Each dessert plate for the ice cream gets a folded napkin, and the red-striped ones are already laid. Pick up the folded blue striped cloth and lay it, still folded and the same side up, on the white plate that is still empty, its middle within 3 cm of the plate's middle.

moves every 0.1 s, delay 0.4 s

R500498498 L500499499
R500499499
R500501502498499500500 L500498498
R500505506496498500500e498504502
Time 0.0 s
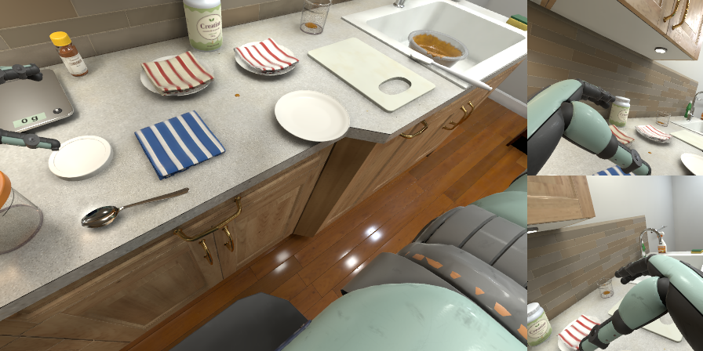C554 R544519346438546564562478575080t513490603i518589604m503590605e616549301 L438556307578533554540541418081t513510603i518411604m503411605e385583204

R499510510493497501500e496509506
R497515515490495501500e496513508
R495519519488493501500e493515509
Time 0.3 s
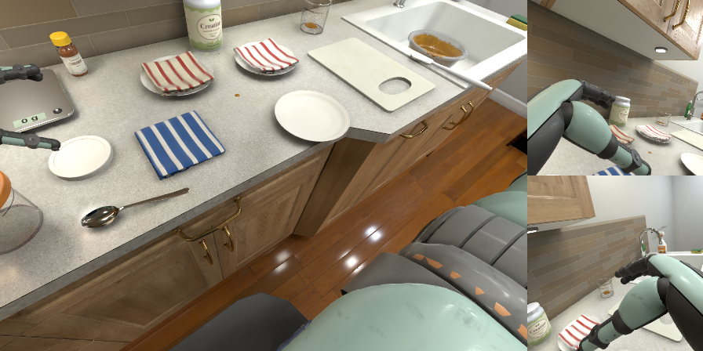C554 R544520346438546564562478575080t513490603i518589604m503590605e617549301 L438556307578533554540541418081t513510603i518411604m503411605e385583204

R492525522485491501500e492517511
R486529524484489502500e488520515
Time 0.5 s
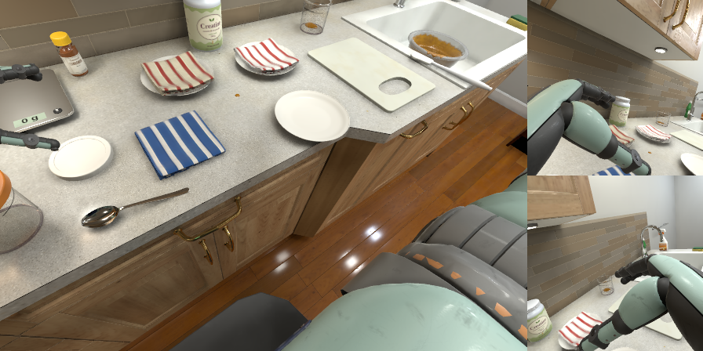C554 R544522348437548561561482577080t513490603i518589604m503590605e616551302 L438556307578533554540541418081t513510603i518411604m503411605e385583204

R480533524483486502500e484521518
R472537524482483502500e480522521
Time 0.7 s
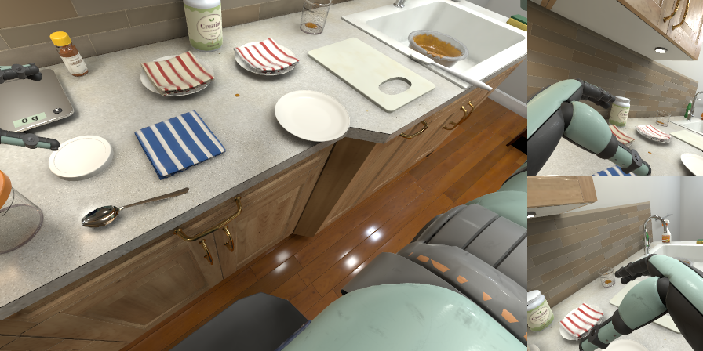C554 R543526352434553553557489581080t513490603i518589604m503590605e615554304 L438556307578533554540541418081t513510603i518411604m503411605e385583204

R463539522483480503500e475521523
R454540519484478503500e469520526
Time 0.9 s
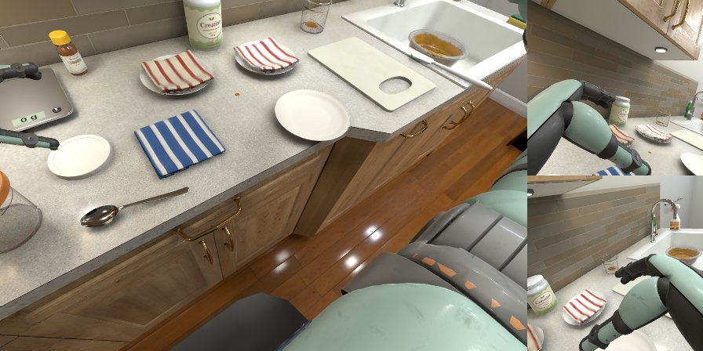C554 R541532357430558542551500586080t513490603i518589604m503590605e612558307 L438555307578533554540541418081t513510603i518411604m503411605e385583203

R445539514485477503500e466517527
R438538508486475502500e461513528
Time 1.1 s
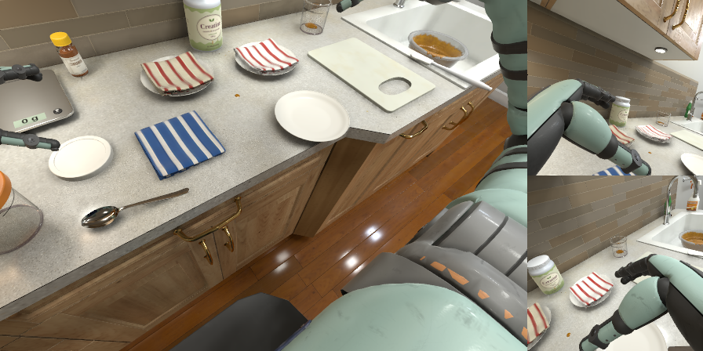C554 R535540362425562525541512591080t513490603i518589604m503590605e608563311 L438556307578533554540541418081t513510603i518411604m503411605e385583203

R433537502489474501500e457509528
R430534497491475501500e454503527
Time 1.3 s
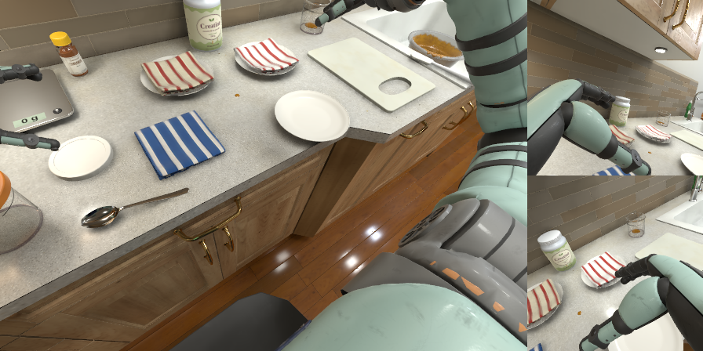C554 R526550366422562505525525593080t513490603i518589604m503590605e601568317 L438556307577533554540541418081t513510603i518411604m503411605e385583203

R430531492494476500500e453499524
R433528488497477498500e452494522
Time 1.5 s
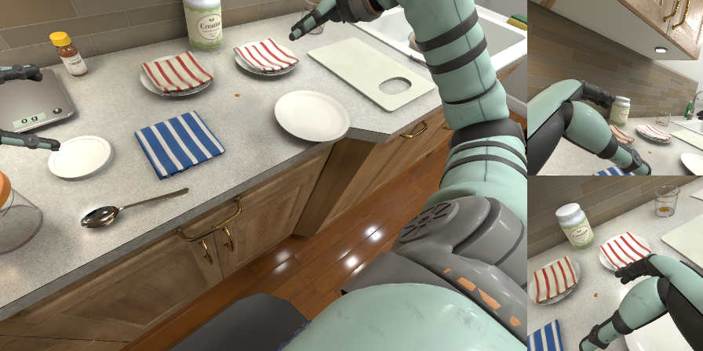C554 R513559368422560483508536593080t513490603i518589604m503590605e593570322 L438556306578533554540541418081t513510603i518411604m503411605e385583203

R438526485499479497500e453490519
R445523486501482496500e455486515
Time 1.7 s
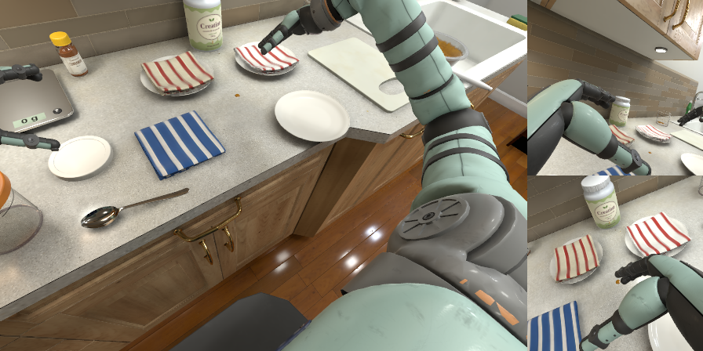C554 R499567368427557463490544589080t513490603i518589604m503590605e583571328 L438556306578533554540541418081t513510603i518411604m503411605e385583203

R452520488504484496500e457482512
R460517490506486496500e461481509
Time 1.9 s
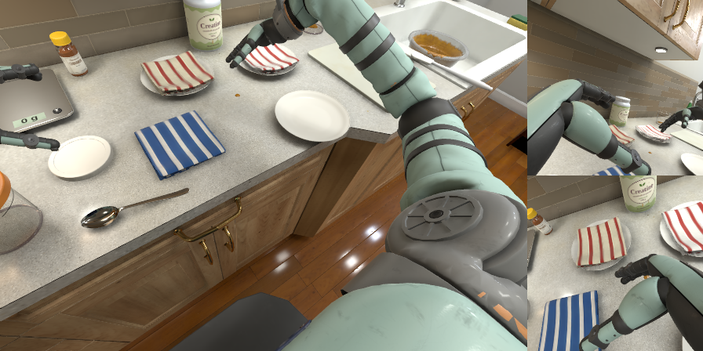C554 R484574366436556448474548584080t513490603i518589604m503590605e573569333 L438556306578533554540541418081t513510603i518411604m503411605e385584203

R468513492507488495500e465480506
R475510496507490495500e469481504
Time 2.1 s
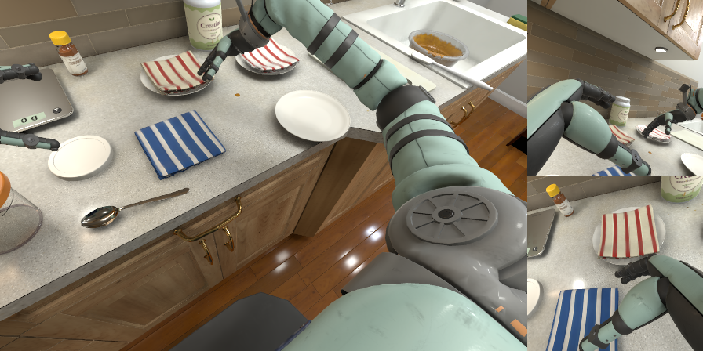C554 R471580362446557438463550578080t513490603i518589604m503590605e563566336 L438555306578533554540541418081t513510603i518411604m503411605e385583203

R481507499507492496500e474482502
R486504501507495497500e479486501
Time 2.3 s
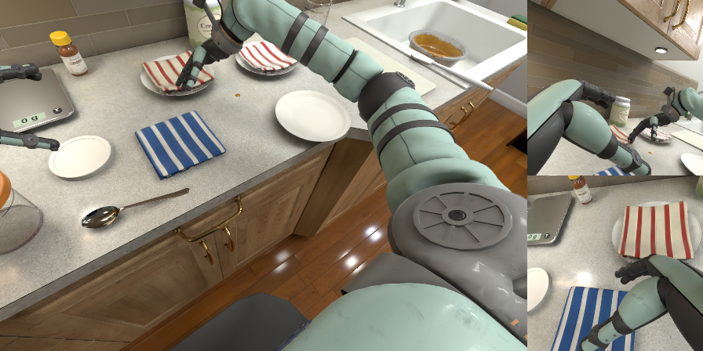C554 R461585360456561434455549575080t513490603i518589604m503590605e555562338 L438556306578533554540541418081t513510603i518411604m503411605e385583203

R491501502506496497500e485489499
R495501501504497498500e487493500
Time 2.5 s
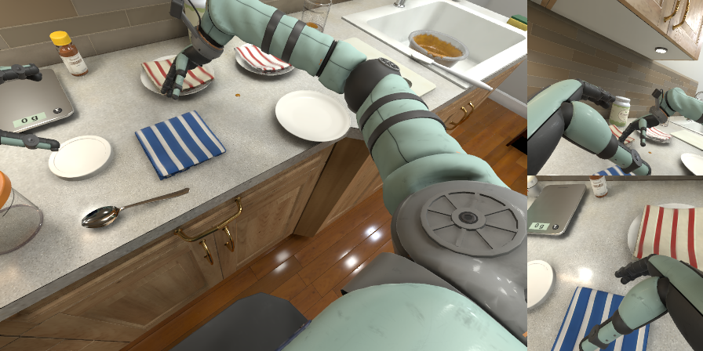C554 R455588359465566434450547573080t513490603i518589604m503590605e548557339 L438556306578533554540541418081t513510603i518411604m503411605e385584203

R498499500503499499500
hold
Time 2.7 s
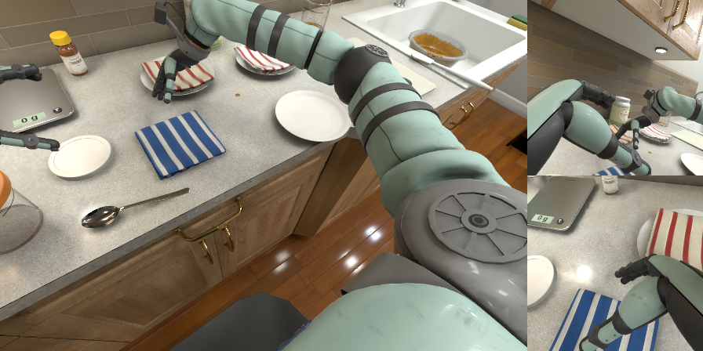C554 R451590359470570435448545572080t513490603i518589604m503590605e544554339 L438556306578532554540541418081t513510603i518411604m503411605e386583203

hold
hold
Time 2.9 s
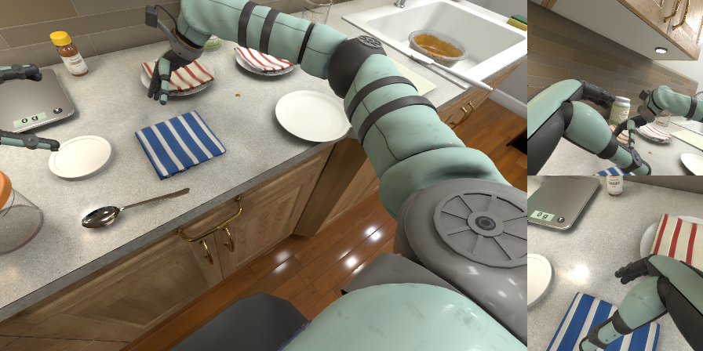C554 R450590359474573437446543572080t513490603i518589604m503590605e542552339 L438556306578532554540541418081t513510603i518411604m503411605e386583203

hold
R501498498
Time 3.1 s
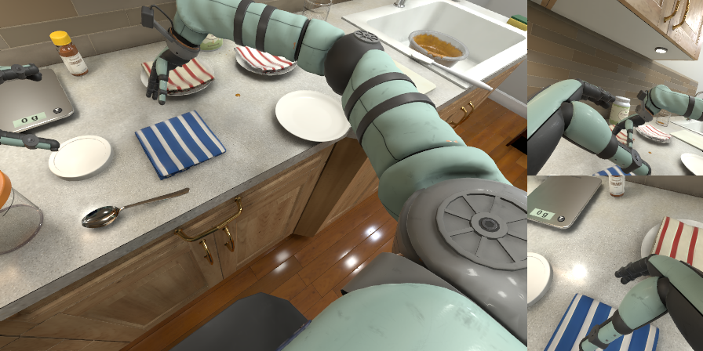C554 R449590360475574438446542573080t513490603i518589604m503590605e542552339 L438556306578532554540541418081t513510603i518411604m503411605e386583203

R501497498
hold
hold
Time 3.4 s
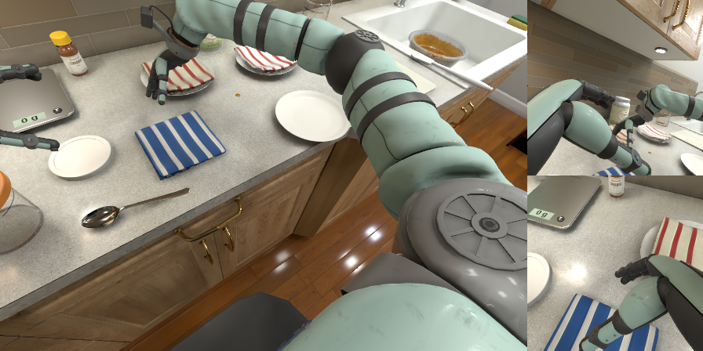C554 R449590360474574438446542573080t513490603i518589604m503590605e542552339 L438556306578532554540541418081t513510603i518411604m503411605e385583203

hold
R501499499t500504501i500496501m500496500
R502501499t500510501i500490501m500490500
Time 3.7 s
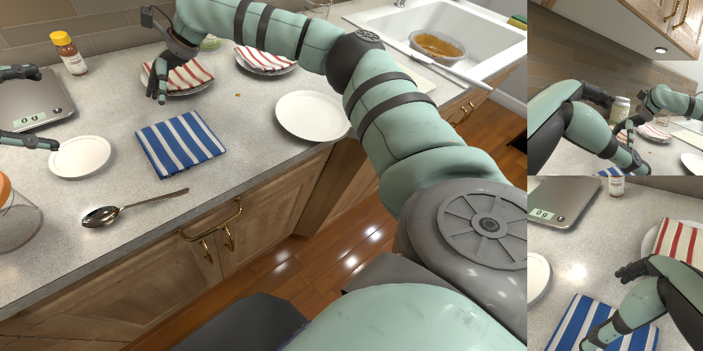C554 R449590359474574438446542573080t513490603i518589604m503590605e542551339 L438556306578532554540541418081t513510603i518411604m503411605e385583203

R502503499t500511501i500488501m500488500
R502503500t500513500i500488500m500488500
R502503500t500511500i500489500m500488500
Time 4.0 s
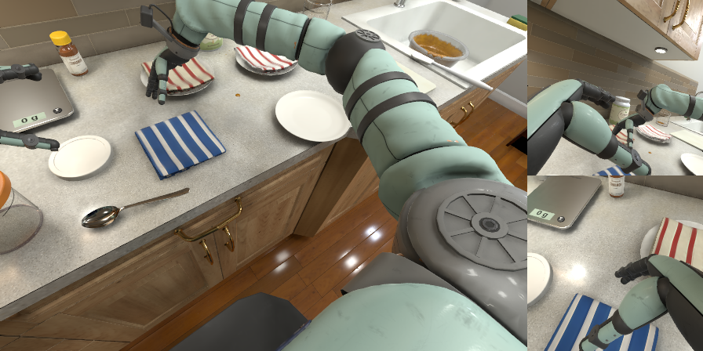C554 R449590359474574438446542573080t513490604i518588605m503589605e542551339 L438556306578532554540541418081t513510603i518411604m503411605e385583203

R502503500t500502500i500499500m500499500
R502503500t501515499i500491499m500494499
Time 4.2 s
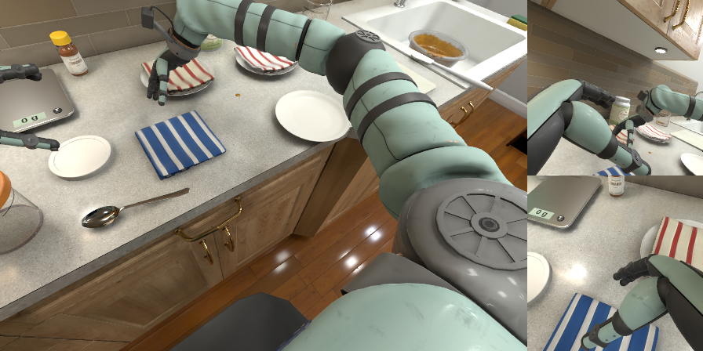C554 R450591359474574438446542573069t513498605i518579606m503581605e542552339 L438556306578532554540541418081t513510603i518411604m503411605e385583203

R502503500t500504500i500497500m500496500
R502504500t500511499i500493499
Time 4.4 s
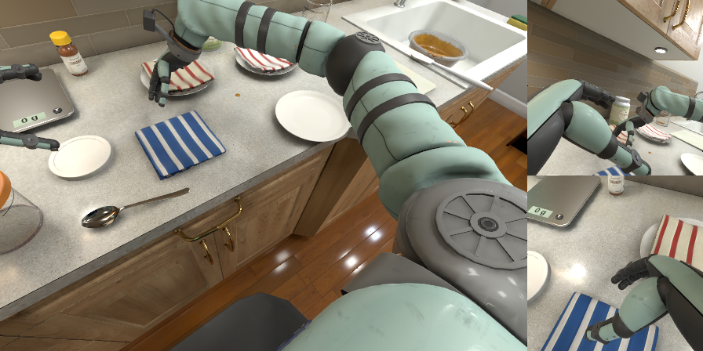C554 R450592360474574438446542573055t513505605i518573606m503574605e542553339 L438556306578532554540541418081t513510603i518411604m503411605e385583203

R502504500t499497500i500501500
R502503500499501500500
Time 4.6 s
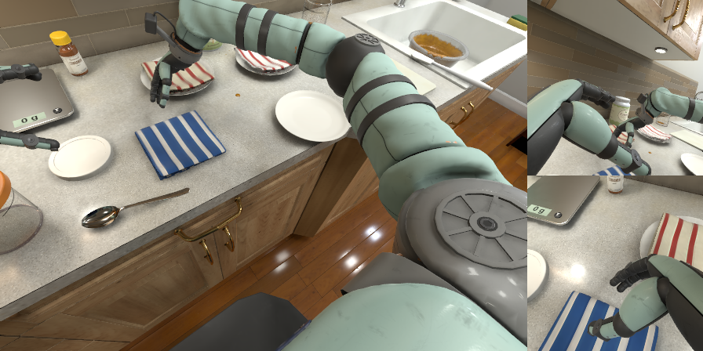C554 R450593360474574438446542573052t513508605i518571606m503573605e543553339 L438556306578532554540541418081t513510603i518411604m503411605e385583203

R502503499
R501503499t500498500
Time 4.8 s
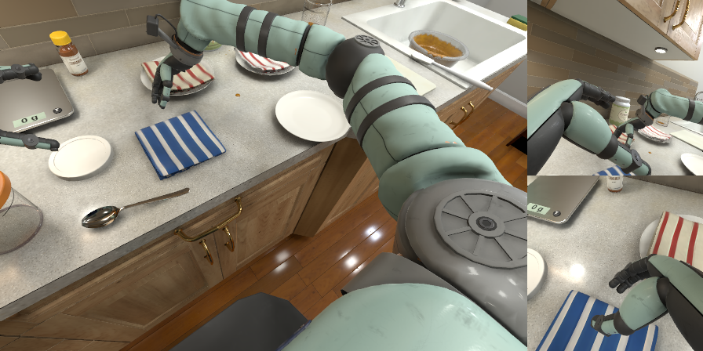C554 R450594360474574438446542573042t513513604i518567605m504569605e543554339 L438556306578532554540541418081t513510603i518411604m503411605e385583203

R502503500
R502503500
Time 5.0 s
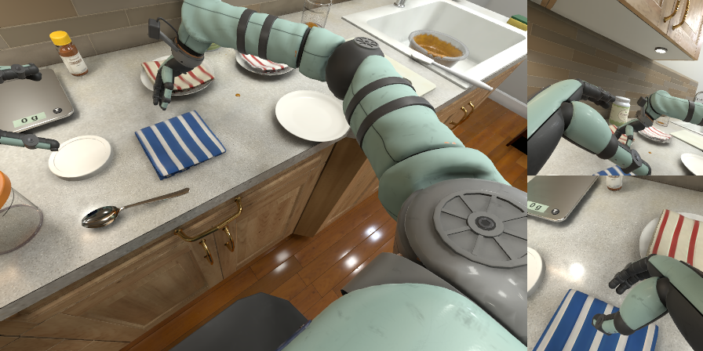C554 R451595360474574438447543573043t513512604i518567605m504568605e543554339 L438556306578532554540541418081t513510603i518411604m503411605e385583203

R501504500
R501504499
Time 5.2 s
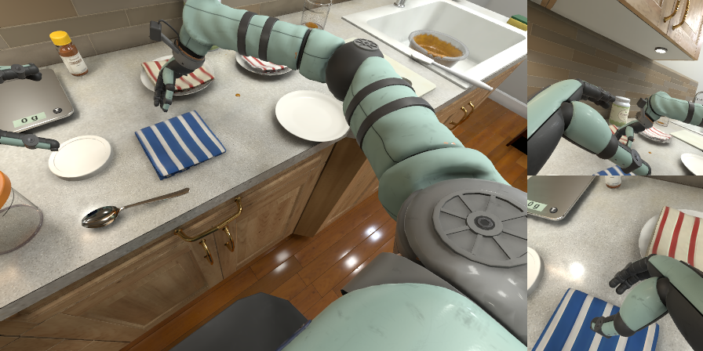C554 R451597360474574438447543573045t512511604i518568605m504568605e543555339 L438556306578532554540541418081t513510603i518411604m503411605e385583203

R501504498
R500504499
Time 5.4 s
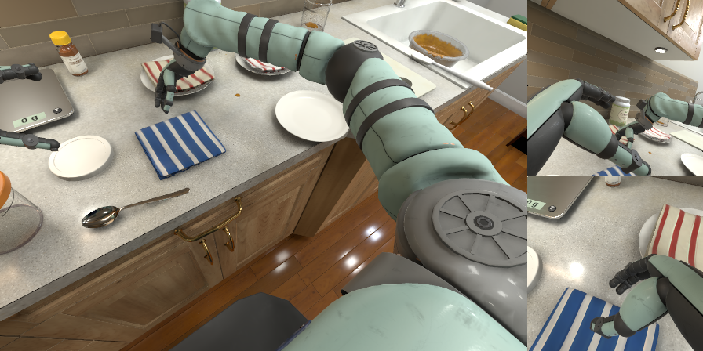C554 R451598361474574438447543573045t512511604i518568605m504568605e543555339 L438556306578532554540541418081t513510603i518411604m503411605e385583203

R500504499
R501504499
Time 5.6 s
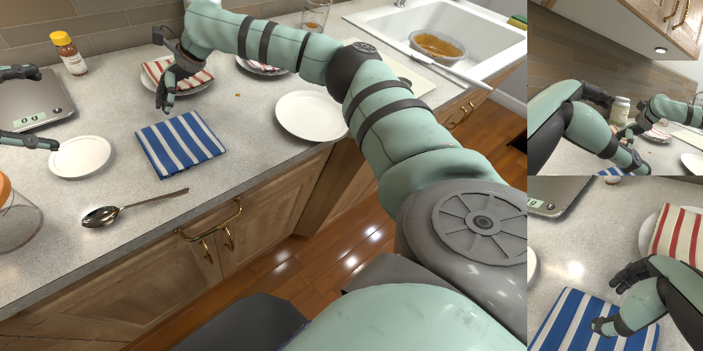C554 R451599361474574438447543573045t512511604i518568605m504568605e543556339 L438556306578532554540541418081t513510603i518411604m503411605e385583203

R501504499
R501504499
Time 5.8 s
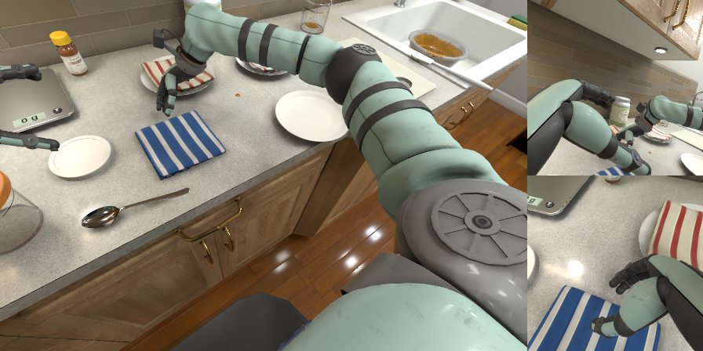C554 R451600361474574438447543573045t512511604i518568605m504568605e543557339 L438556306578532554540541418081t513510603i518411604m503411605e385583203

R501504498
R500504498
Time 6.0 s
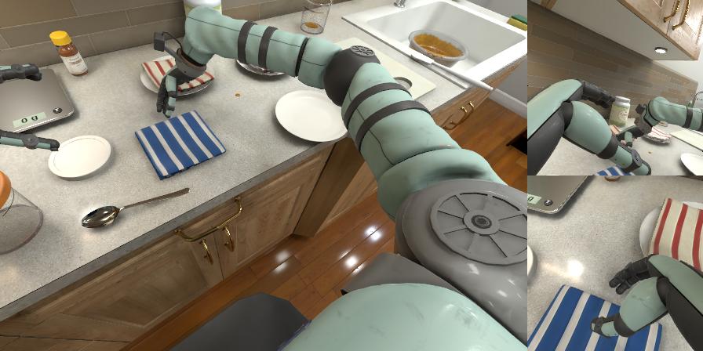C554 R451601361474574438447543573045t512511604i518568605m504568605e543558339 L438556306578532554540541418081t513510603i518411604m503411605e385583203

R500504499
R501497499
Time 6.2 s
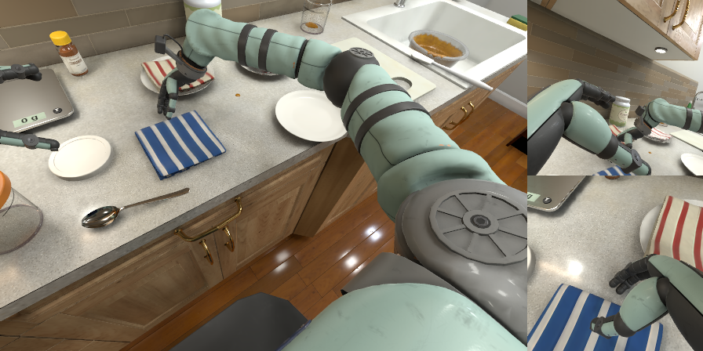C554 R451603361474574438447543573045t512511604i518568605m504568605e543558339 L438556306578532554540541418081t513510603i518411604m503411605e385583203

hold
hold
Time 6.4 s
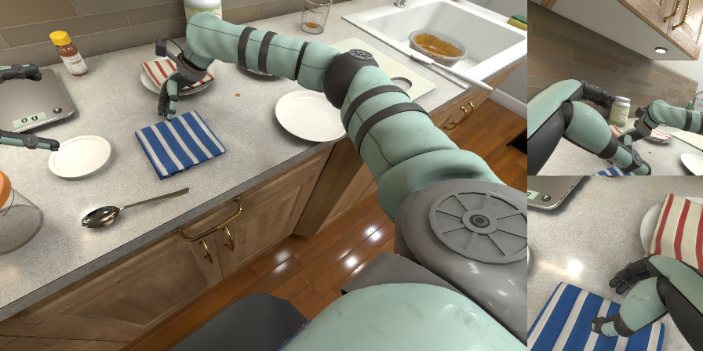C554 R451603361474574438447543573044t512511604i518568605m504567605e543559339 L438555306578532554540541418081t513510603i518411604m503411605e385583203

hold
hold
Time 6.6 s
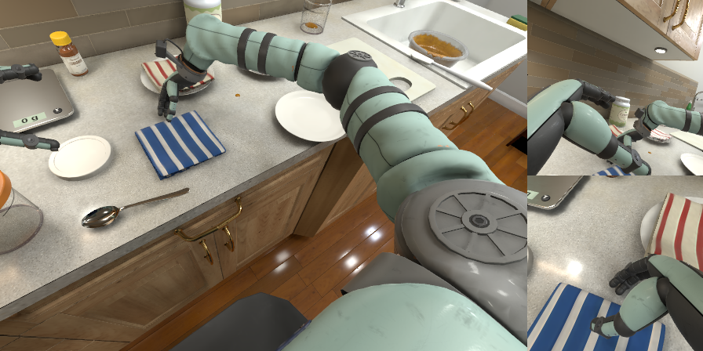C554 R451603361474574438447543573044t512511604i518568605m504567605e543559339 L438556306578532554540541418081t513510603i518411604m503411605e385583203

hold
R505498492
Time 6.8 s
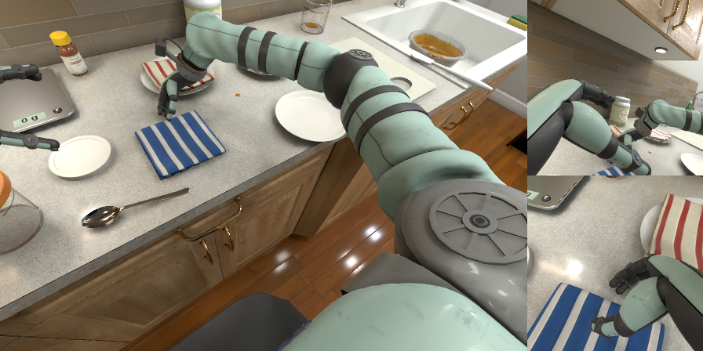C554 R451603361474574438447543573045t512511604i518568605m504568605e543559339 L438556306578532554540541418081t513510603i518411604m503411605e386583203

R509497486
R508493489498499498500
R504488495494499496500
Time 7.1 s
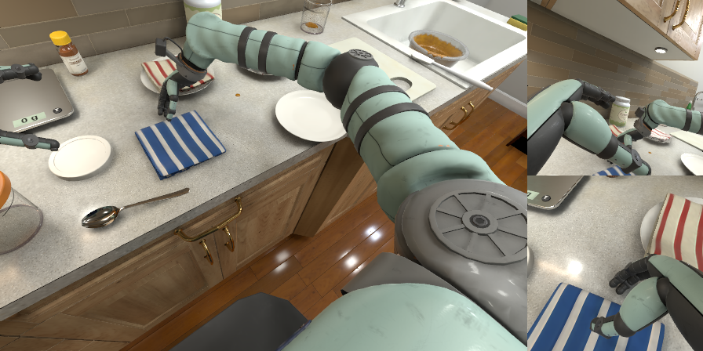C554 R451603361474574438447543573045t512511604i518568605m504568605e543558339 L438555306578532554540541418081t513510603i518411604m503411605e385583203

R501485497491500494500
R502483496490500493500
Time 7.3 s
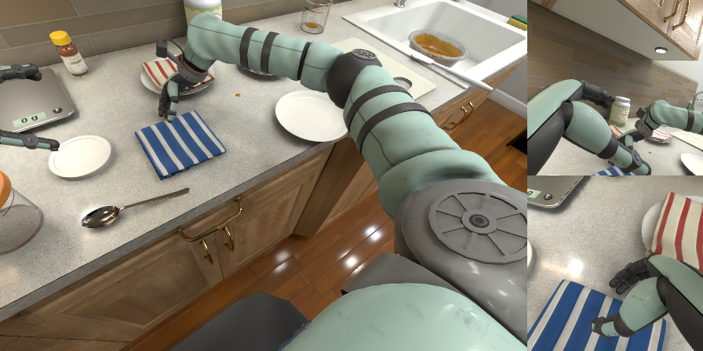C554 R453603358474574438447543573045t512511604i518568605m504568605e546558339 L438556306578532554540541418081t513510603i518411604m503411605e386583203

R504482494491500493500
R505482492491500493500
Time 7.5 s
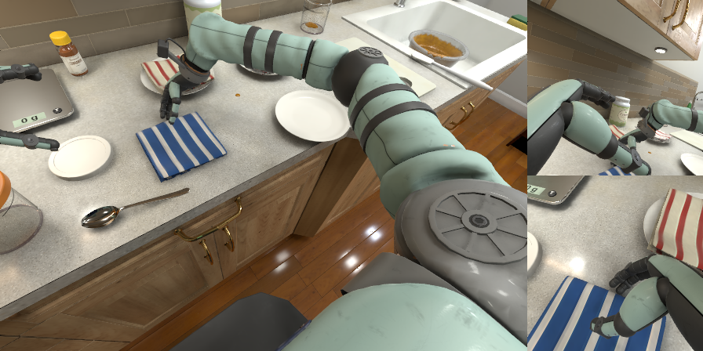C554 R454601357476572435448547571045t512511604i518568605m504568605e545557339 L438555306578533554540541418081t513510603i518411604m503411605e385583203

R506484491491500494500
R507486490492500495500
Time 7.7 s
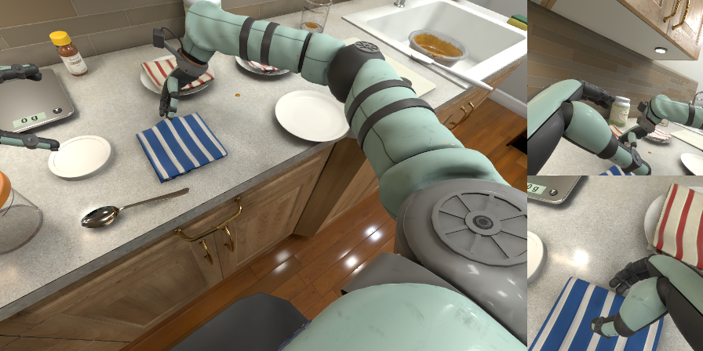C554 R454597356480568430451555567045t512511604i518568605m504568605e543554339 L438556306578532554540541418081t513510603i518411604m503411605e386583203

R508487489494500496500
R509490488495500497500
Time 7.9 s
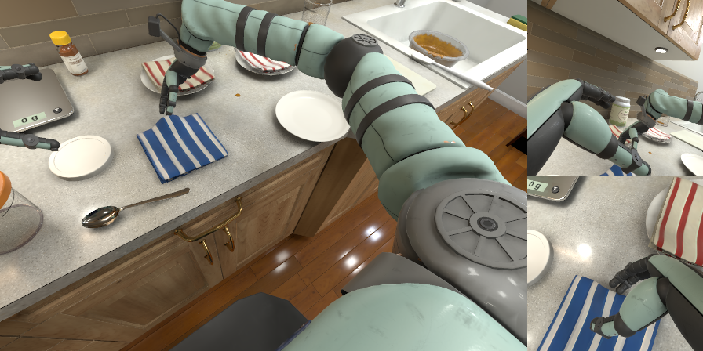C554 R455593354484564425454562563045t512511604i518568605m504568605e541552339 L438556306578532554540541418081t513510603i518411604m503411605e386583203

R509497488
R507504489t500503500i500497500m500497500
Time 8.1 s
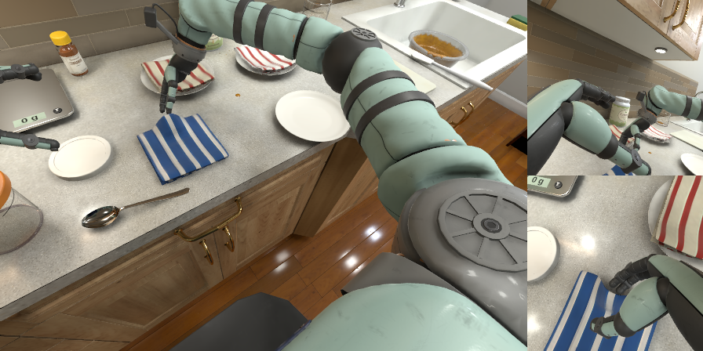C554 R457591352486560421457568559045t512511604i518568605m504568605e541550339 L438556306578532554540541418081t513510603i518411604m503411605e385583203

R504512495502500501500t500505500i500495500m500495500
R500518502505500503500t500505500i500495500m500495500
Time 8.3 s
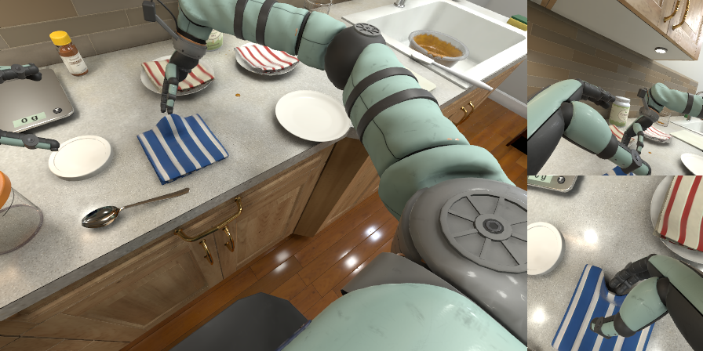C554 R459588350487557419459571557045t512511604i518568605m504568605e542549339 L438556306578532554540541418081t513510603i518411604m503411605e386583203

R496518505505500503500t500505500i500495500m500495500
R495515506504500503500t500504500i500495500m500495500
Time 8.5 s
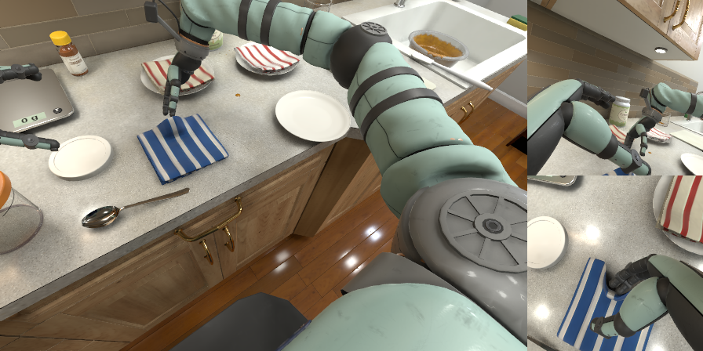C554 R460589348487557419459571557044t512511604i518568605m504568605e544549339 L438556306578532554540541418081t513510603i518411604m503411605e385583203

R496512506503500502500t500504500i500495500m500495500
R497508504502500501500t500504500i500495500m500495500
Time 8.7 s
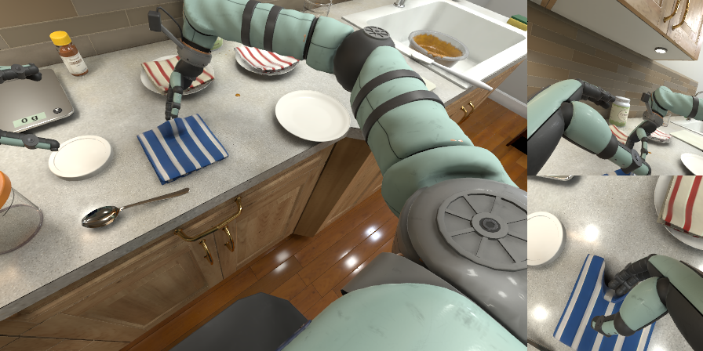C554 R460594348486559421457569559037t513514604i518564605m504564605e545552339 L438556306578533554540541418081t513510603i518411604m503411605e385583203

R498504502501500501500t500504500i500495500m500495500
R499501501t500504500i500495500m500495500
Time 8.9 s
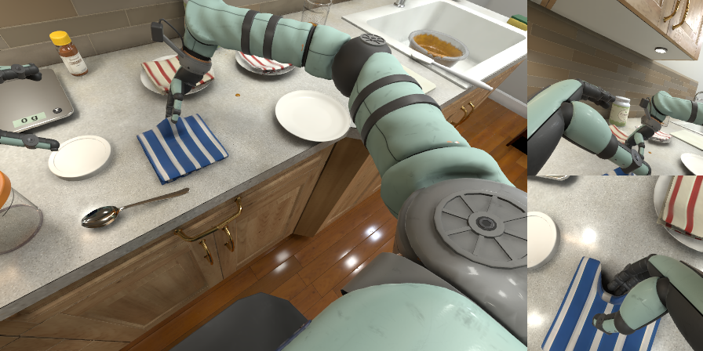C554 R459598350485561422456566561032t513517604i518561605m504562605e545554339 L438556306578533554540541418081t513510603i518411604m503411605e385583203

R500500501t500504500i500495500m500495500
R500501501t500505500i500495500m500495500
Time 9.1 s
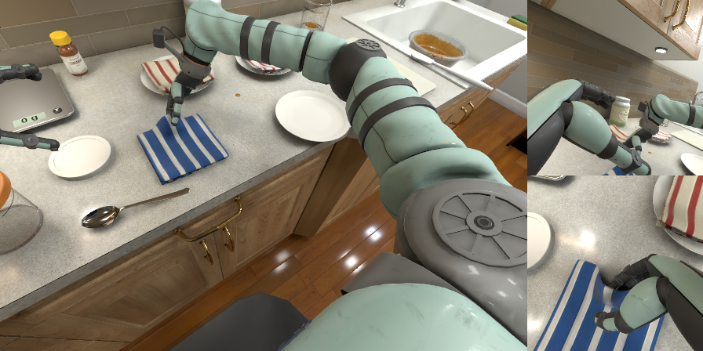C554 R458600351485562423455565562027t513519605i518558605m504559605e544555339 L438556306578532554540541418081t513510603i518411604m503411605e385583203

R499501501i500495500m500494500
Rt500505500i500495500m500494500
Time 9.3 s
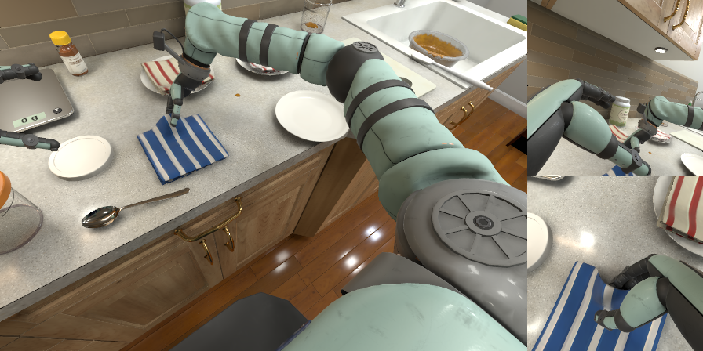C554 R457601352484562423455564562022t513521605i518555605m504556605e543556339 L438555306578532554540541418081t513510603i518411604m503411605e385583203

R500499500t500504499i500498499m500499499
Rt501512496i500494497m500497497
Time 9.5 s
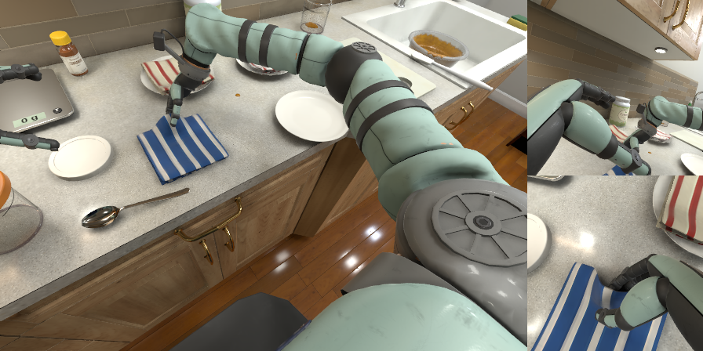C554 R457601352484562423455564562016t513523605i518552605m504553606e543556339 L438556306578532554540541418081t513510603i518411604m503411605e385583203

Rt502520492i499489495m500495496
Rt502521492i499487495m500493497
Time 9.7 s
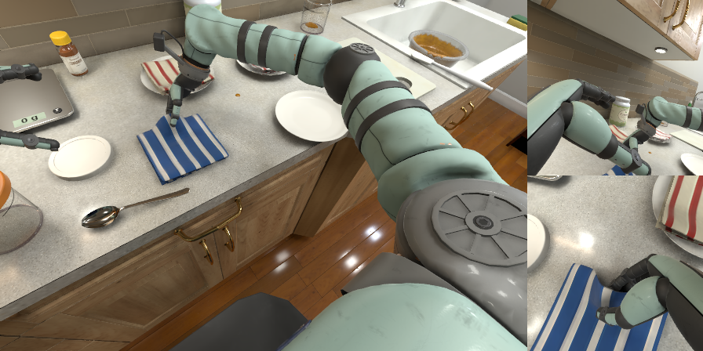C554 R457601352484562423455564562014t513524605i518550606m504550606e543556339 L438556306578532554540541418081t513510603i518411604m503411605e385583203

hold
Ri500486495
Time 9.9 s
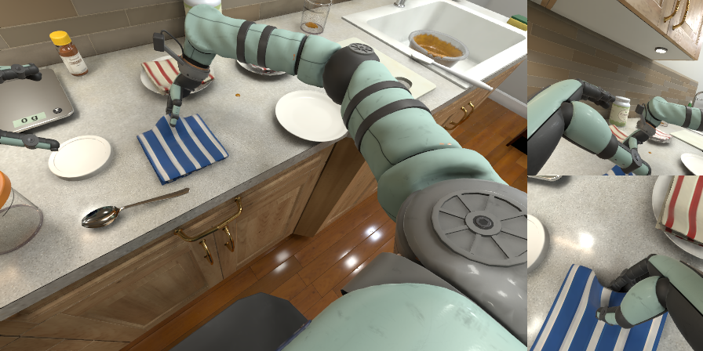C554 R457601353484562423455564562013t513525605i518550605m504551605e542556339 L438556306578532554540541418081t513510603i518411604m503411605e385583203

R501497498
R501489498
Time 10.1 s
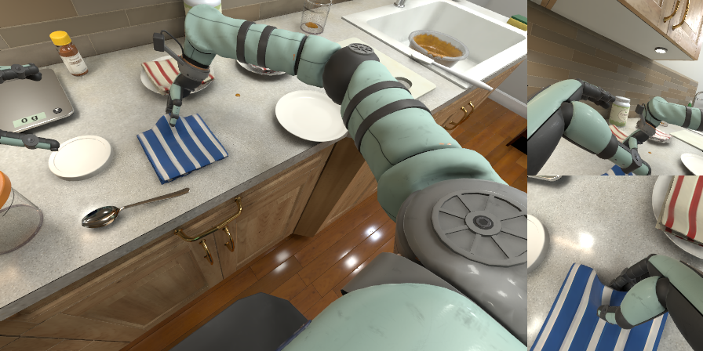C554 R457601353484562424455564562011t513527604i517550605m503551605e542556339 L438556306578532554540541418081t513510603i518411604m503411605e385583203

R501478499
R502463499
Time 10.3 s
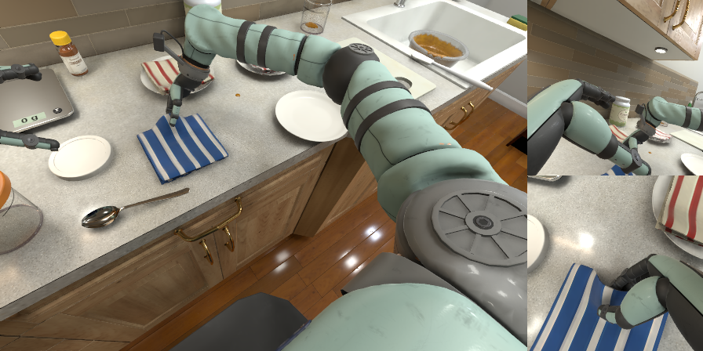C554 R457601353484562424455564562011t513527604i518550605m503551605e542556339 L438556306578532554540541418081t513510603i518411604m503411605e385583203

R505452499501501500500
R510447499502505500500
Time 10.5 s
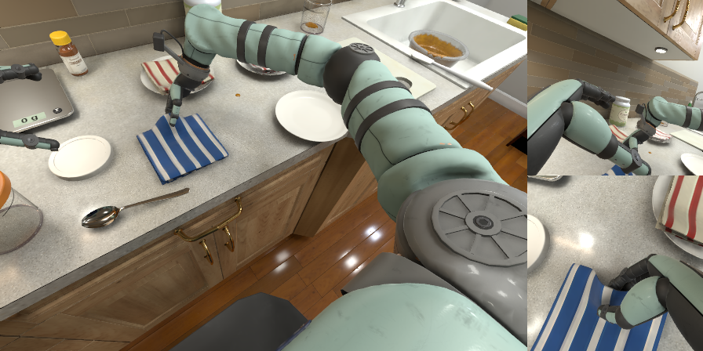C554 R457600352484562424455564562011t513526604i519550605m503551605e543555339 L438556306578532554540541418081t513510603i518411604m503411605e385583203

R516447499503510501500
R527452499503513501500
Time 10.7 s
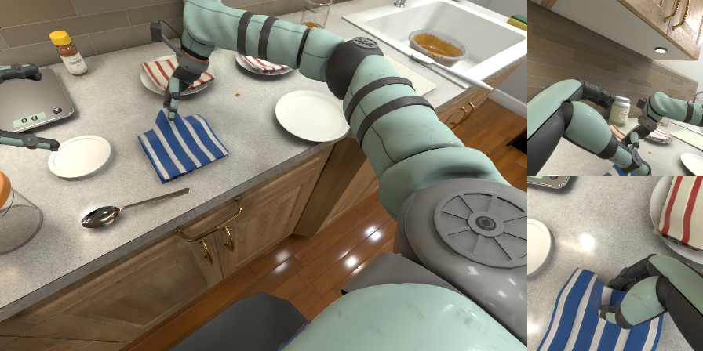C554 R457593352484563424455564562011t513526604i519550605m503551605e543552339 L438556306578532554540541418081t513510603i518411604m503411605e385583203

R537459500503514501500
R545469500503514500500
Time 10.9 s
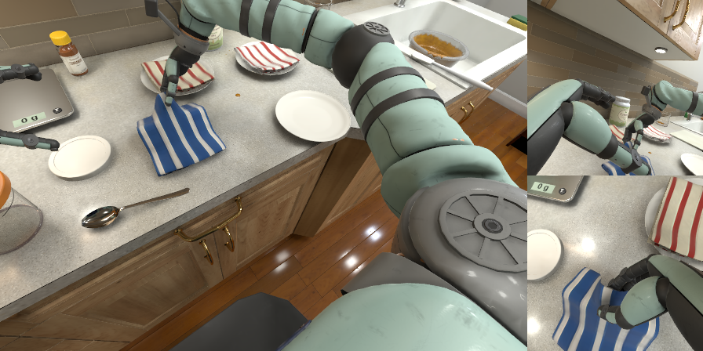C554 R459582353481564425457563565011t513526604i519550605m503551605e546546339 L438556306578532554540541418081t513510603i518411604m503411605e386583203

R550478500503513500500
R553487500503513500500
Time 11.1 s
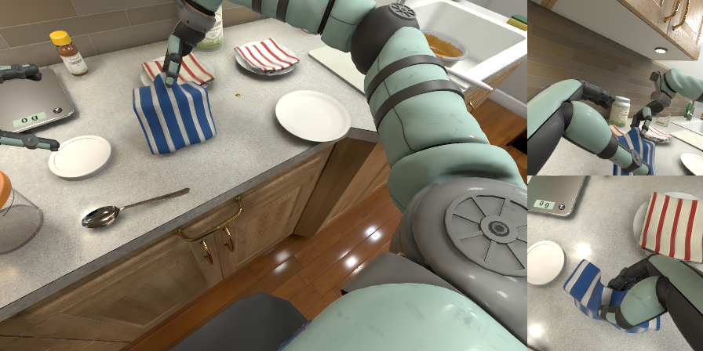C554 R464571353473566429463561570011t513526604i519550605m503551605e554539339 L438556306578532554540541418081t513510603i518411604m503411605e386583203

R555493501503513500500
R555497501504513501500
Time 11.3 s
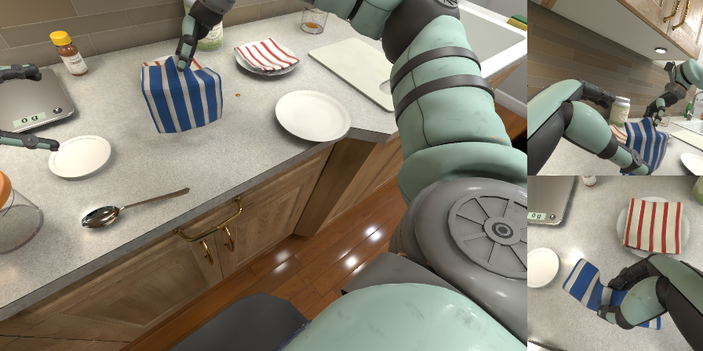C554 R473564353466567435471559576011t513526604i519550605m503551605e564535337 L438556306578532554540541418081t513510603i518411604m503411605e385583203

R555500500504513500500
R555503499503513500500
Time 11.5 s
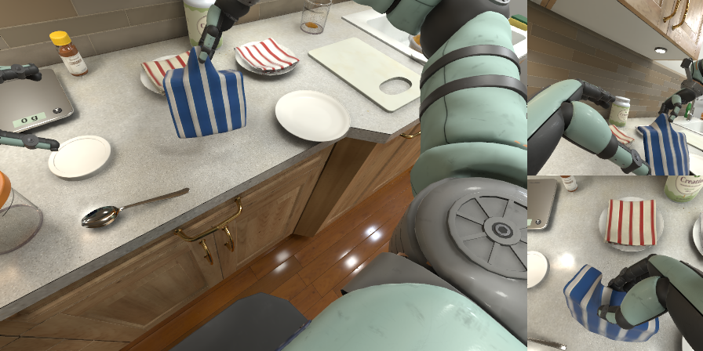C554 R484561354459569440479556580011t513526604i519550605m503551605e576532332 L438556306578532554540541418081t513510603i518411604m503411605e385583203

R554505500503513500500
R554506500503514500500
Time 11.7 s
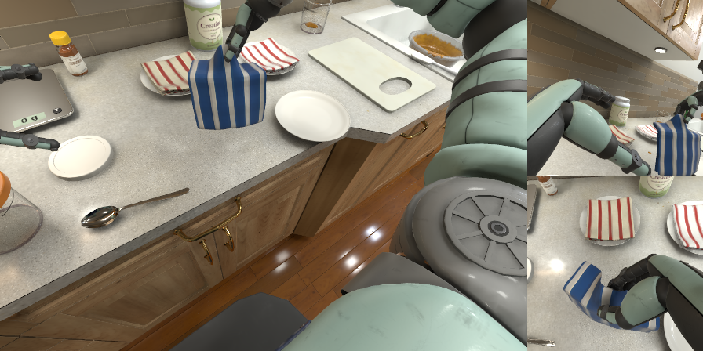C554 R496561354452570447487554583011t513526604i519550605m503551605e587530326 L438556306578532554540541418081t513510603i518411604m503411605e385583203

R553507499503513500500
R547507499503511500500e520490461
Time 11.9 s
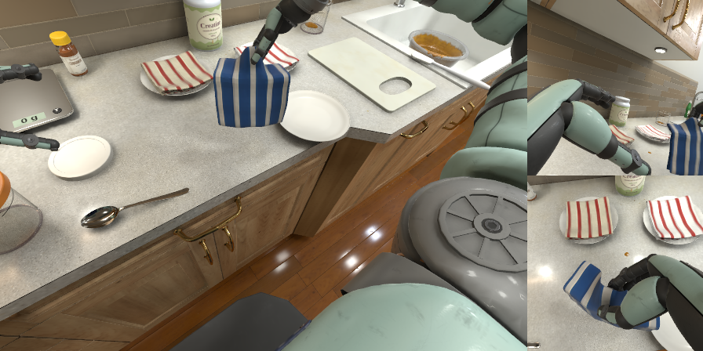C554 R508562355447571454495551586011t513526604i519550605m503551605e597527317 L438556306578533554540541418081t513510603i518411604m503411605e385583203

R539506499503510500500e514494469
R528504500502508500500e509497479
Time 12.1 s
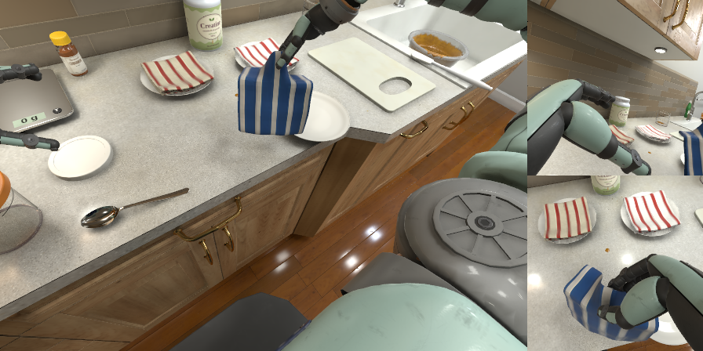C554 R519564356442572462504549587011t513526604i519550605m503551605e605524307 L438556306578533554540541418081t513510603i518411604m503411605e385583203

R518503500501505499500
R508501499
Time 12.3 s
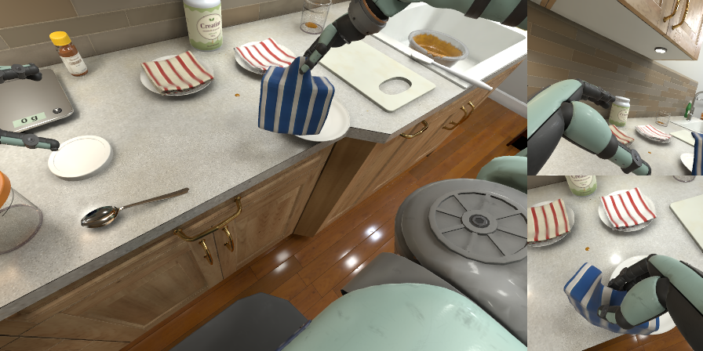C554 R530565356438573469512547587011t513526604i519550605m503551605e610521298 L438555306578533554540541418081t513510603i518411604m503411605e385583203

Rt503520493i498486494m501492496
hold
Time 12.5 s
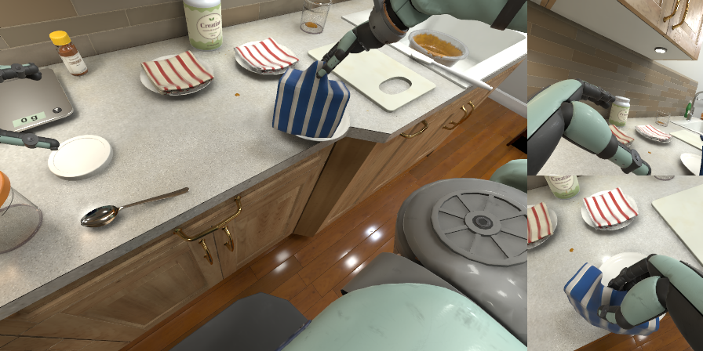C554 R536567357436573475517546587011t513526604i519550605m503551605e612520293 L438555307578533554540541418081t513510603i518411604m503411605e385583203

hold
hold
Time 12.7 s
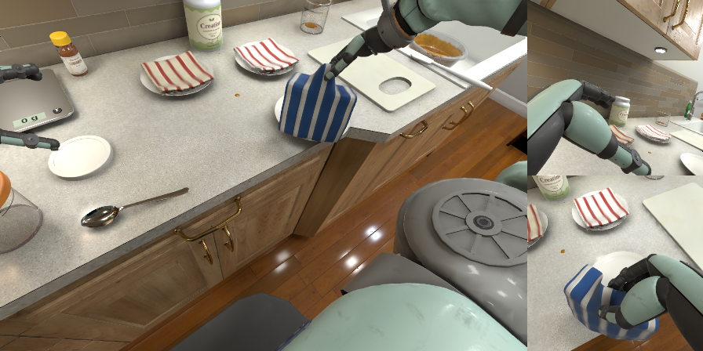C554 R539567357436573476519545587011t513526604i519550605m503551605e612520291 L438556307578533554540541418081t513510603i518411604m503411605e385583203

hold
hold
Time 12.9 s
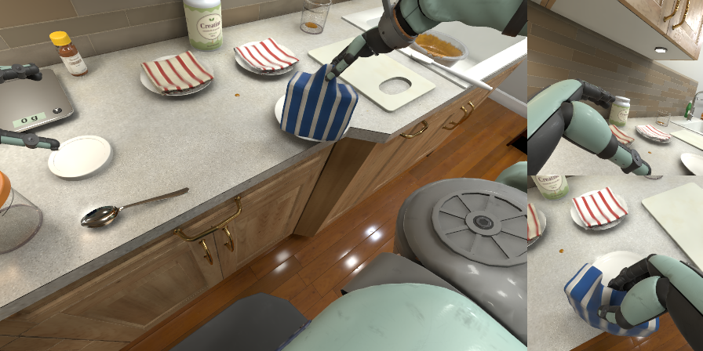C554 R539567357437573476519545587011t513526604i519549605m504550605e613520291 L438556307578533554540541418081t513510603i518411604m503411605e385583203

R499498498
hold
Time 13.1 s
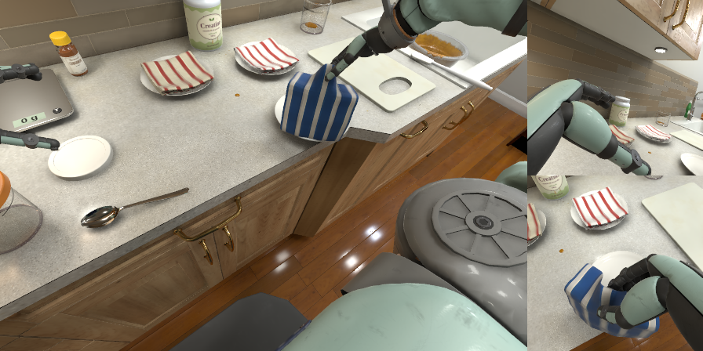C554 R539567357437573476519545587011t513526604i519549605m504550605e613520291 L438556306578533554540541418081t513510603i518411604m503411605e385583203

hold
hold
R502502506500500501500
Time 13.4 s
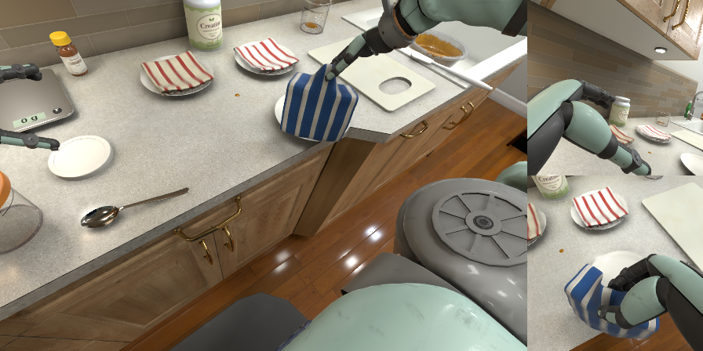C554 R538567357437573476519545587011t513526604i519549605m504550605e612520291 L438556306578533554540541418081t513510603i518411604m503411605e385583203

R504507515
R507511525
R508514532
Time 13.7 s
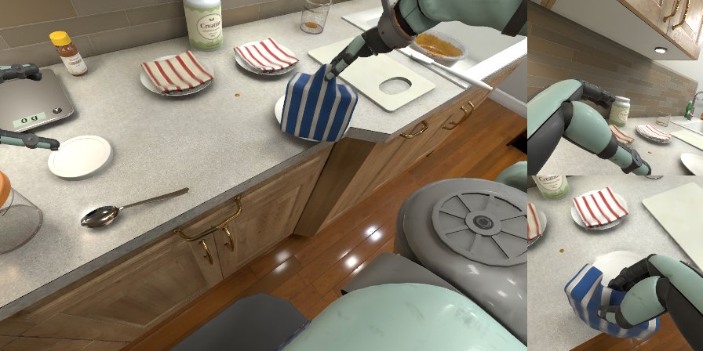C554 R538567356437573476519545587011t513526604i519549605m504550605e612520291 L438556306578533554540541418081t513510603i518411604m503411605e385583203

R508516534
R509518533501501500500
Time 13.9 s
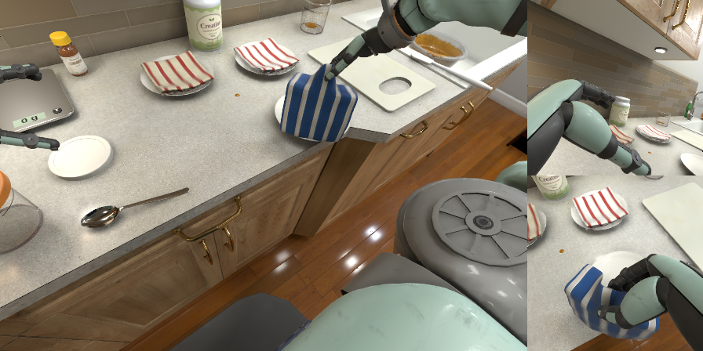C554 R539569359436573476519546587011t513526604i519549605m504550605e612521294 L438556307578533554540541418081t513510603i518411604m503411605e385583203

R508520531
R507524529
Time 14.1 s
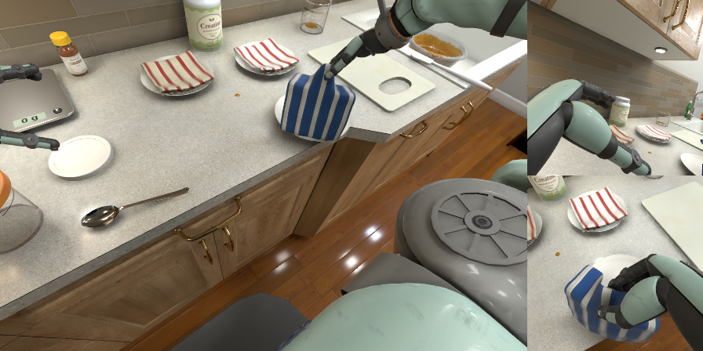C554 R540572365436573475519546587011t513526604i519549605m504550605e610522298 L438556307578533554540541418081t513510603i518411604m503411605e385583203

R506528524
R505532517
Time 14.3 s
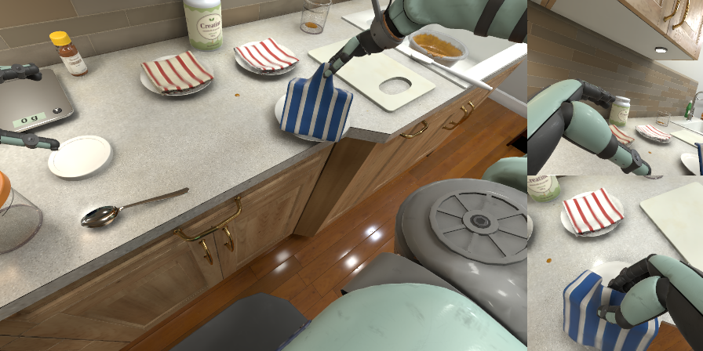C554 R542576373436573475518546587011t513526604i519549605m504550605e608524303 L438556306578533554540541418081t513510603i518411604m503411605e385583203

R502530508t504521492m500493497
R500525500
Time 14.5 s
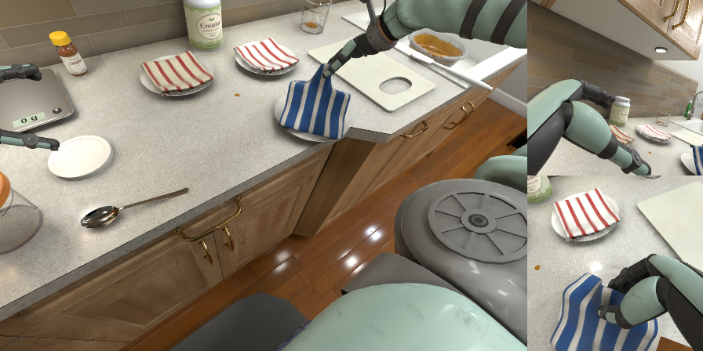C554 R544581380436573476519546587011t513526604i519549605m504550605e605526308 L438555306578533554540541418081t513510603i518411604m503411605e385583203

R500517495
R499509494
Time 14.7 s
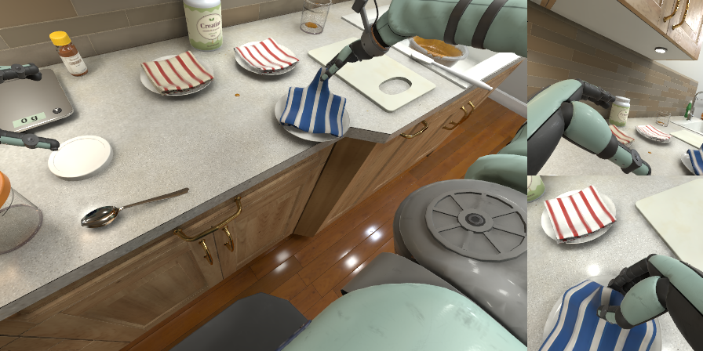C554 R545588385436572476519546587011t514526604i519549605m504550605e603529312 L438556306578533554540541418081t513510603i518411604m503411605e385583203

R499503496
hold
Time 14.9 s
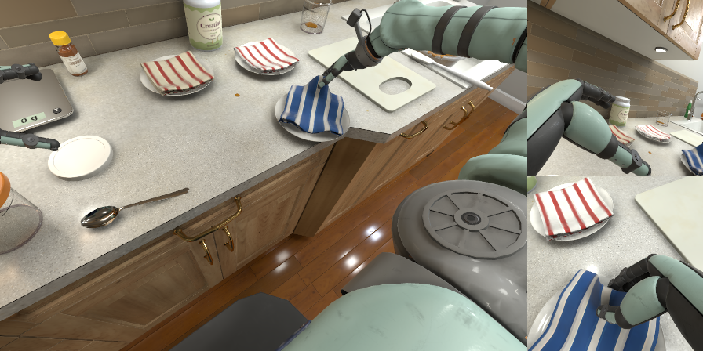C554 R545595386436573476519546587011t514526604i519549605m504550605e602530313 L438556306578533554540541418081t513510603i518411604m503411605e385583203

hold
R500497500t502516495i498489496m500495499
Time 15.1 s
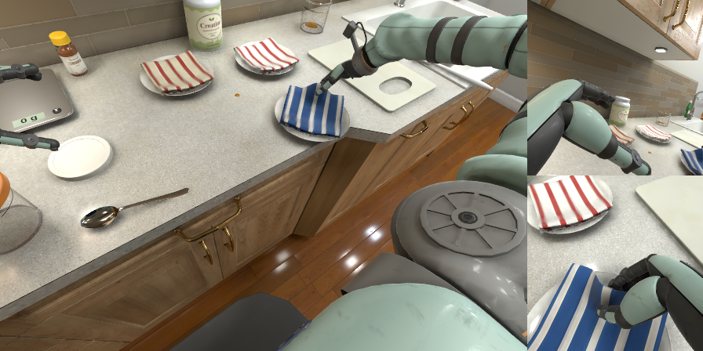C554 R545598385436573476519545587011t514526604i519549605m504550605e602531313 L438555306578533554540541418081t513510603i518411604m503411605e385583203

R500496501500499500500t500505499i499496499m500498500
R500496502t500499500i500501500m500501500
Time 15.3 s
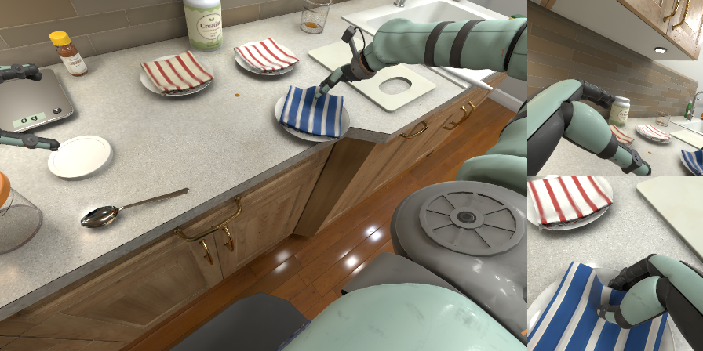C554 R545599385436573476519545587011t514526604i519549605m504550605e602531313 L438555306578533554540541418081t513510603i518411604m503411605e385583203

R501496504t500499500i501501500m500501499
R502495506t500499499i501502499m500502499
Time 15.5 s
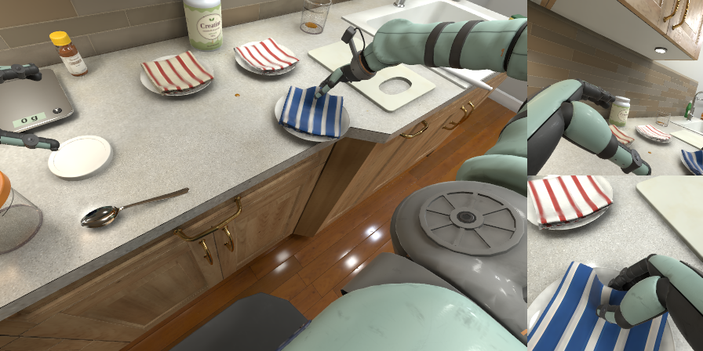C554 R545599385436573476519545587011t514526604i519549605m504550605e602531314 L438556306578533554540541418081t513510603i518411604m503411605e385583203

R502494508t500498500i500502500m500503500
R502493511t500495500i500507500m500506500
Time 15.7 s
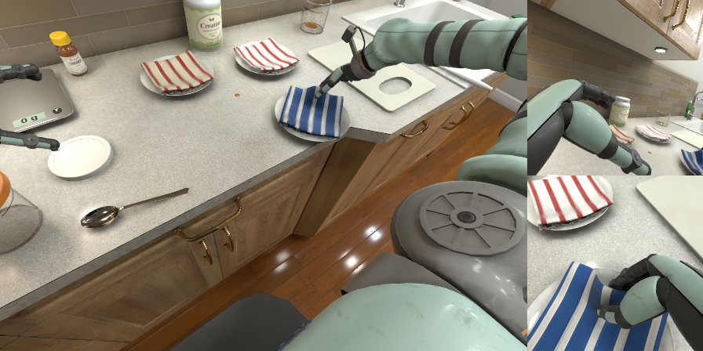C554 R545599386436573476518545587012t514525605i518550605m504550606e602531314 L438556306578533554540541418081t513510603i518411604m503411605e385583203

R504491515t499490500i499512500m500511500
R504486517t499486500i499516500m499516500
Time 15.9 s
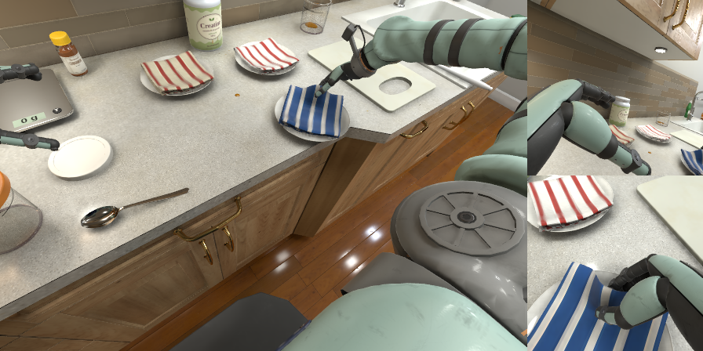C554 R545598387436573475518546587015t514524605i519551605m504551605e601531315 L438556306578533554540541418081t513510603i518411604m503411605e385583203

R504479515t499486500i499515500m499516500
R504469507
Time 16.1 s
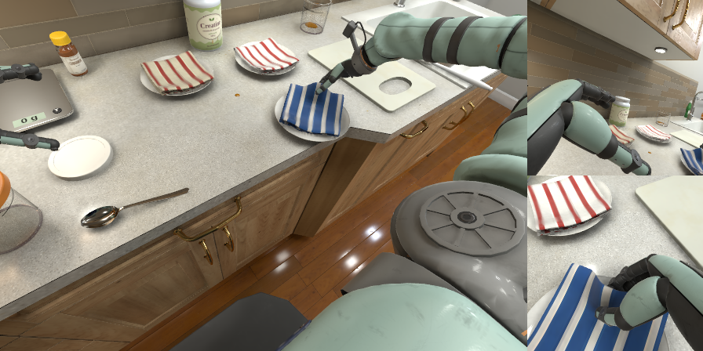C554 R546597390436573475518546587017t514523604i519553605m504553605e600532316 L438556306578533554540541418081t513510603i518411604m503411605e385583203

R502461496m500505500
R502457483
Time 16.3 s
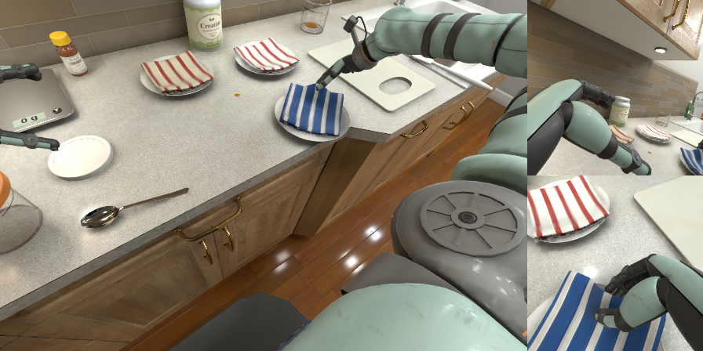C554 R547595393436573475518546587030t514517604i519560605m504560605e599533318 L438556306578533554540541418081t513510603i518411604m503411605e385583203

R502458473
R502465468
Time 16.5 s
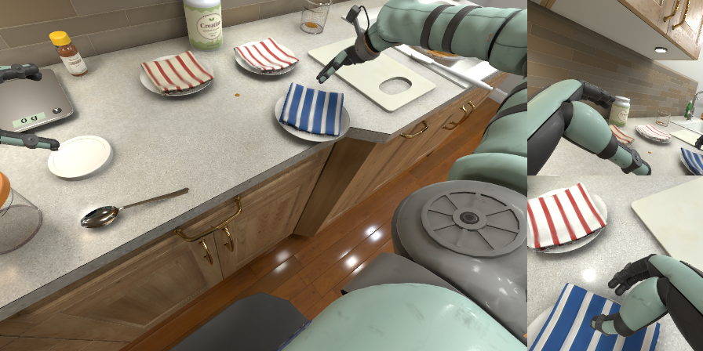C554 R548590396436573475518546587049t513509605i518570605m504570605e598532318 L438556306578533554540541418081t513510603i518411604m503411605e385583203

R503473468
R502482475
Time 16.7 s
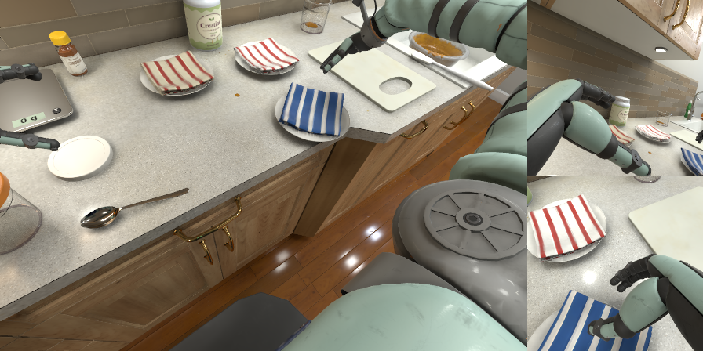C554 R548582395436573476519545587054t513506604i518572605m504573605e601529314 L438556306578533554540541418081t513510603i518411604m503411605e385583203

R501489482
R500495490499500500500
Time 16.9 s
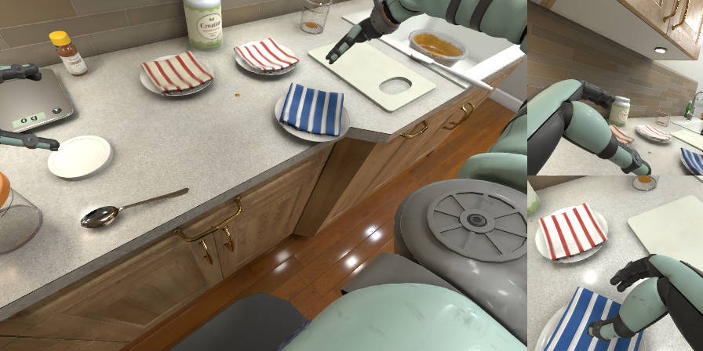C554 R549573389436573476519545587055t513505604i518573605m504573605e604526309 L438555306578533554540541418081t513510603i518411604m503411605e385583203

hold
hold
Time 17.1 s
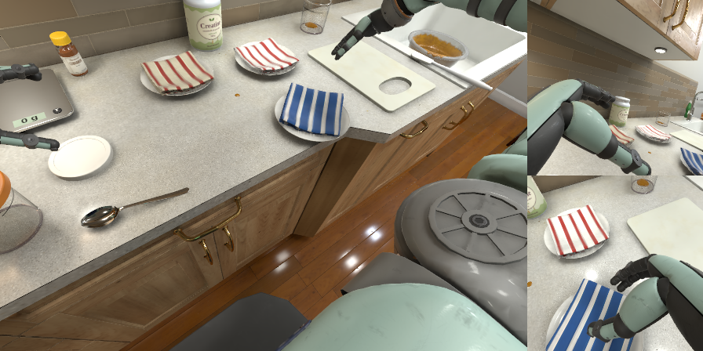C554 R550568383436573476519545587055t513505604i518573605m504573605e607524305 L438556306578533554540541418081t513510603i518411604m503411605e385583203

hold
hold
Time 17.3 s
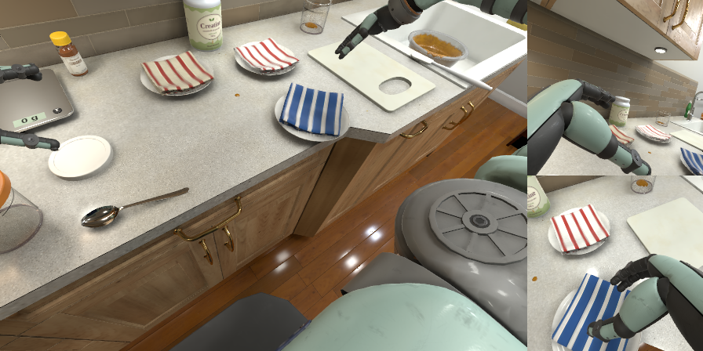C554 R550567380436573476519545587055t513505604i518573605m504573605e608523303 L438556307578533554540541418081t513510603i518411604m503411605e385583203

R500498498
hold
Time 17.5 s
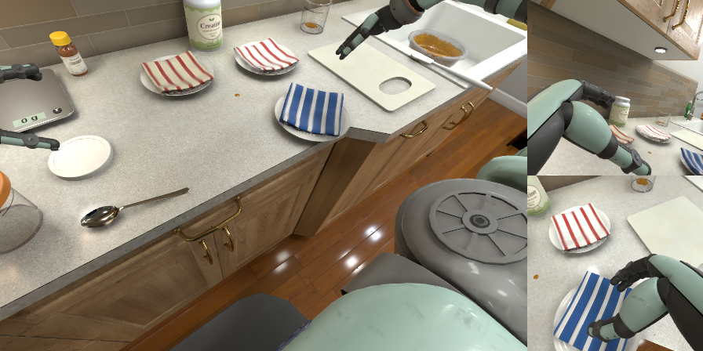C554 R550567380436573476519546587055t513505604i518573605m504573605e608523303 L438556306578533554540541418081t513510603i518411604m503411605e385583203

hold
hold
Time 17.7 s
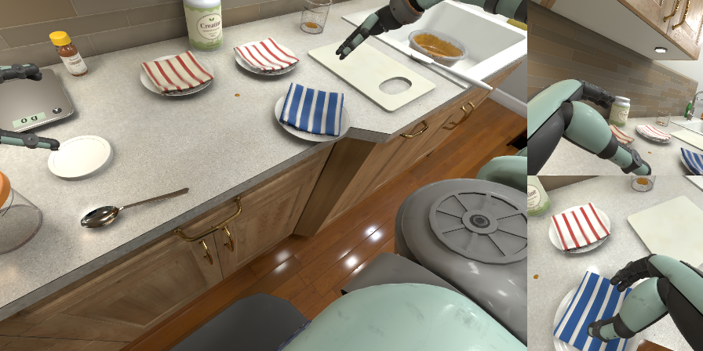C554 R550567380436573476519546587055t513505604i518573605m504573605e608523303 L438556306578533554540541418081t513510603i518411604m503411605e385583203

hold
hold
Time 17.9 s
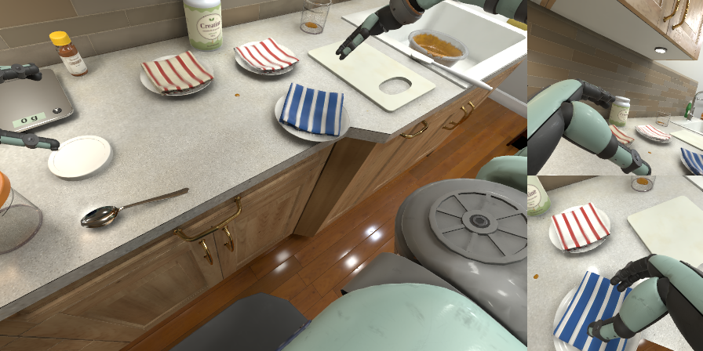C554 R550567380436573476519546587055t513505604i518573605m504573605e608523303 L438555306578533554540541418081t513510603i518411604m503411605e385583203

hold
hold
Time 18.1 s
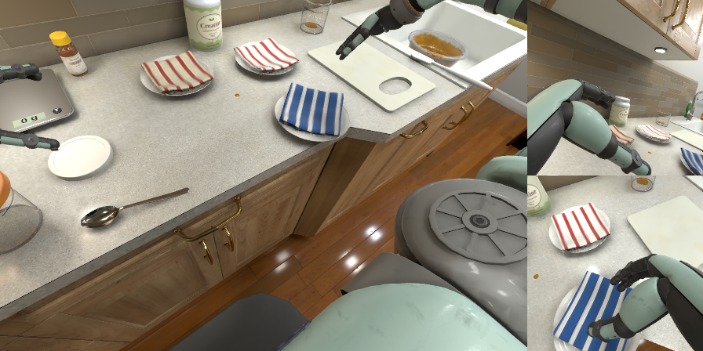C554 R550567380436573476519546587055t513505604i518573605m504573605e608523303 L438556306578533554540541418081t513510603i518411604m503411605e385583203

hold
hold
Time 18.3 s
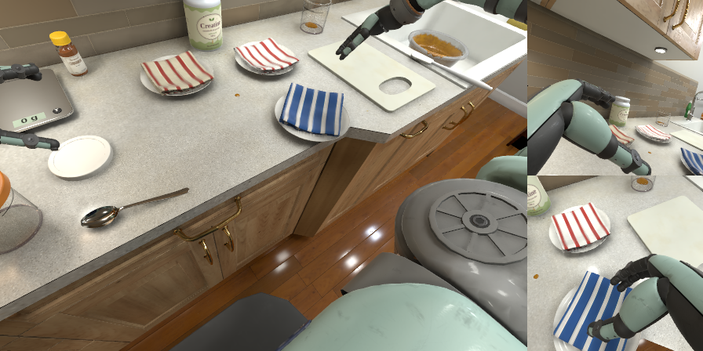C554 R550567380436573476519546587055t513505604i518573605m504573605e608523303 L438556306578533554540541418081t513510603i518411604m503411605e385583203

done
